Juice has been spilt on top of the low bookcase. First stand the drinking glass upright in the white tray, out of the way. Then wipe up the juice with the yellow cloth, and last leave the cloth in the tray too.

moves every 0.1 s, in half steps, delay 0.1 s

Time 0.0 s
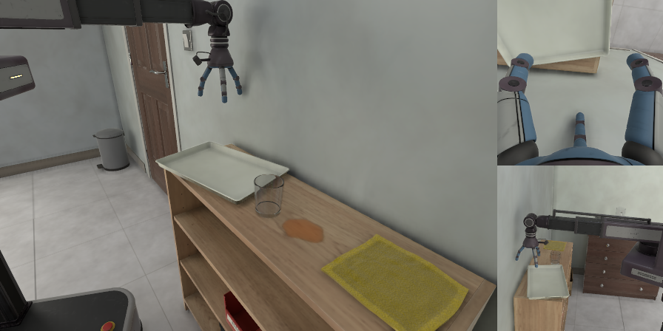C526 R477547494500600500480500598142t500418647i571541647m429541647e457485479

hold
R501500493502506499500t500506500i495497500m505497500
R504500482503516496500t500508501
R505500468505530493500t500509503i488493504m512493504
R509498454509542491500t500500499i500500499m500500499
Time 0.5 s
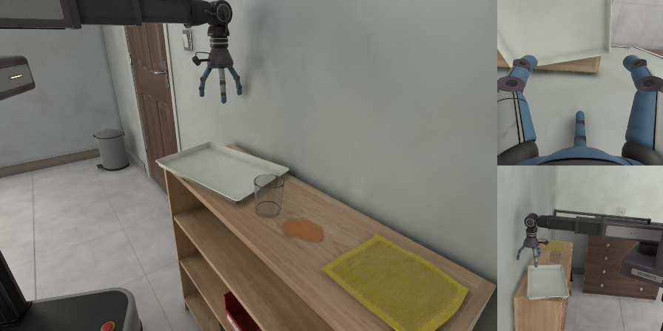C526 R478547491502600501488499599133t500426648i565537648m435537648e456485476

R511498441512554489500t500500499i498499499m502499499
R513496432517564489500
R515496423518570488500t500503499
R514494422521572489500t500512502i485491503m515491503
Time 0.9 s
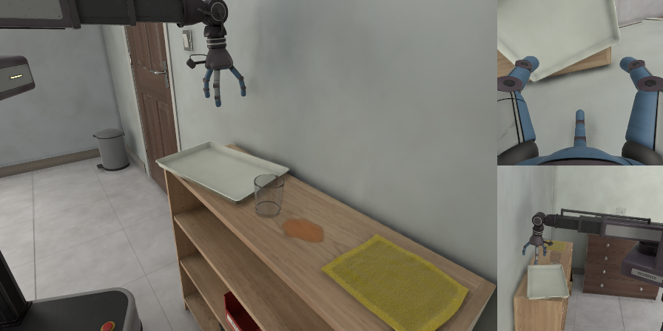C526 R480546481510599508523490597129t500426647i563536647m437536647e453485463

R516492421521572489500t500502500i499500500m501500500
R516490421524572489500t500505501i492495501m508495501
R514490422526572493500t500495499i507504498m493504498
R514488422528572494500
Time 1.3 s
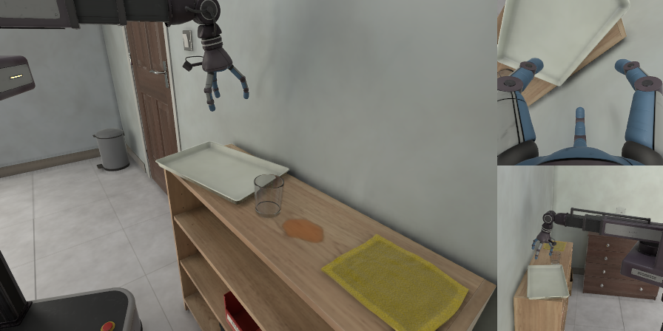C526 R483545469520597514555478580115t500432648i556532648m444532648e449485451

R514486422529572495500t500496499
R516486421531572494500
R514484422532570496500
R514482422535570497500
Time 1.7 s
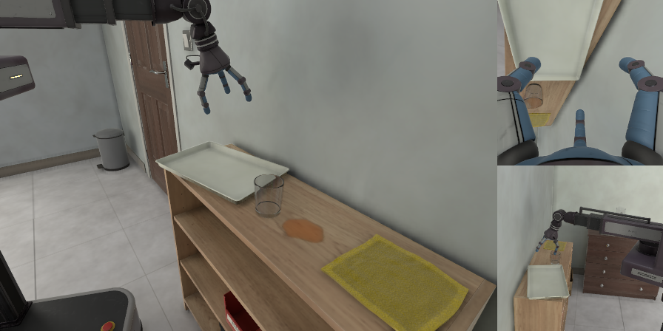C526 R485543456530593520582464545127t500428647i562536647m438536647e444485436

R514482422536568499500
R516480421538568498500
R516478421538566500500
R514478422541566500500
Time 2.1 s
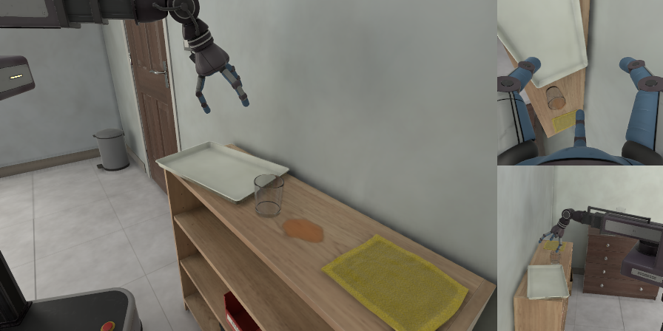C526 R488539442540588525591458500127t500428647i562536647m438536647e440485422

R514476422542564502500
R514476422545562503500
R514474422548562504500
R514472422548560504500
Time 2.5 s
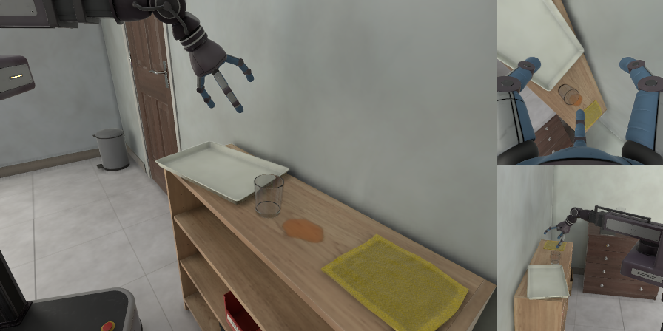C526 R491535429550581530583465456128t500428647i562536647m438536647e436485408

R514472422550560505500
R515470423550558505500
R517470422553556505500
R517468422553554505500
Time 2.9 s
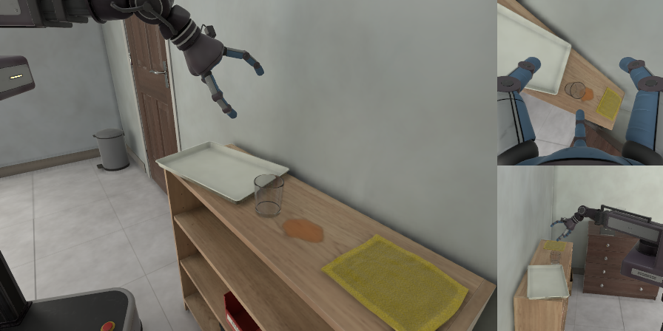C526 R493530416559573534562486423128t500428647i562536647m438536647e432485396

R516468421556552506500
R514468422556550506500
R513468427554546507500
R513472436549540506500
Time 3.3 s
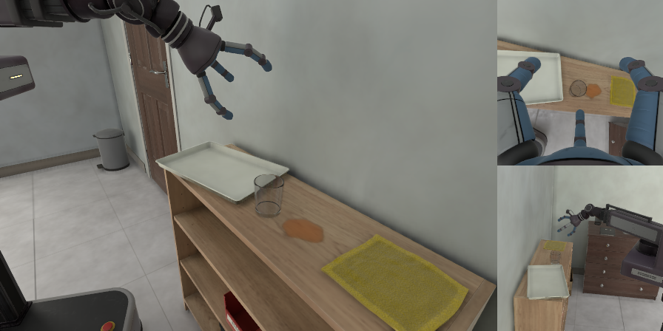C526 R496524401569562537532520407128t500428647i562536647m438536647e429485381

R511476449541532505500
R509482461531524503500
R505488475520516503500
R502494487
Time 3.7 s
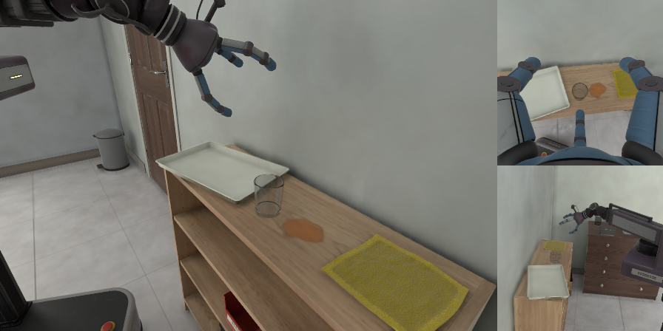C526 R498520393573556538516540410128t500428647i562536647m438536647e428485375

hold
hold
hold
hold
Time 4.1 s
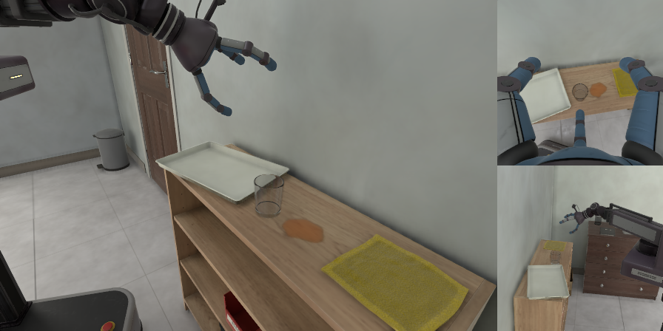C526 R498520392574556538515541410128t500428647i562536647m438536647e428485374

hold
hold
hold
hold
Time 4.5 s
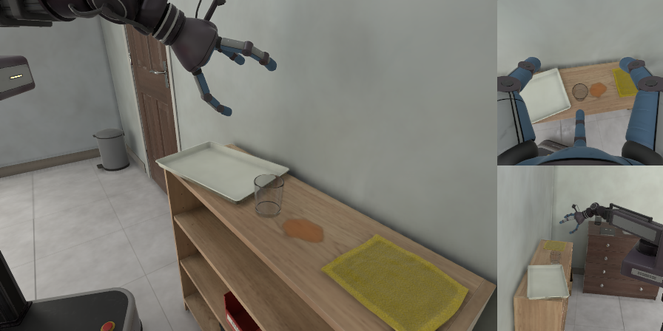C526 R498520392574556538515541410128t500428647i562536647m438536647e428485374

R500502500
R500508500e501508497
R500518500e501520497
R500532500e499534498
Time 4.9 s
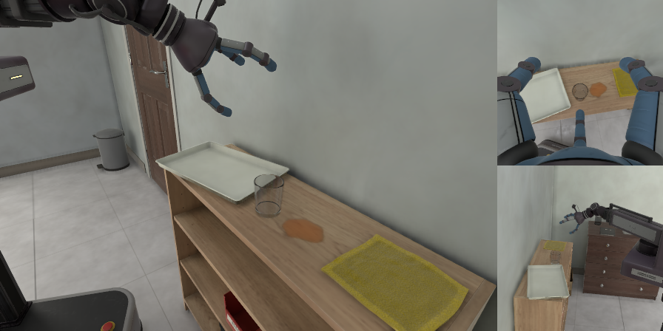C526 R498520392574556538515541410128t500428647i562536647m438536647e428486374

R500544500e502544499
R500556500e502550499
R500564500e504554500
R500568500e504556500
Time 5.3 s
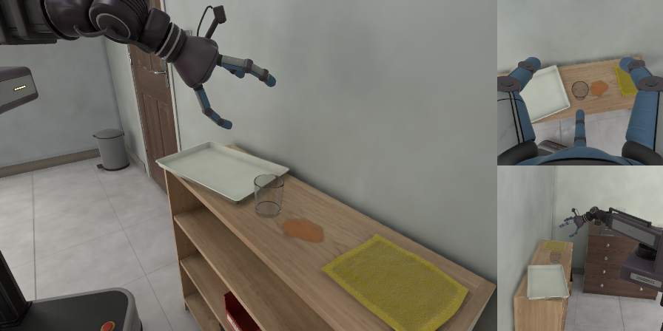C526 R498529392573557538515541410128t500428647i562536647m438536647e428495374

R502568499e504556500
R502564499e502556499
R500564500503500496500e502556499
R500562500e500556500
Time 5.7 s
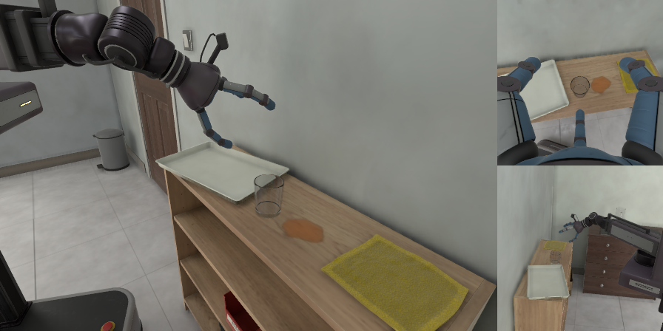C526 R498540392573557537514541410128t500428647i562536647m438536647e429505374

R500562500e500556500
R500562500e500556500
R500562500e500556500
R500564500e500556500
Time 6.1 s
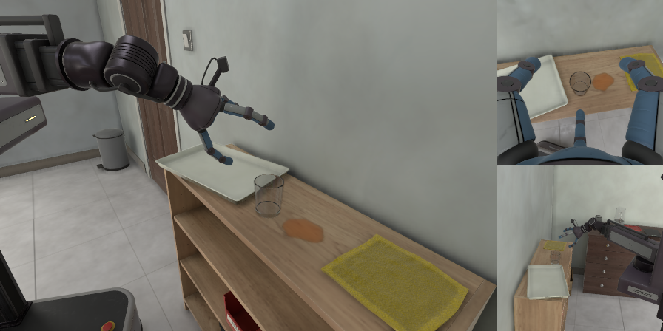C526 R498549392573557537514541410128t500428647i562536647m438536647e429512374

R500564500e500556500
R500562500e500556500
R500562500e500556500
R500562500e500556500
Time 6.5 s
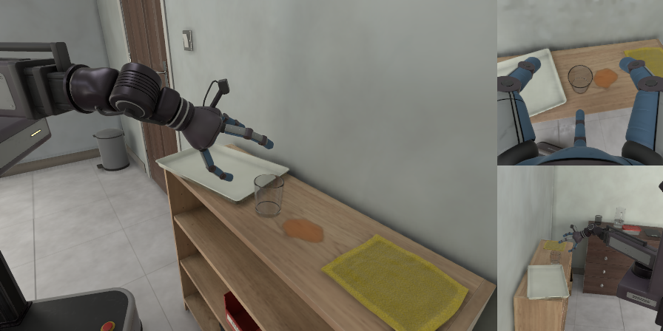C526 R498559392573557537514541410128t500428647i562536647m438536647e429522374

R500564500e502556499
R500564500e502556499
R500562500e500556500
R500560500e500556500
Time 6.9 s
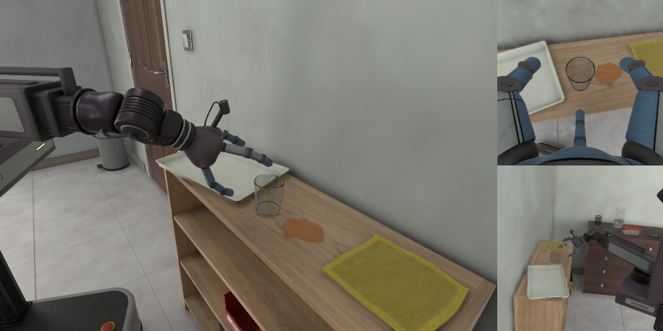C526 R498569392573557537514541410128t500428647i562536647m438536647e429532374

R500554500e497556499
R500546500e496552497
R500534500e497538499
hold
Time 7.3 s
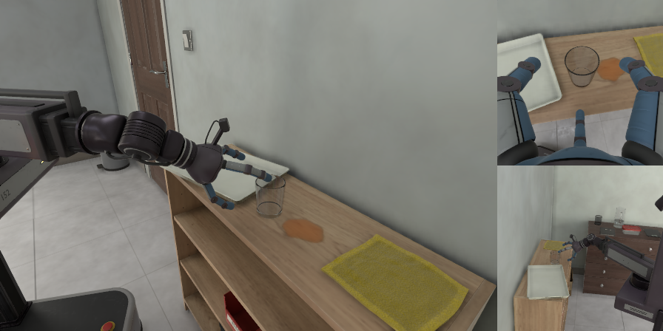C526 R498578392574556538515541410128t500428647i562536647m438536647e428544374

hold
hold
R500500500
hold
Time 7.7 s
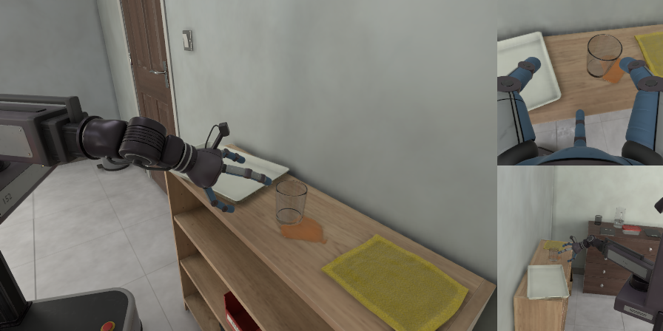C526 R498579392574556538515541410128t500428647i562536647m438536647e428545374

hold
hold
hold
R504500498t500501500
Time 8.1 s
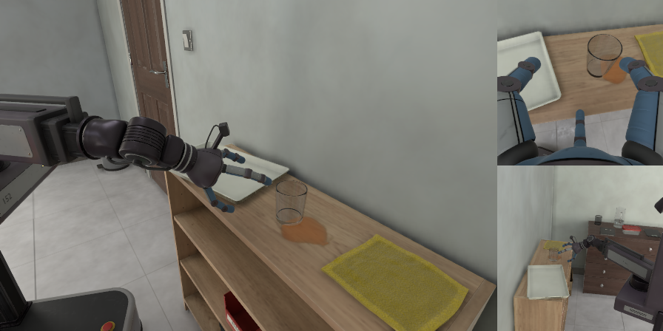C526 R498579392574556538515541410128t500428647i562536647m438536647e428544374

R522502495500502500500t500508500i495497500m505497500
R547502490500504500500t500513500i490494500m510494500
R574504485499508503500i490494500m510494500
R588506482499510503500i496498500m504498500
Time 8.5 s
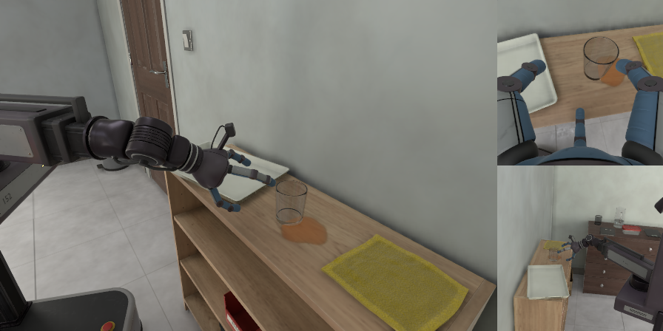C526 R503579391574556537513541410111t500438647i556532647m444532647e431544374

R589512484497508506500t500503500i496498500m504498500
R578520489494506510500t500496500i494497500m506497500
R555526497492504515500t500495500i498499500m502499500
R535530502492502515500t500501500m501500500
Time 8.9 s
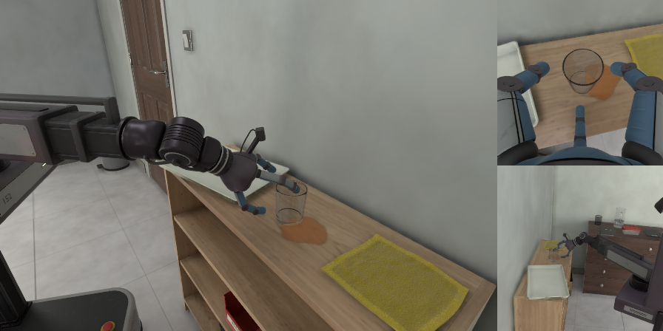C526 R517582389573560532508540409101t500440647i549529647m451529647e446544373

R521528505492500515500t500506500i494496500m506496500
R515528506492500515500t500512500i486492499m514492499
R515526506493500517500t500502500i499499500m501499500
R513524507492500515500t500498500i506503500m494503500
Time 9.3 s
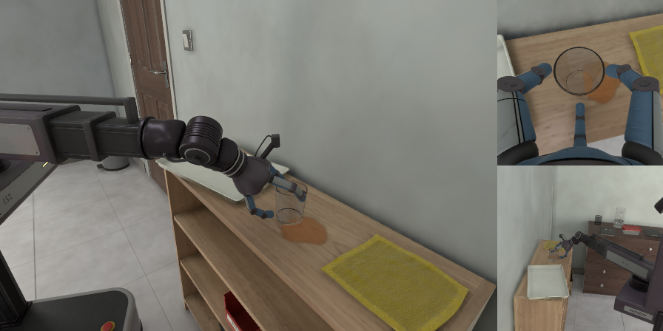C526 R521587389567568529504536407084t500446647i542524646m459524646e454545375

R509516504495498512500i509505500m491505500
hold
R501502502499500503500i502501500
Rt500504500i497499500m503498500
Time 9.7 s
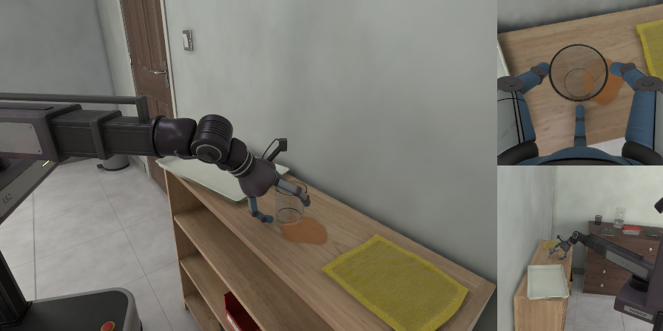C526 R522589390563573528502534406098t500443647i550529647m451528646e459545376

Rt500509500i492496500m508495500
Rt500512500i490494500m511494500
Rt500500499i498498500m503499500
Rt500507499i490494499m510494499
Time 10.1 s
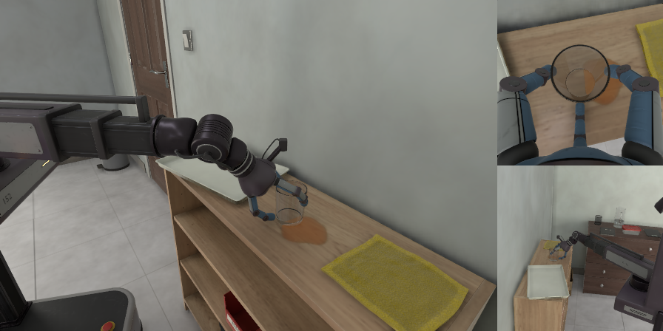C526 R522589390563573528502534406081t500452647i543525647m459524646e459545376

Rt500513498i482490497m516490497
R499498498t500519497i477487495m522487495
R499492498502500495500i480487495m515492496
R496482497505500488500t500517497i482486496m513493497
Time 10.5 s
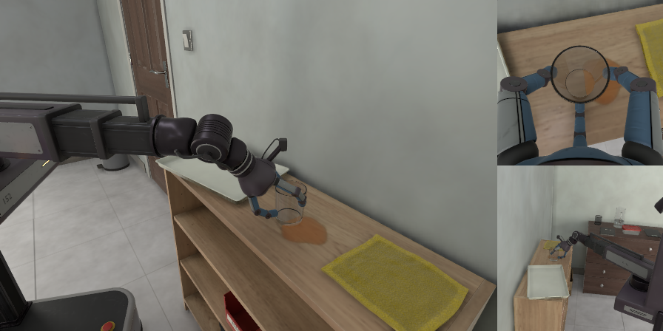C526 R522589390563572528502534406071t500453646i539525646m467518645e459545376

R495472498508500482500t500513498i486488497m508496498
R491466500510500481500t500509499i492487498m502500500
R486462503511498478500t500507499i495488499m498502501
R481458508510498476500t500505499i497490499m497504501
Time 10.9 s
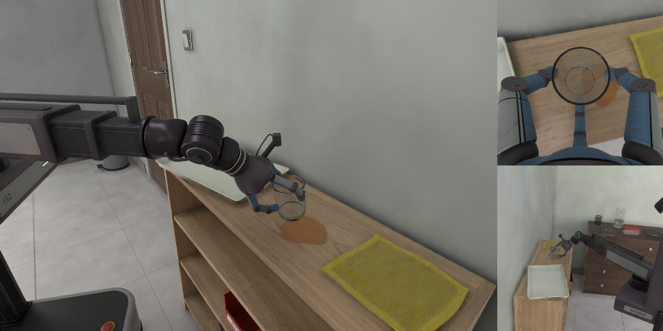C526 R521585390569565531505538408070t500454646i538526646m469518645e455545375

R480458509510498476500t500504500i497492500m496504501
R482462510509500479500t500504500i498493500m496503501
R488474507t500505500i496493499m500499500
Rt500508499i492490498m504496499
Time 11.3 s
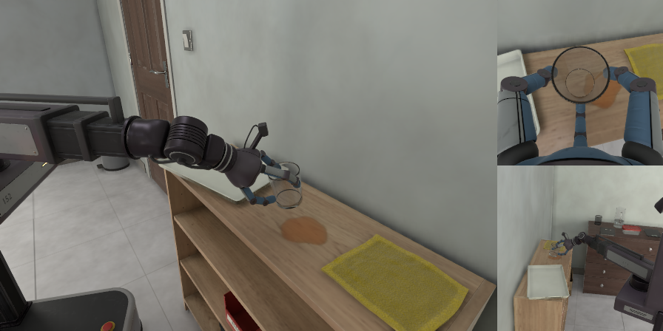C526 R518578391577554534511542410075t500453647i540525647m465522647e447545374

Rt500510498i490488497m507495498
Ri491488498
Rt500509499i492489498m505498499
Rt500508499i494489499m502500500
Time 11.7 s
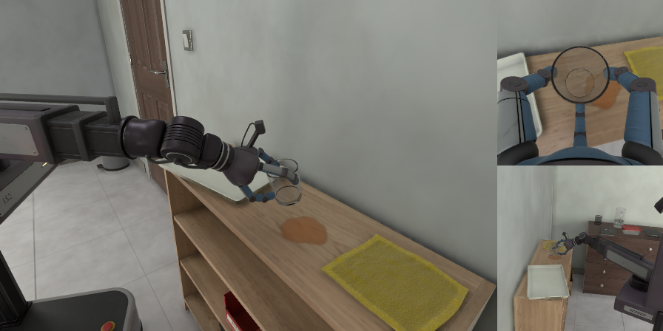C526 R518577392578553535512542410072t500453646i539525647m467520646e446545375

R492498511500496500500t500507499i495490499m501501500
R479498532502490499500i495491499m500501500
R460496560502482499500
R443496588501476497500i494490499m501499500
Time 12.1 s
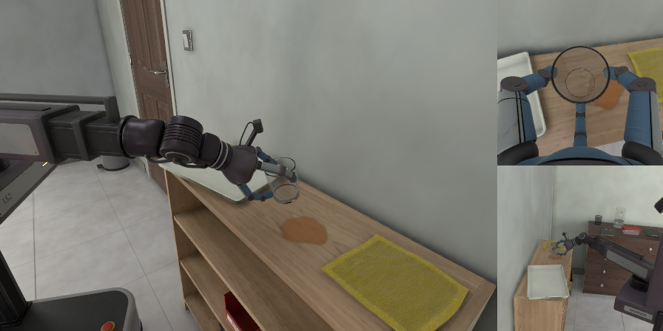C526 R515577396576552539516543411073t500453646i540525647m466521646e444545376

R431496603501470497500t500508499i493489498m502499500
R426496611501466497500
R424498612502464499500
R425498613500464500500
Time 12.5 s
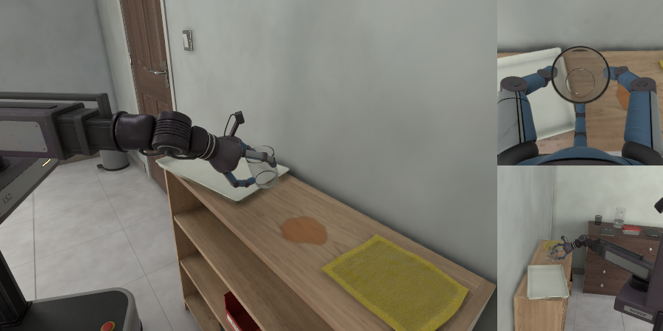C526 R505576413569552550530542415073t500453646i540525647m466521646e438545383

R423500614500464500500
R423500614500464500500t500507499i494490499m501500500
R425500613500464500500
R425502613501462502500
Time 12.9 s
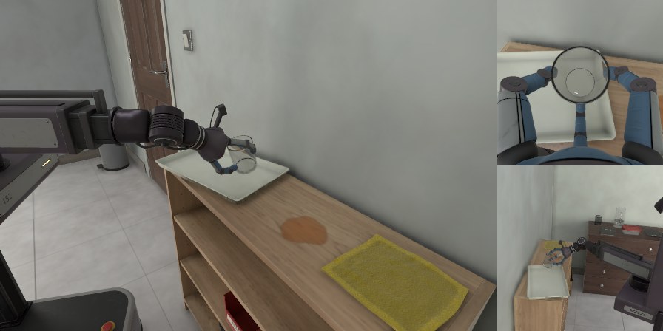C526 R491577433557552563547542423073t500453646i540525647m466521646e432545392

R427506613499460503500
R427510613496460505500
R428514614493462504500
R430520615489462506500
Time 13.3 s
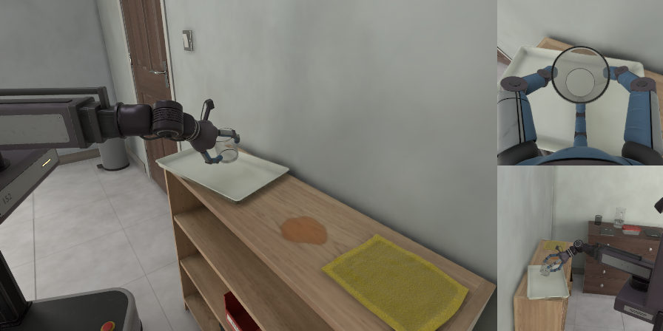C526 R479578453541554574563542435073t500453646i540525647m466521646e429545403

R432524614487462505500
R435526610485462506500
R444526594484468504500
R459526568484476504500
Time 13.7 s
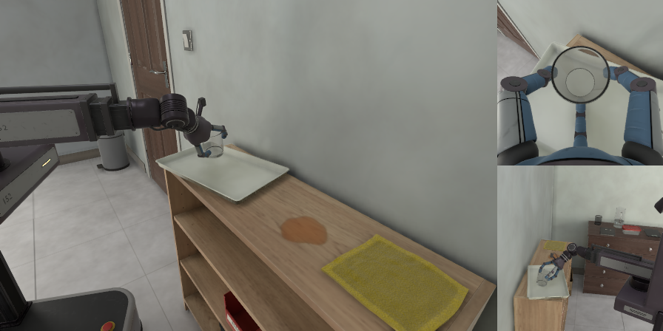C526 R466583475520562575576539448073t500453646i540525647m467521646e429545421

R477524542484486504500
R489522522486494503500i493491499m502497500
R497518511488498502500
R498516505490498503500i494491499m500499500
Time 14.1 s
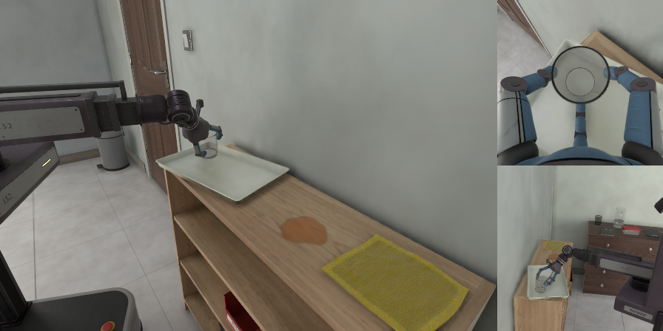C526 R463587480515569571578536449073t500453646i540525647m467520646e430545427

R499512503492498502500i495491499m499501500
Rt500506500i495492499m498502500
Ri495493499
Rt500508499i492492498m502499499
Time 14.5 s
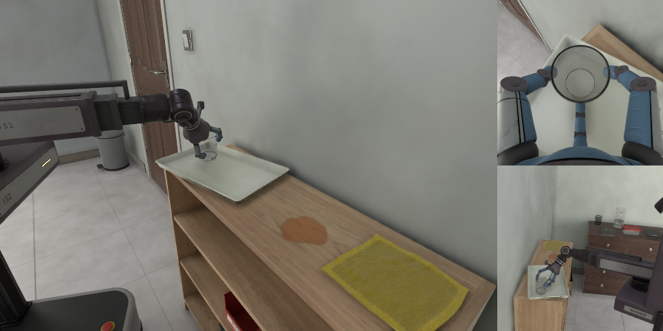C526 R462589481513572568578534448074t500452647i541524647m466521646e431545430

Rt500510499i489490498m506497499
Rt500511498i488489497m508497498
R500502500500502500500t500508499i491492498m505498499
Rt500503500i497497500m501499500
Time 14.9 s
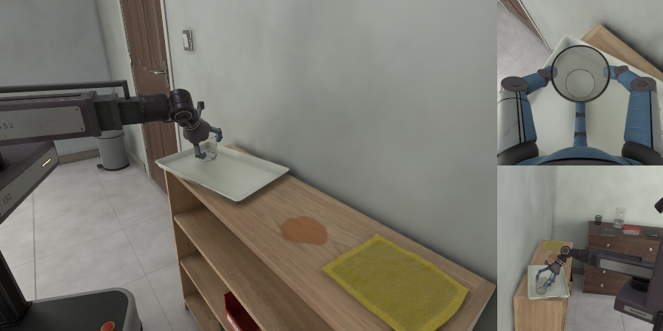C526 R462589481513572568578534448073t500453647i541524647m467520646e431545429

R500500500500500500500t500499500i501500500m499500500
Rt500498500i501501500m498501500
Rt500498500i501501500m497502500
Rt500498500i502501500m497502500
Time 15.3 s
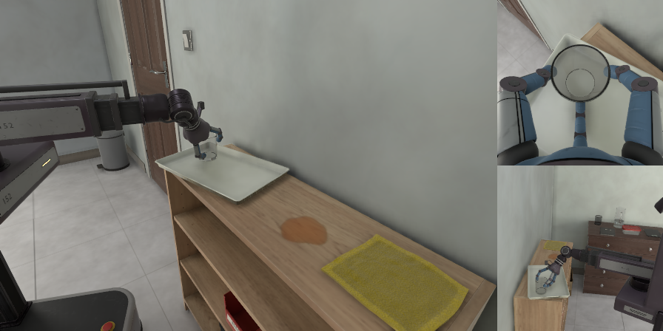C526 R462589481513572568578535448077t500451647i543525647m466521646e431545430

Rt500495500i505502500m493504500
Rt500491500i509504500m486507501
Rt500493500i506503500
hold
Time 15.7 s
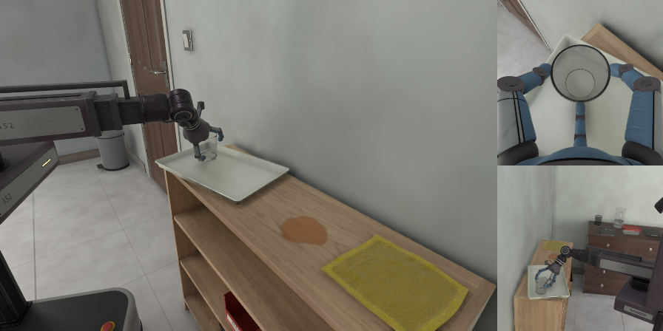C526 R462589481513572568578534448093t500444647i549528647m456526646e431545430

hold
hold
hold
R498490488506502499500
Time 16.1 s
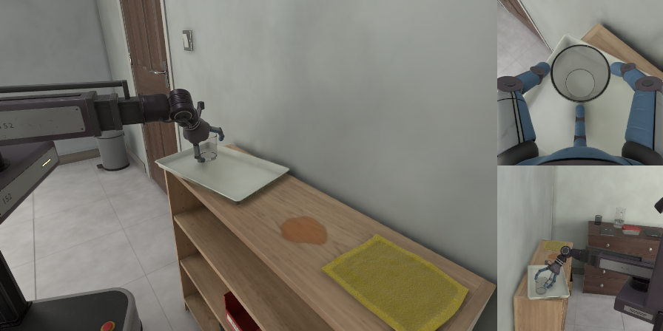C526 R462589481513572568578534448099t500442647i550529647m451528647e431545430

R496478475514504497500
R493466463522506495500
R494460455525506496500
R503456442527510492500
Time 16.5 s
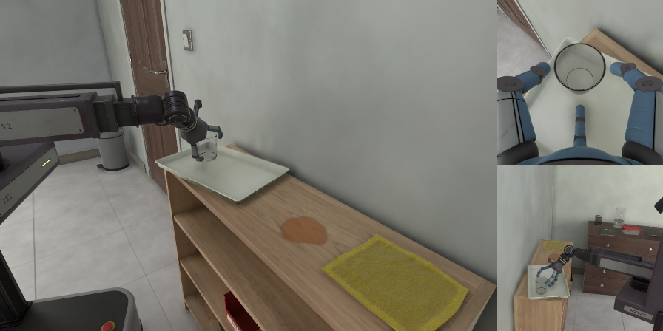C526 R462585476516566574578537449099t500442647i550529647m451528647e429545425

R515454426526514488500
R537464414516520484500
R560480406506526481500
R576492402497530479500
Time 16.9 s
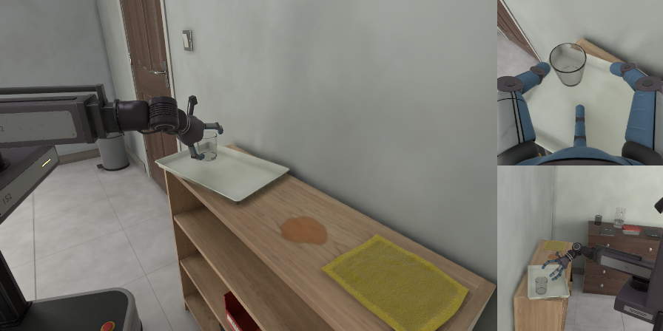C526 R467578462530554579575537446099t500442647i550529647m451528647e424545409

R584498400490532478500
R584500400488530477500
R584500400486530478500
R584500400485530481500
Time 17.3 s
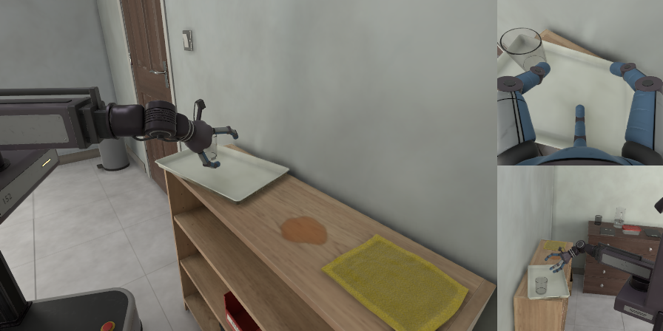C526 R480577446548553570570526433099t500442647i550529647m451528647e425545402

R585500401483530482500
R587502400482528484500
R586502403481528485500
R587504400482526487500
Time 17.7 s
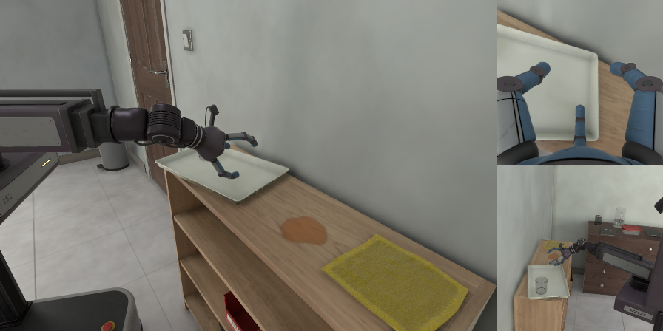C526 R495577429564553556559512420099t500442647i550529647m451528647e430545395

R588504402481526490500
R588506402480524493500
R589508404480524493500
R589508404479522495500
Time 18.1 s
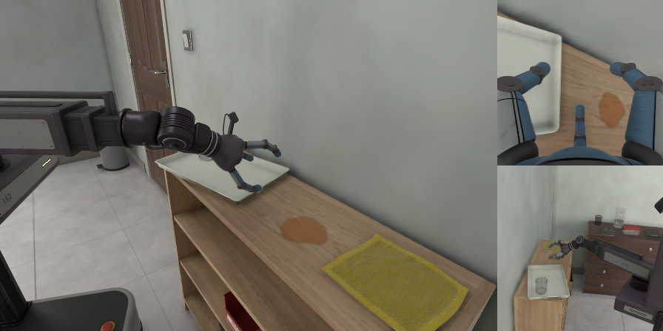C526 R510578411574555539547500412099t500442647i550529647m451528647e438545389

R592508405480522497500t500498500i502501500m498501500
R592510405479520500500t500493500i506504500m493504500
R592512405480520502500t500492500i507504500m493504500
R593512407481518503500
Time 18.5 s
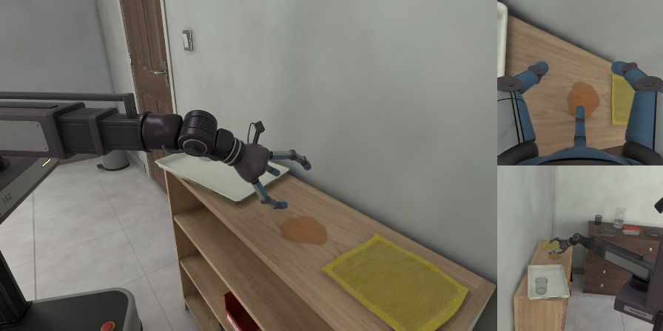C526 R528580392579558521535487407111t500436647i555532647m446531647e454545381

R592512405481518503500m497502500
R592512405482518505500
R592512405482516505500
R593512404482516505500
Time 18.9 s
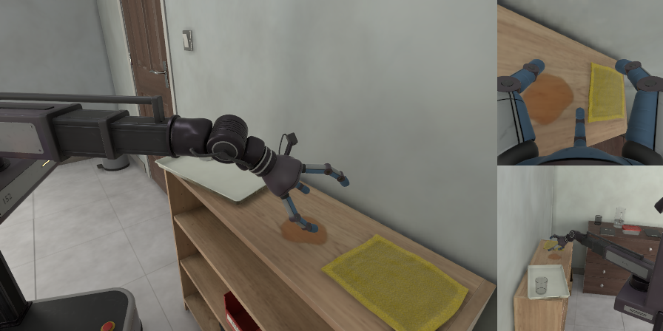C526 R541582377579561509527479406116t500434647i557533647m443533647e466545376

R594512406483514507500
R593512407483514507500
R592512405484514509500
R590510406486512508500
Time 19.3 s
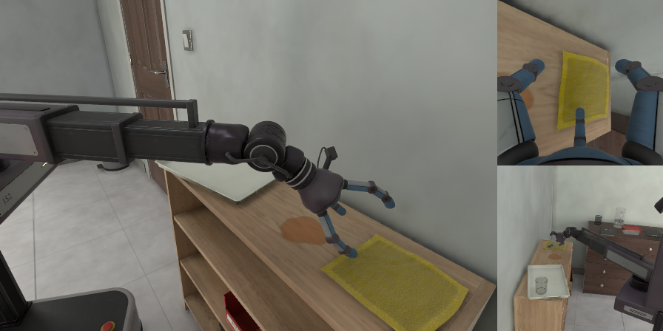C526 R557584360576565496520471406116t500434647i557533647m443533647e483545368

R588510411486512508500
R574508426488510507500
R557506442491508505500
R534504466495504503500
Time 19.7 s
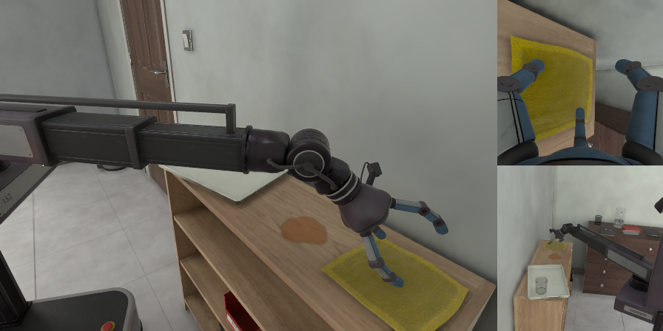C526 R571586345573567486516465408116t500434647i557533647m443533647e500545359

hold
hold
R500500500
R500500500500500500500
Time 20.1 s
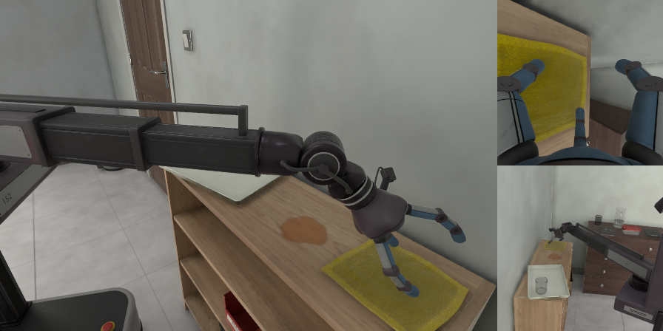C526 R574586342572568484515463408116t500434647i557533647m443533647e506545357

hold
R500506500
R500518500e500518500
R500536500e500534500
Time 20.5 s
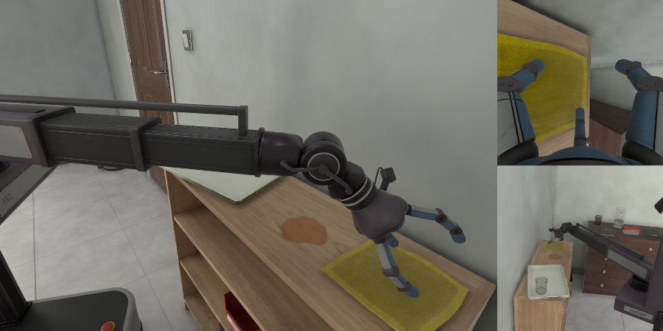C526 R574587342572568484515463408116t500434647i557533647m443533647e506545357

R500548500e500548500
R500548500e500548500
R500534500e500536500
hold
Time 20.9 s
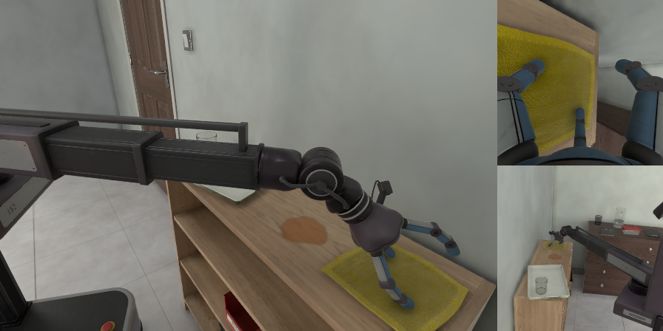C526 R574594342572568484515463408116t500434647i557533647m443533647e506552357

hold
Rm499498500
R502504499
Rm498497500
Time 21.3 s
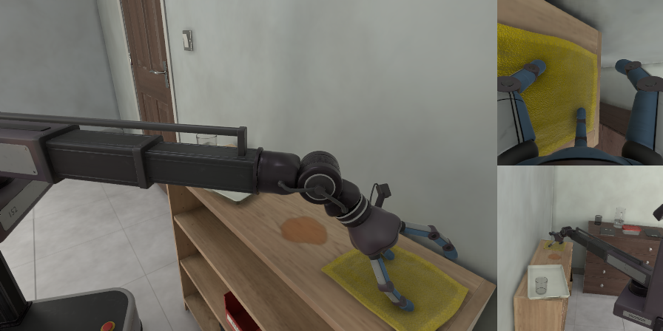C526 R574595342572568485515464408115t500435647i557533647m444535647e505554357

Rm497496500
Rt500502500i498499500m500495500
R502506499t500504500i496498500m503495500
R502508499497500504500
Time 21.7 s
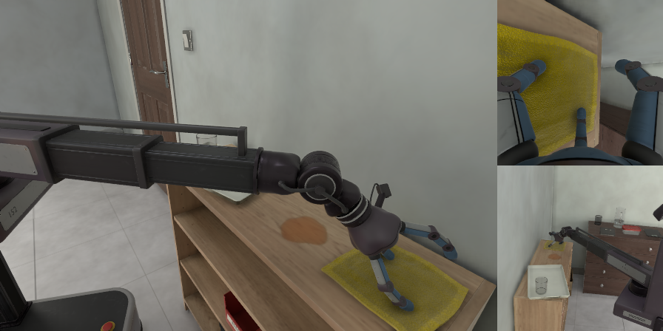C526 R574595342572568485515464408113t500436647i556533647m445535646e506554357

R501508497t500503500i496498500m503495500
R500508496498500505500t500502500i496498500m503494500
R500508496i496498500m503494501
R498508496496498505500t500502501i496497500m503494501
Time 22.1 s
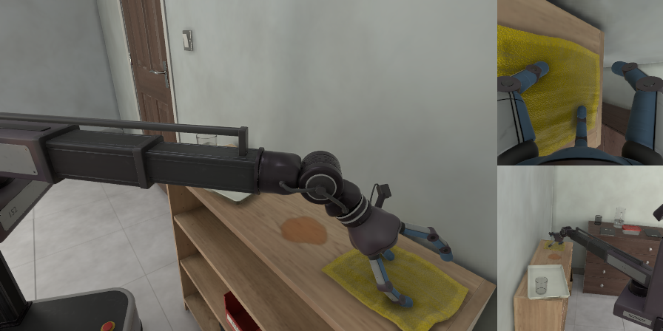C526 R573596343571569486515466407101t500441646i551530647m452532646e506554356

Rt500502501i496497500m503494501
R498508496t500503501i496497500m502494500
Rt500502500i496498500m502494500
R499508494494500506500t500503500i496498500m502494500
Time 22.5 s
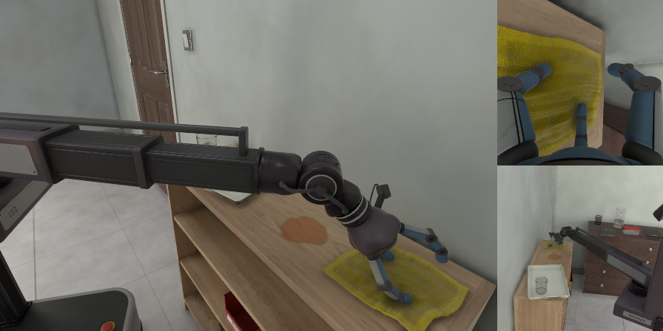C526 R573596343570570487515467407092t500444646i547527647m457529647e506554356

R499508494t500503500i496498500m503495500
R499508494t500504501i496498500m503495500
R499508494493498504500t500505501i496498500m503495500
R499508494491498505500t500505501i496497500m503495501
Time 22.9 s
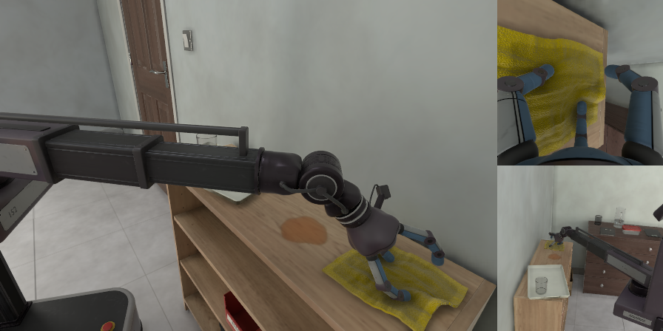C526 R573597343569571487515468406082t500449646i543525647m462526646e506554356

R499508494491498505500t500505501i496497500m502495501
R501508493t500505501i496497500m502495501
R501508493493500504500t500505501i495498500m503495500
R500508491494500506500t500504501i495498500m503495500
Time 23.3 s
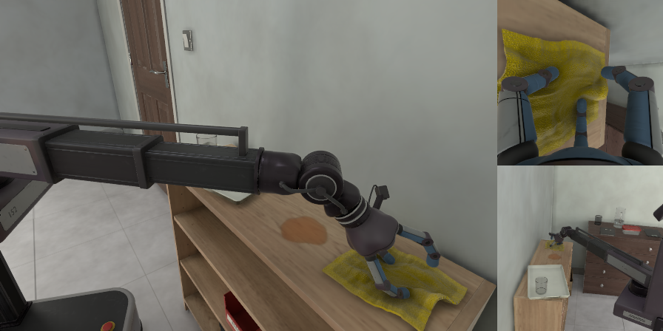C526 R572598344568572487516468407067t500457646i537521647m468522647e506554356

R501508493t500504501i495498500m503495500
R501508493t500504501i496497500m503495500
R501508493t500504501i495497500m503495500
R501508493493500504500t500504501i495497500m503495500
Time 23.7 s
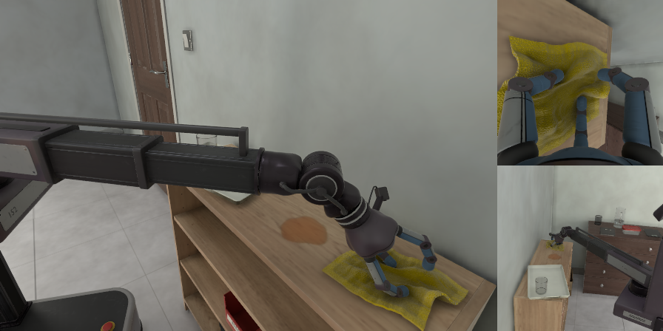C526 R571598343567573487517468407054t500465646i532519647m474519646e506554356

R500506496t500503501i495497500m502495500
R500506496496500505500t500503501i495497500m502495500
R500506496t500503501i495497500m502495501
R500506496t500502501i495497500m502496501
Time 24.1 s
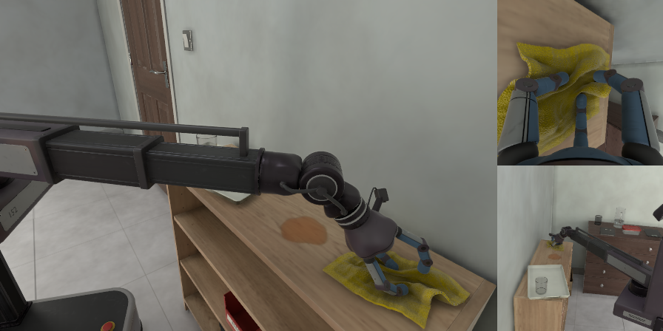C526 R571599343566574487517468407041t500473645i527516647m478516646e506554356

R501506497497500504500t500502502i495497500m502496501
R499506498t500502501i495497499m502495500
R500506500497500504500t500502501i495497500m503495500
R499506498t500502501i496497500
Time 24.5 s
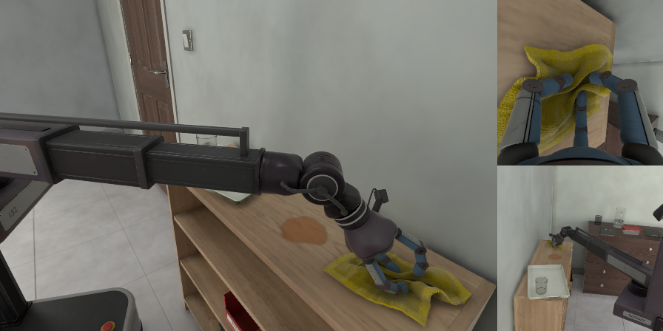C526 R571599343565574486518467407029t500479645i521512646m483513646e506554356

R499506498499500503500t500501501i496498500m502496500
R499506498499500503500t500501502i495497500m502495501
Rt500501502
R499506498499500503500t500501502i496498500m502495501
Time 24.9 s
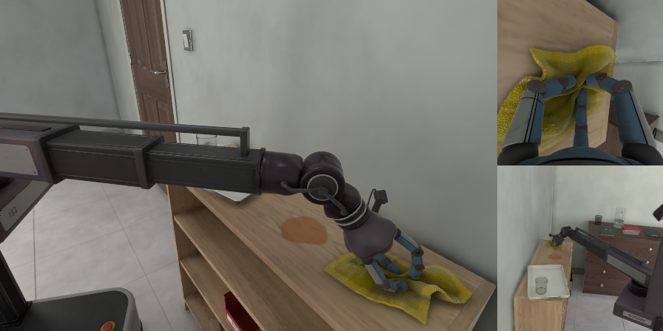C526 R570600343564575486518467407018t500484645i516509647m487511646e506554357

R499506498500500504500t500502502i495497500m503495500
R499506498t500502501i495497500m504494500
R499506498t500503501i495497500m504493499
R499508498t500503501i495497500m499495499
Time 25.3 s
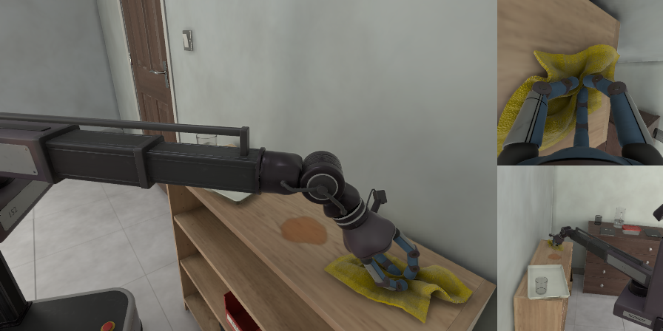C526 R570600343564576486518468407011t500489646i512507647m490511648e506554357

Rt500503501i494497499
Rt500498501i493496499
R501506497499500503500i493495498
Rt500509495i484490489m513485491
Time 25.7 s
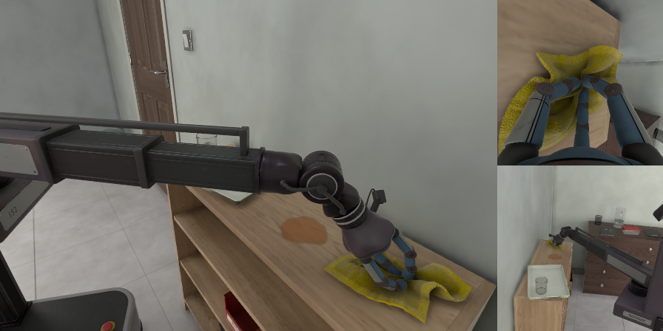C526 R570600344563576486519468407009t500491646i509506649m490513647e506554357

R499498498498500496500t500520489i472484477m525479480
R496490500497500490500t500527481i464479464m533474468
R494480501497500486500i465479466m532475470
R491472505497500481500t500526482i465480466
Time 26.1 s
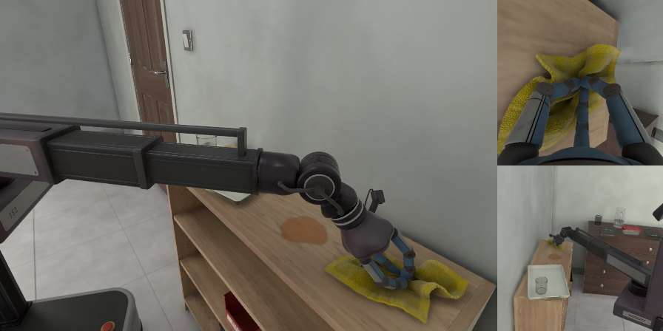C526 R569599343566573485517466408004t500492645i508505648m493511646e504554357

R486468512496498480500m530476470
R478466519495498478500
R472468524496496480500
R471472527498498483500
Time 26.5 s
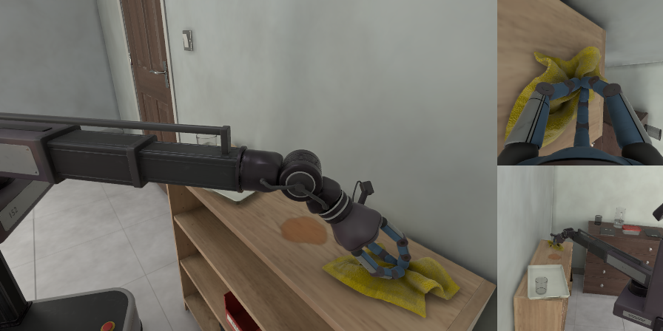C526 R567594345574565484514462409004t500492645i508505648m493511646e498554359

R479480520498498488500
hold
hold
hold
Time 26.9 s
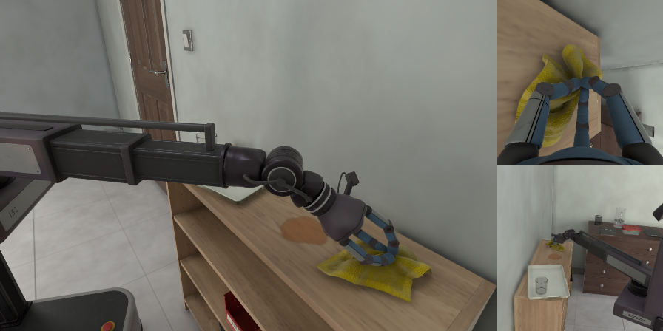C526 R564591349578560484513460409004t500492645i508505648m493511646e491554363

hold
hold
hold
hold
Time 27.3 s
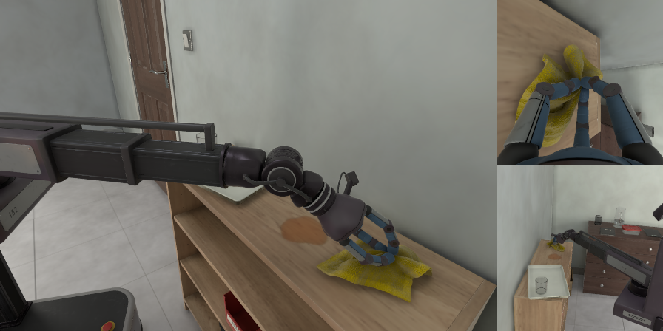C526 R564591349578560484513460409004t500492645i508505648m493511646e491554363

hold
R488506525500496504500
R477512554502494508500
R463518584502490512500
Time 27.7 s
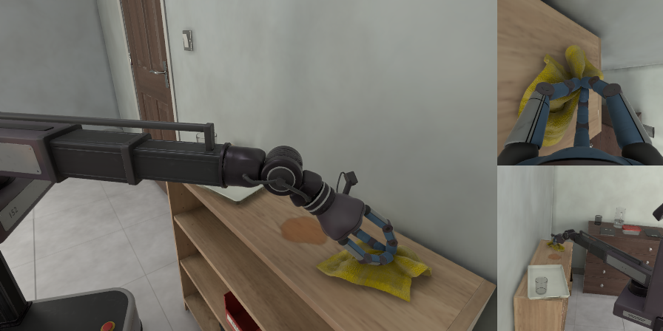C526 R562592352578562486515461409004t500492645i508505648m493511646e490554365

R459520600502488512500
R455524606501486515500
R455524606501486515500
R459526600502488517500
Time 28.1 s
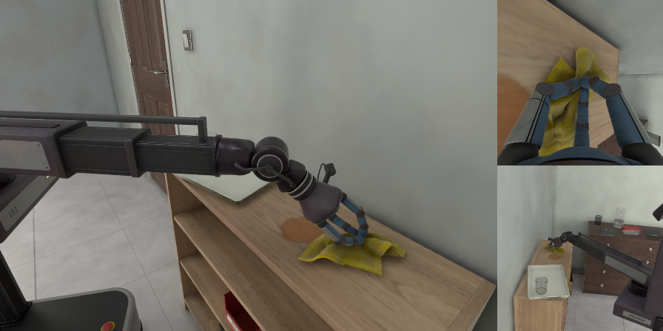C526 R556595367574567491523463410004t500492645i508505648m494511646e486554374

R462526593502488517500m530476471
R464522585501488515500
R463518579500488513500
R457512571500490509500
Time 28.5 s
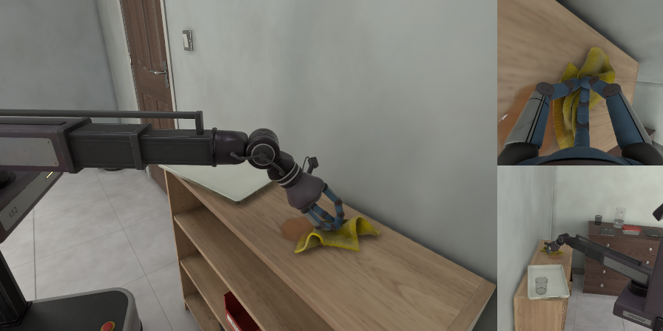C526 R549599383568574497533466412002t500492645i508504647m498511644e483554385

R448506564500492504500i466481467m519478477
R438502549501494502500
R428500535501494502500
R421500513
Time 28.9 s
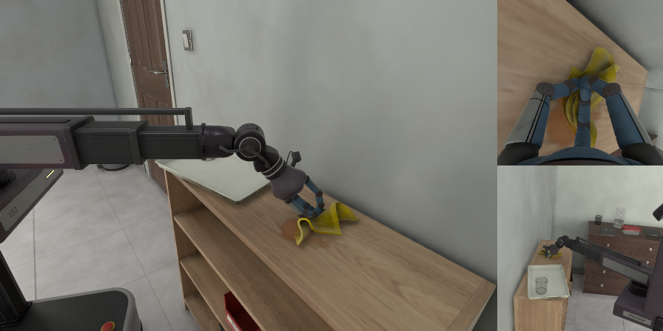C526 R540600394566575500538467414001t500493645i508503647m503509641e476554393

R418500496500500500500m519478478
R421502477500504500500
R428502459500506500500
R440502444500508500500
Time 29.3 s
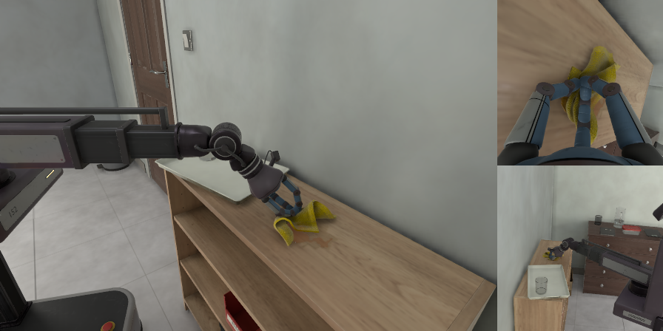C526 R527600393566576500538467414001t500493645i508503647m503509641e463553394

R454500432500510500500
R473500421500512500500
R491500416500514500500
R513500415500514500500
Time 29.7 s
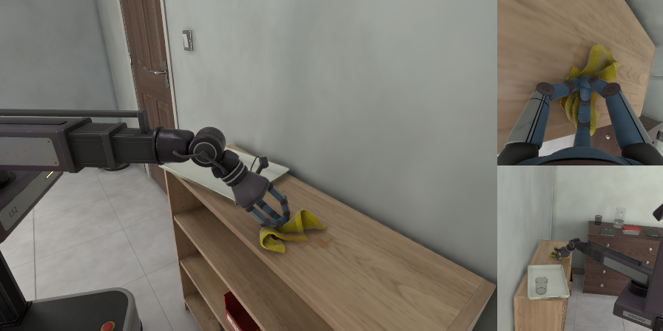C526 R519600381566575496532467411001t500493645i508502647m503509641e454554385

R533500423500512500500
R555500438500510500500
R572500452
R582500471
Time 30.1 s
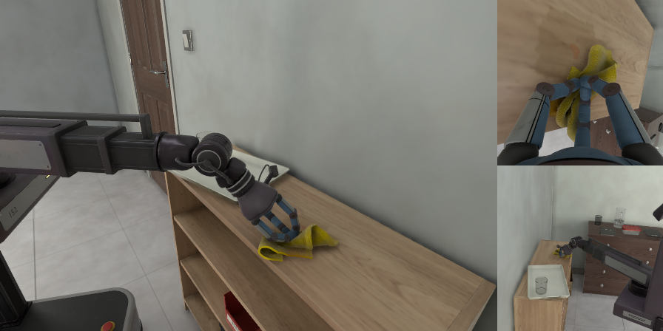C526 R526600370565575492527467409001t500493645i509502647m503509641e461554378

R586500487
R584500509500498500500
R577500529500494500500
R561500549500492500500
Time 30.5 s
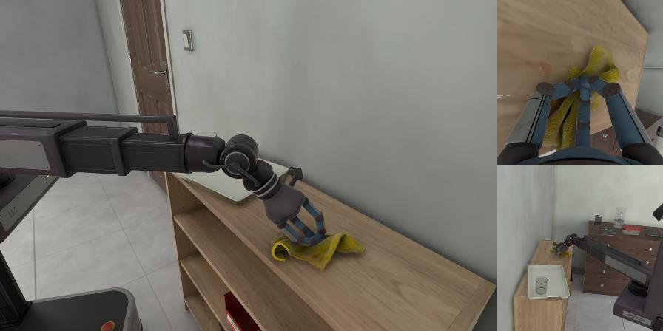C526 R538600369565576492527467409001t500493645i509502647m503509641e472554377

R544500565500490500500
R520500575500490500500
R500500580500490500500
R477500574500490500500
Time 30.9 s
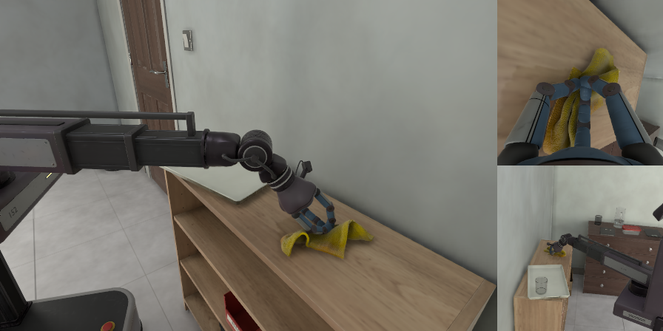C526 R544600380565576496532467411001t500493645i508503647m503509641e479554383

R457500564500490500500
R439500542
R428500523
R426500497502500499500
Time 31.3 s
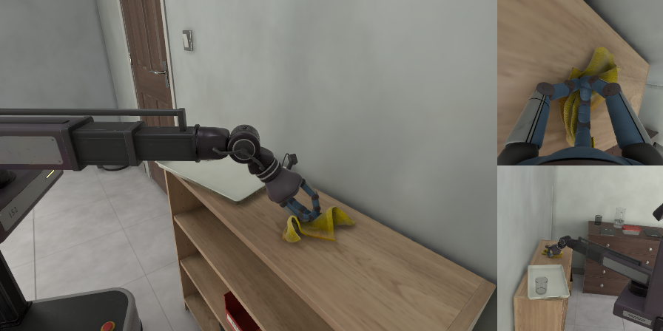C526 R537600390565576499536467413001t500493645i508503647m503509641e473554391

R428500473502504499500
R441500450500508500500
R458500434500510500500
R483500427500512500500
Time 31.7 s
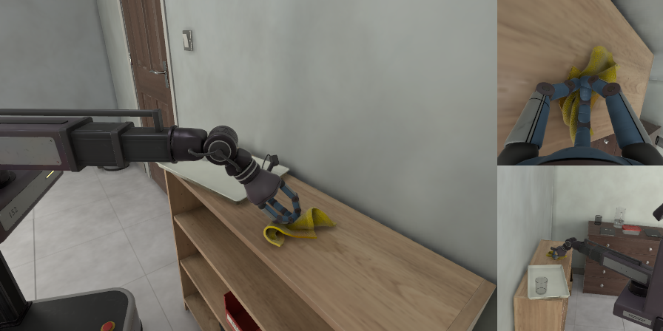C526 R525600385566575497534467412001t500493645i509502647m503509641e459554388

R509500425500512500500
R537500434
R561500449500506500500
R576500472
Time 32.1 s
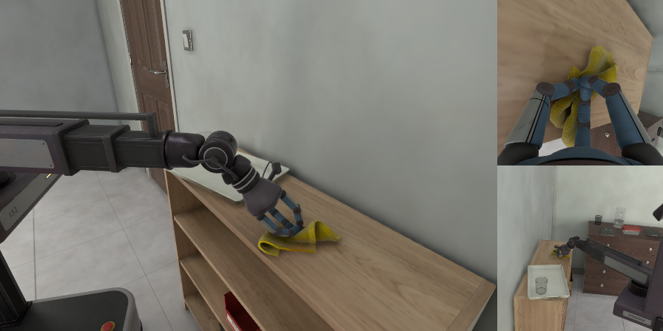C526 R527600375565575494529467410001t500493645i509502647m503509641e461554382

R580500497500500500500
R567500527500496500500
R548500551500492500500
R517500566500490500500
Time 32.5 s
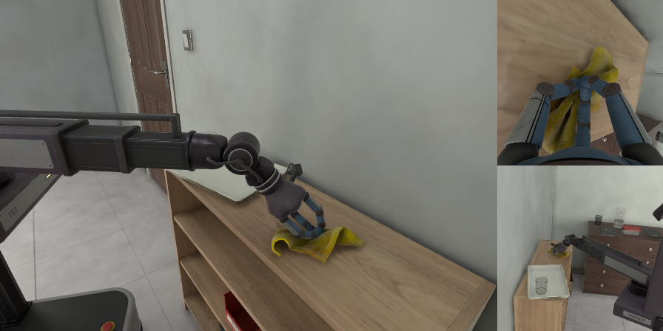C526 R539600376565576495531467410001t500493645i508502647m503509641e474554382

R490500569500490500500
R462500552
R446500530
R443500499500500500500
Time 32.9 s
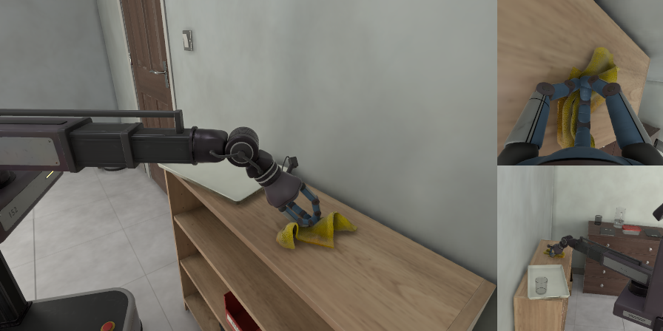C526 R536600386565576497534467412001t500493645i509503647m503509641e472554387

R450500475500504500500
R468500458500506500500
R489500451500508500500
R512500455
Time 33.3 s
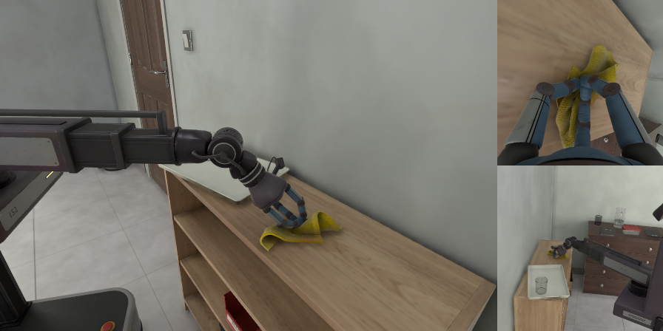C526 R529600382565575496533467411001t500493645i509502647m503509641e464554387

R528500464500504500500
R538500482
R540500499
R530500513500498500500
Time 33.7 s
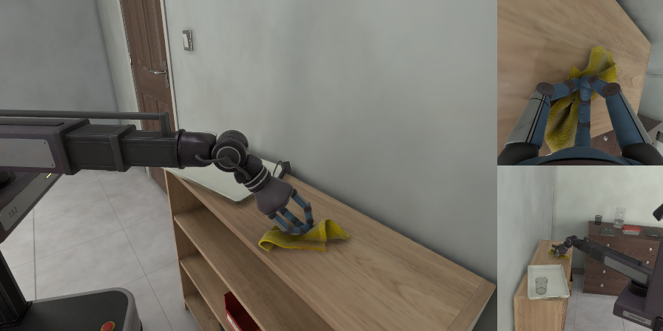C526 R532600377565576495531467411001t500493645i509502647m503509641e467554382

R516498521
R500492516499498494500
R490484510499498489500
R486474503498500480500
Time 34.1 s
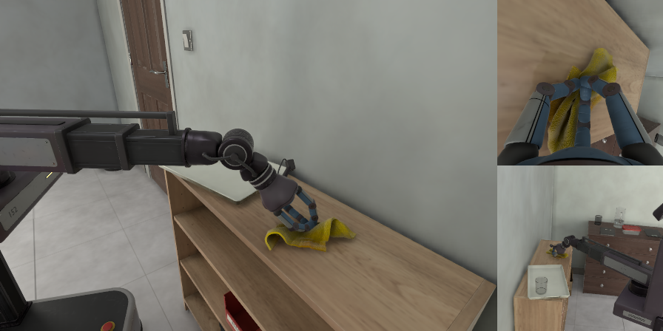C526 R534599380567574495531466411001t500493645i508502647m503509641e468554385

R488462499499500473500
R492454498499500469500
R495450498499500469500
R496452500498500471500
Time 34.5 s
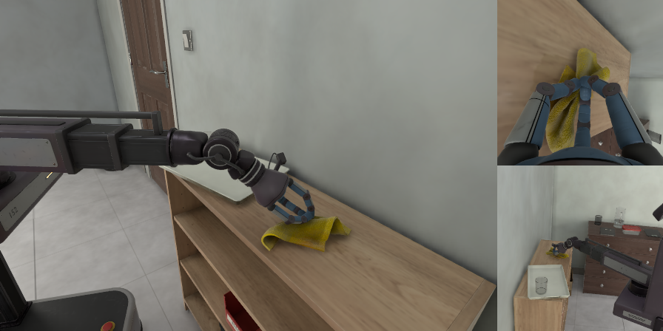C526 R533592380578562495525461412001t500493645i508502647m503509641e460554385

R496456500497500474500
R498468501499500482500
hold
hold
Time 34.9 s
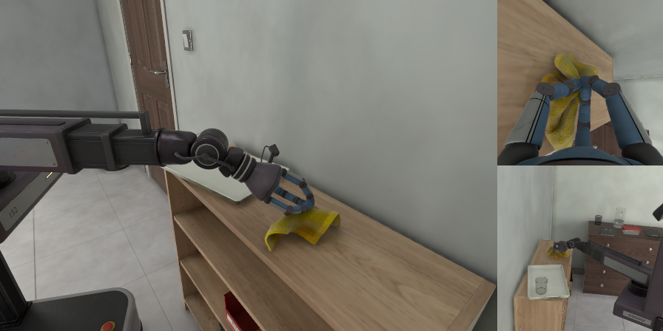C526 R533586381585553494521458412001t500493645i508502647m503509641e456554385

hold
hold
hold
hold
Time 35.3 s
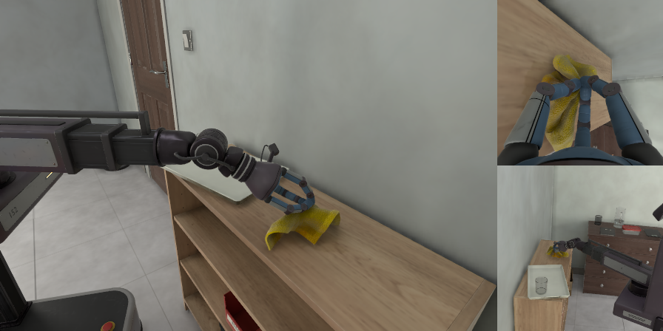C526 R533586381585552495520458412001t500493645i508502647m503509641e455554385

hold
R500494500
R500482500e500482500
R500464500e500464500
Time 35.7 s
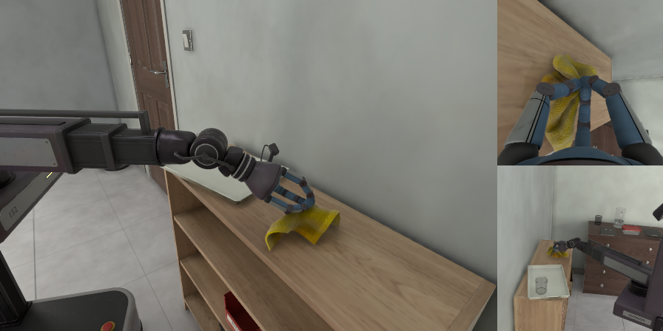C526 R533585381585552495520458412001t500493645i508502647m503509641e455554385

R500448500e498452501
R500440500e498444501
R500442500e500444500
R500456500e500456500
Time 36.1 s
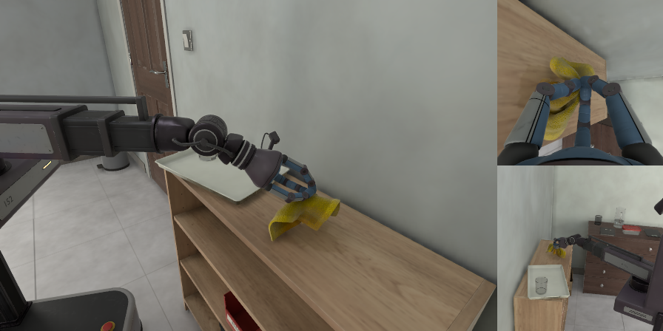C526 R533577381585552495520458412001t500493645i508502647m503509641e455546385

R500474500
hold
hold
hold
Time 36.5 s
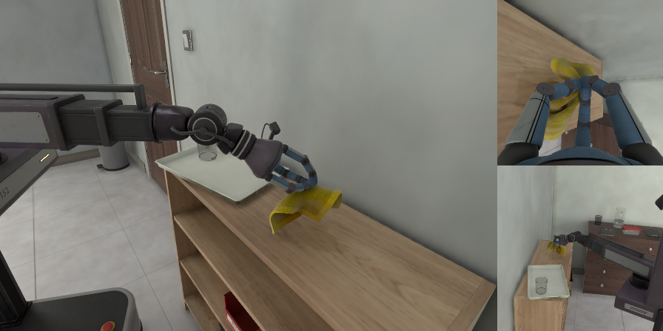C526 R533573381585552495520458412001t500493645i508502647m503509641e455541385

hold
hold
hold
hold
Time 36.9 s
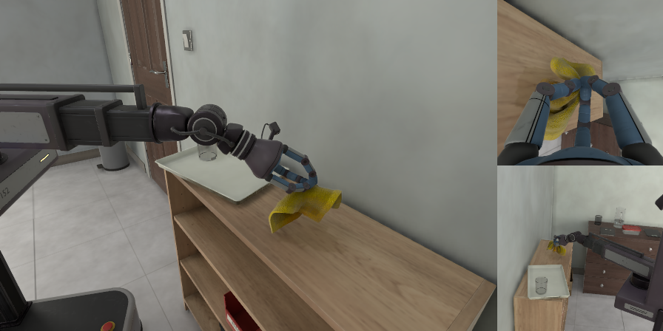C526 R533573381585552495520458412001t500493645i508502647m503509641e455541385

hold
hold
hold
hold
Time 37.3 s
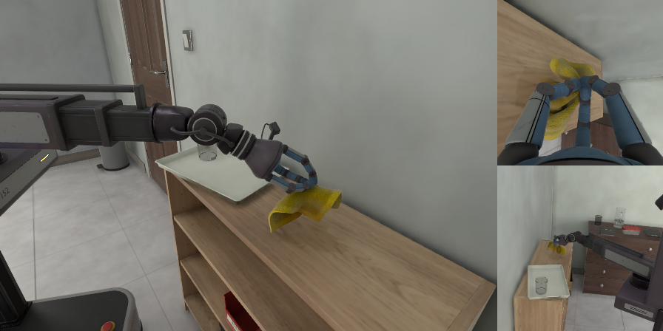C526 R533573381585552495520458412001t500493645i508502647m503509641e455541385

hold
hold
hold
R485500519498498501500
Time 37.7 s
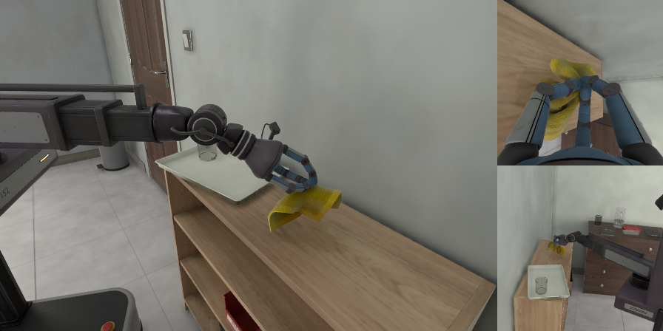C526 R533573381585552495520458412001t500493645i508502647m503509641e455541385

R470500541498494501500
R450500568498490501500
R438500588501490502500
R433502598501490502500
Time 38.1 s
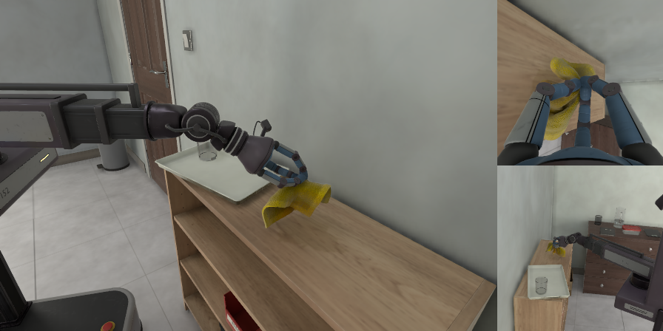C526 R526573390585552498524457413001t500493645i508502647m503509641e449541392

R430502606501490502500
R431502608501490502500
R429502609501490502500
R429502609501490502500
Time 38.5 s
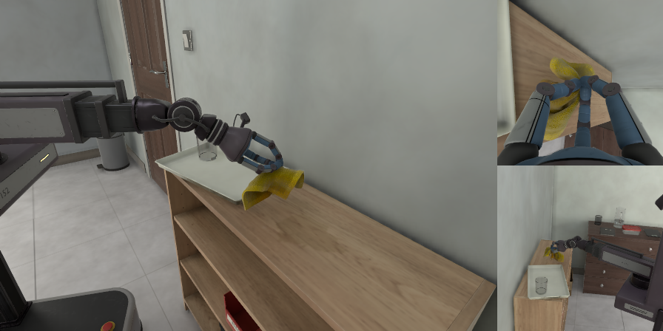C526 R516573407585553502529458414001t500493645i508502647m503509641e440541401

R431502608498490501500
R431502608498490501500
R431502608501488502500
R430504606501488502500
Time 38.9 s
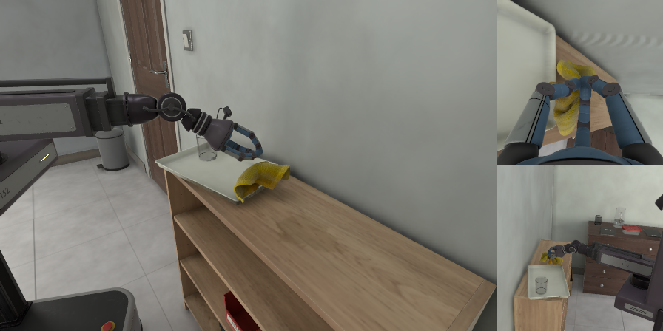C526 R504574425584553506533457416001t500493645i508502647m503509641e429541414

R434508602500488504500
R444518590499490512500
R456530574497490520500
R470538550497494524500
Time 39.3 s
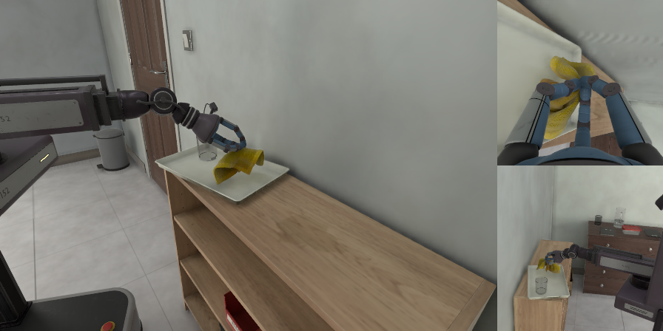C526 R493576442582557512540459418001t500493645i508502647m503509641e420541425

R484542529495496525500
R494540515495498525500
R498540508495498525500
R499536507495498525500
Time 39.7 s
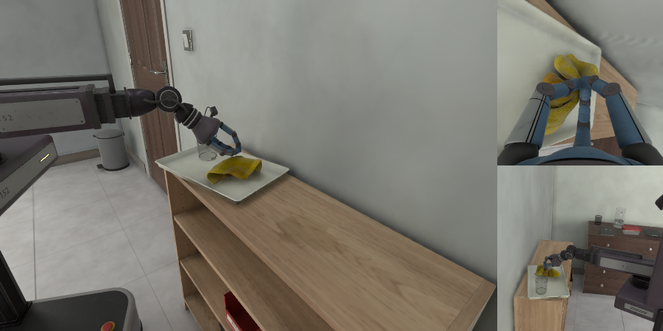C526 R490583448572568512548463420001t500493645i508502647m503509641e422541430

R498534505495498525500m519479478
R498534505495498525500
R498532505495498525500
R500528504496498522500
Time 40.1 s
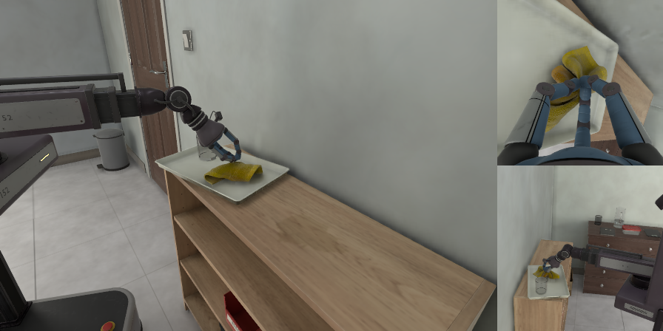C526 R490589449561578511554469422000t500494644i508499646m504508640e428541432

R500524504497498520500i466489471m514480483
R499516503498500513500t500522484
hold
R500504500499500503500
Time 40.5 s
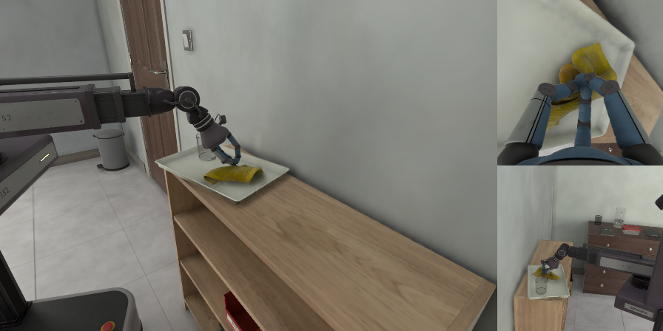C526 R489593449552585510557473422001t500496643i510494645m509506638e434541434

hold
Rt500515489i468497476m508482488
hold
Rt500515489i467496475m509481487
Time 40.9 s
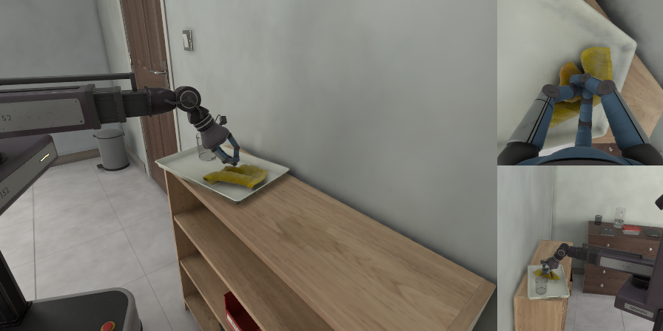C526 R489593449552585509558474423005t500504640i507489642m513506635e435541434

Rt500517488i462493471m512480485
Rm512479485
Rt500518487i461493469m512479484
Rt500518487i461493468m513479483
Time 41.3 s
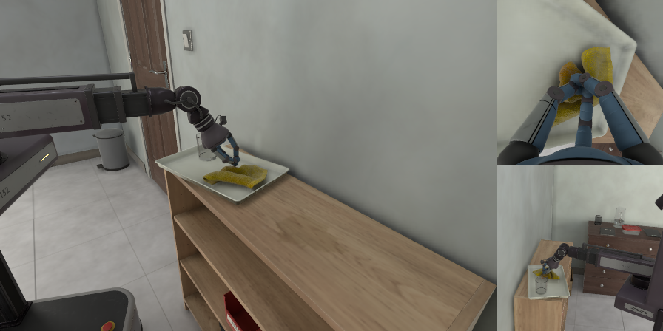C526 R489593449552585509558474423008t500506641i506488644m514506636e435541434

Rt500518487
Rm512478482
R500500500t500517487i463495470
hold
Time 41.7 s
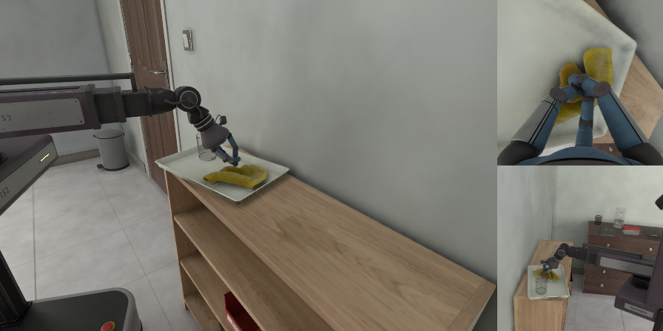C526 R489593449552585509558474423011t500508641i504486643m517506636e435541434

Rt500517486
Rm511478482
Rt500516487i465494471m511479482
Rt500507492i473498479m504484489
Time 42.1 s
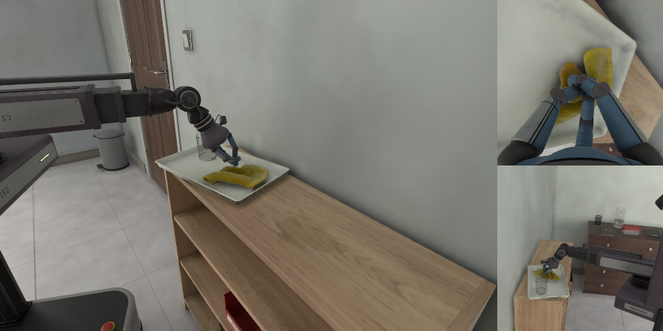C526 R489593449552585510558474423014t500510640i503485642m519506636e434541434

Rt500485502i496512497m483498504
Rt500459507i524528504m458513511
Rt500454508i526528504m454513512
Rt500462507i522525504m461513511
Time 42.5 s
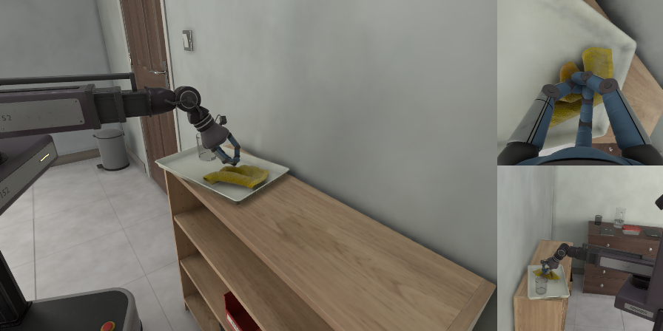C526 R489593449552585509558474423008t500489644i515497645m500510641e434541434

Rt500479502i510513501m480504503
Rt500474504i476491492m519484492
Rt500486503i460481481m536475481
Rt500506499i456476472m542474472
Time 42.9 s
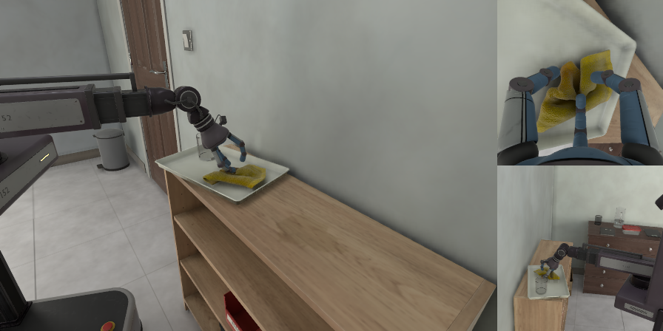C526 R489593449552585509558474423032t500448651i509504641m492505641e434541434

Rt500485497i508505507m492504507
Rt500495496i528523509m471522509
Rt500499497
Rt500511498
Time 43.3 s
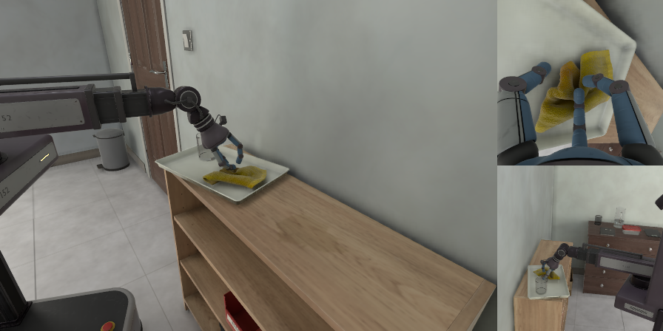C526 R489593449552585510558474423051t500444648i520510646m481510646e434541434

Rt500510499
Rt500511500
Rt500507499i486492496m513492496
Rt500516496i472484489m527484489
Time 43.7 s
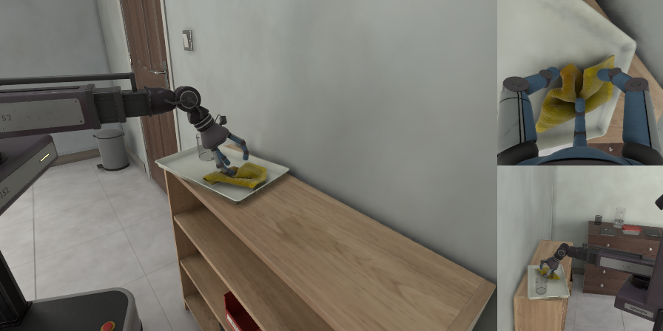C526 R489593449552585510558474423063t500458647i533519647m467519647e434541434

Rt500502500i503501500m497502500
R495494498501500493500m488507503
R487484498503500485500
R482474496504500478500
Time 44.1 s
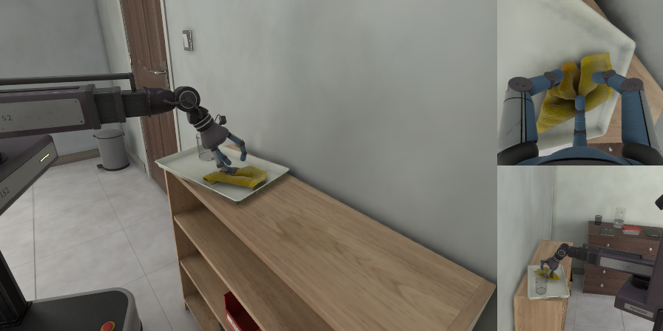C526 R489592449553584510557473423053t500463646i529516646m471517646e434541434

R480466493506500474500
R491460480507498471500t500494500i506504500m494504500
R505452463507496467500t500488500i510506500m489506500
R527446445508494464500t500484500i514509500m485508500
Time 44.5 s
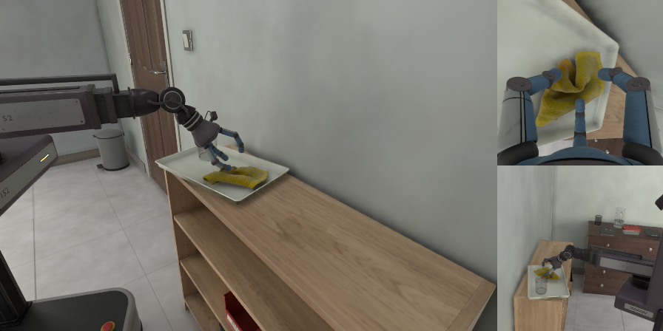C526 R487585446568572513552466422071t500456646i537521646m463521646e423541429

R542442431508492464500t500483500i516509500m484509500
R545446432508492468500t500485500i514508500m486508500
R538456445506492474500
R524470464i505503500
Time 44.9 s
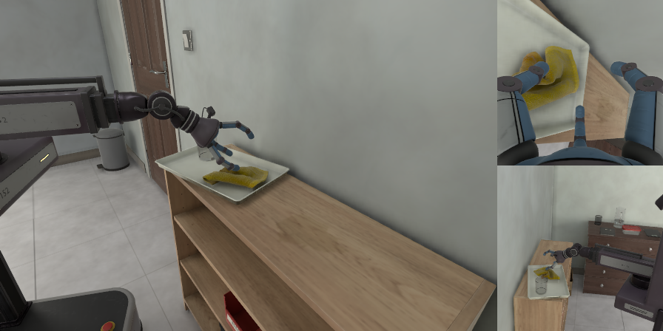C526 R493577437578559519549460422106t500438647i553530647m447530647e421541419

R513484482500498491500
Rm499501500
hold
hold
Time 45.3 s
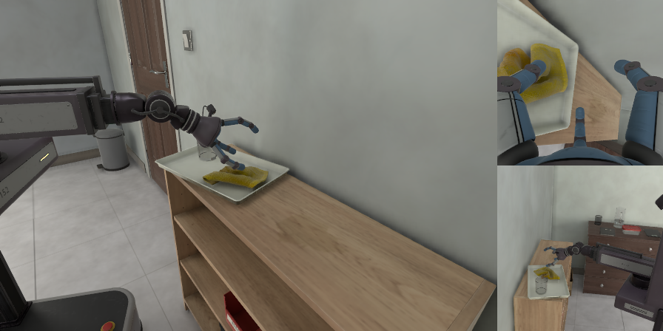C526 R496574434581555521548458423113t500436647i556532647m444532647e422540415

hold
hold
hold
hold
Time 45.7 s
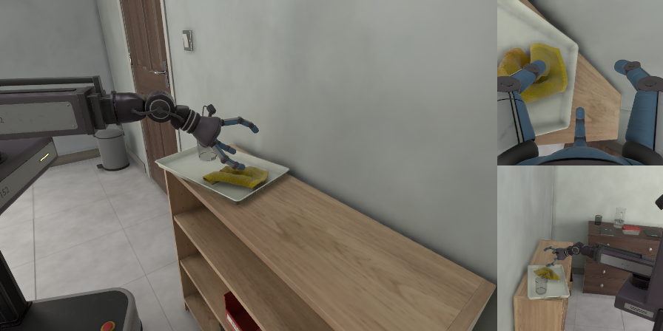C526 R496574434581555520548458423113t500436647i556532647m444532647e422540415

hold
hold
hold
hold
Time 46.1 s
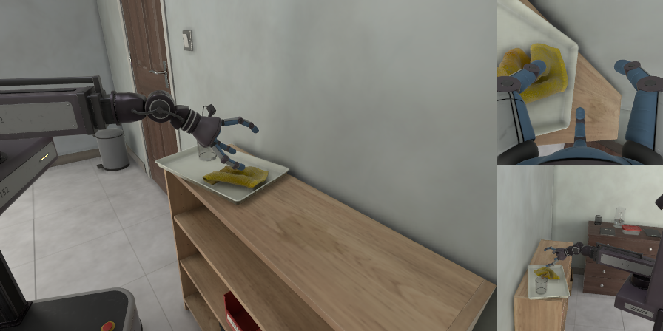C526 R496574434581555520548458423113t500436647i556532647m444532647e422540415

hold
hold
hold
hold
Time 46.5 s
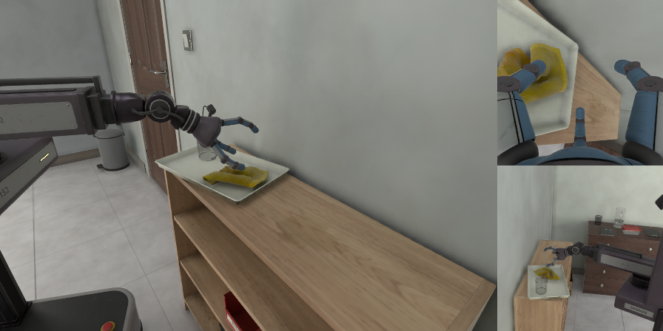C526 R496574434581555520548458423113t500436647i556532647m444532647e422540415

hold
hold
hold
hold
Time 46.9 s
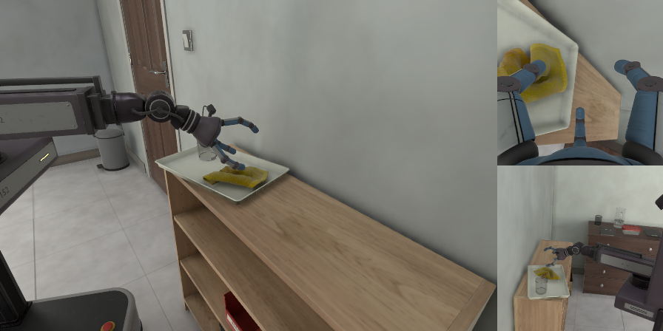C526 R496574434581555520548458423113t500436647i556532647m444532647e422540415

done
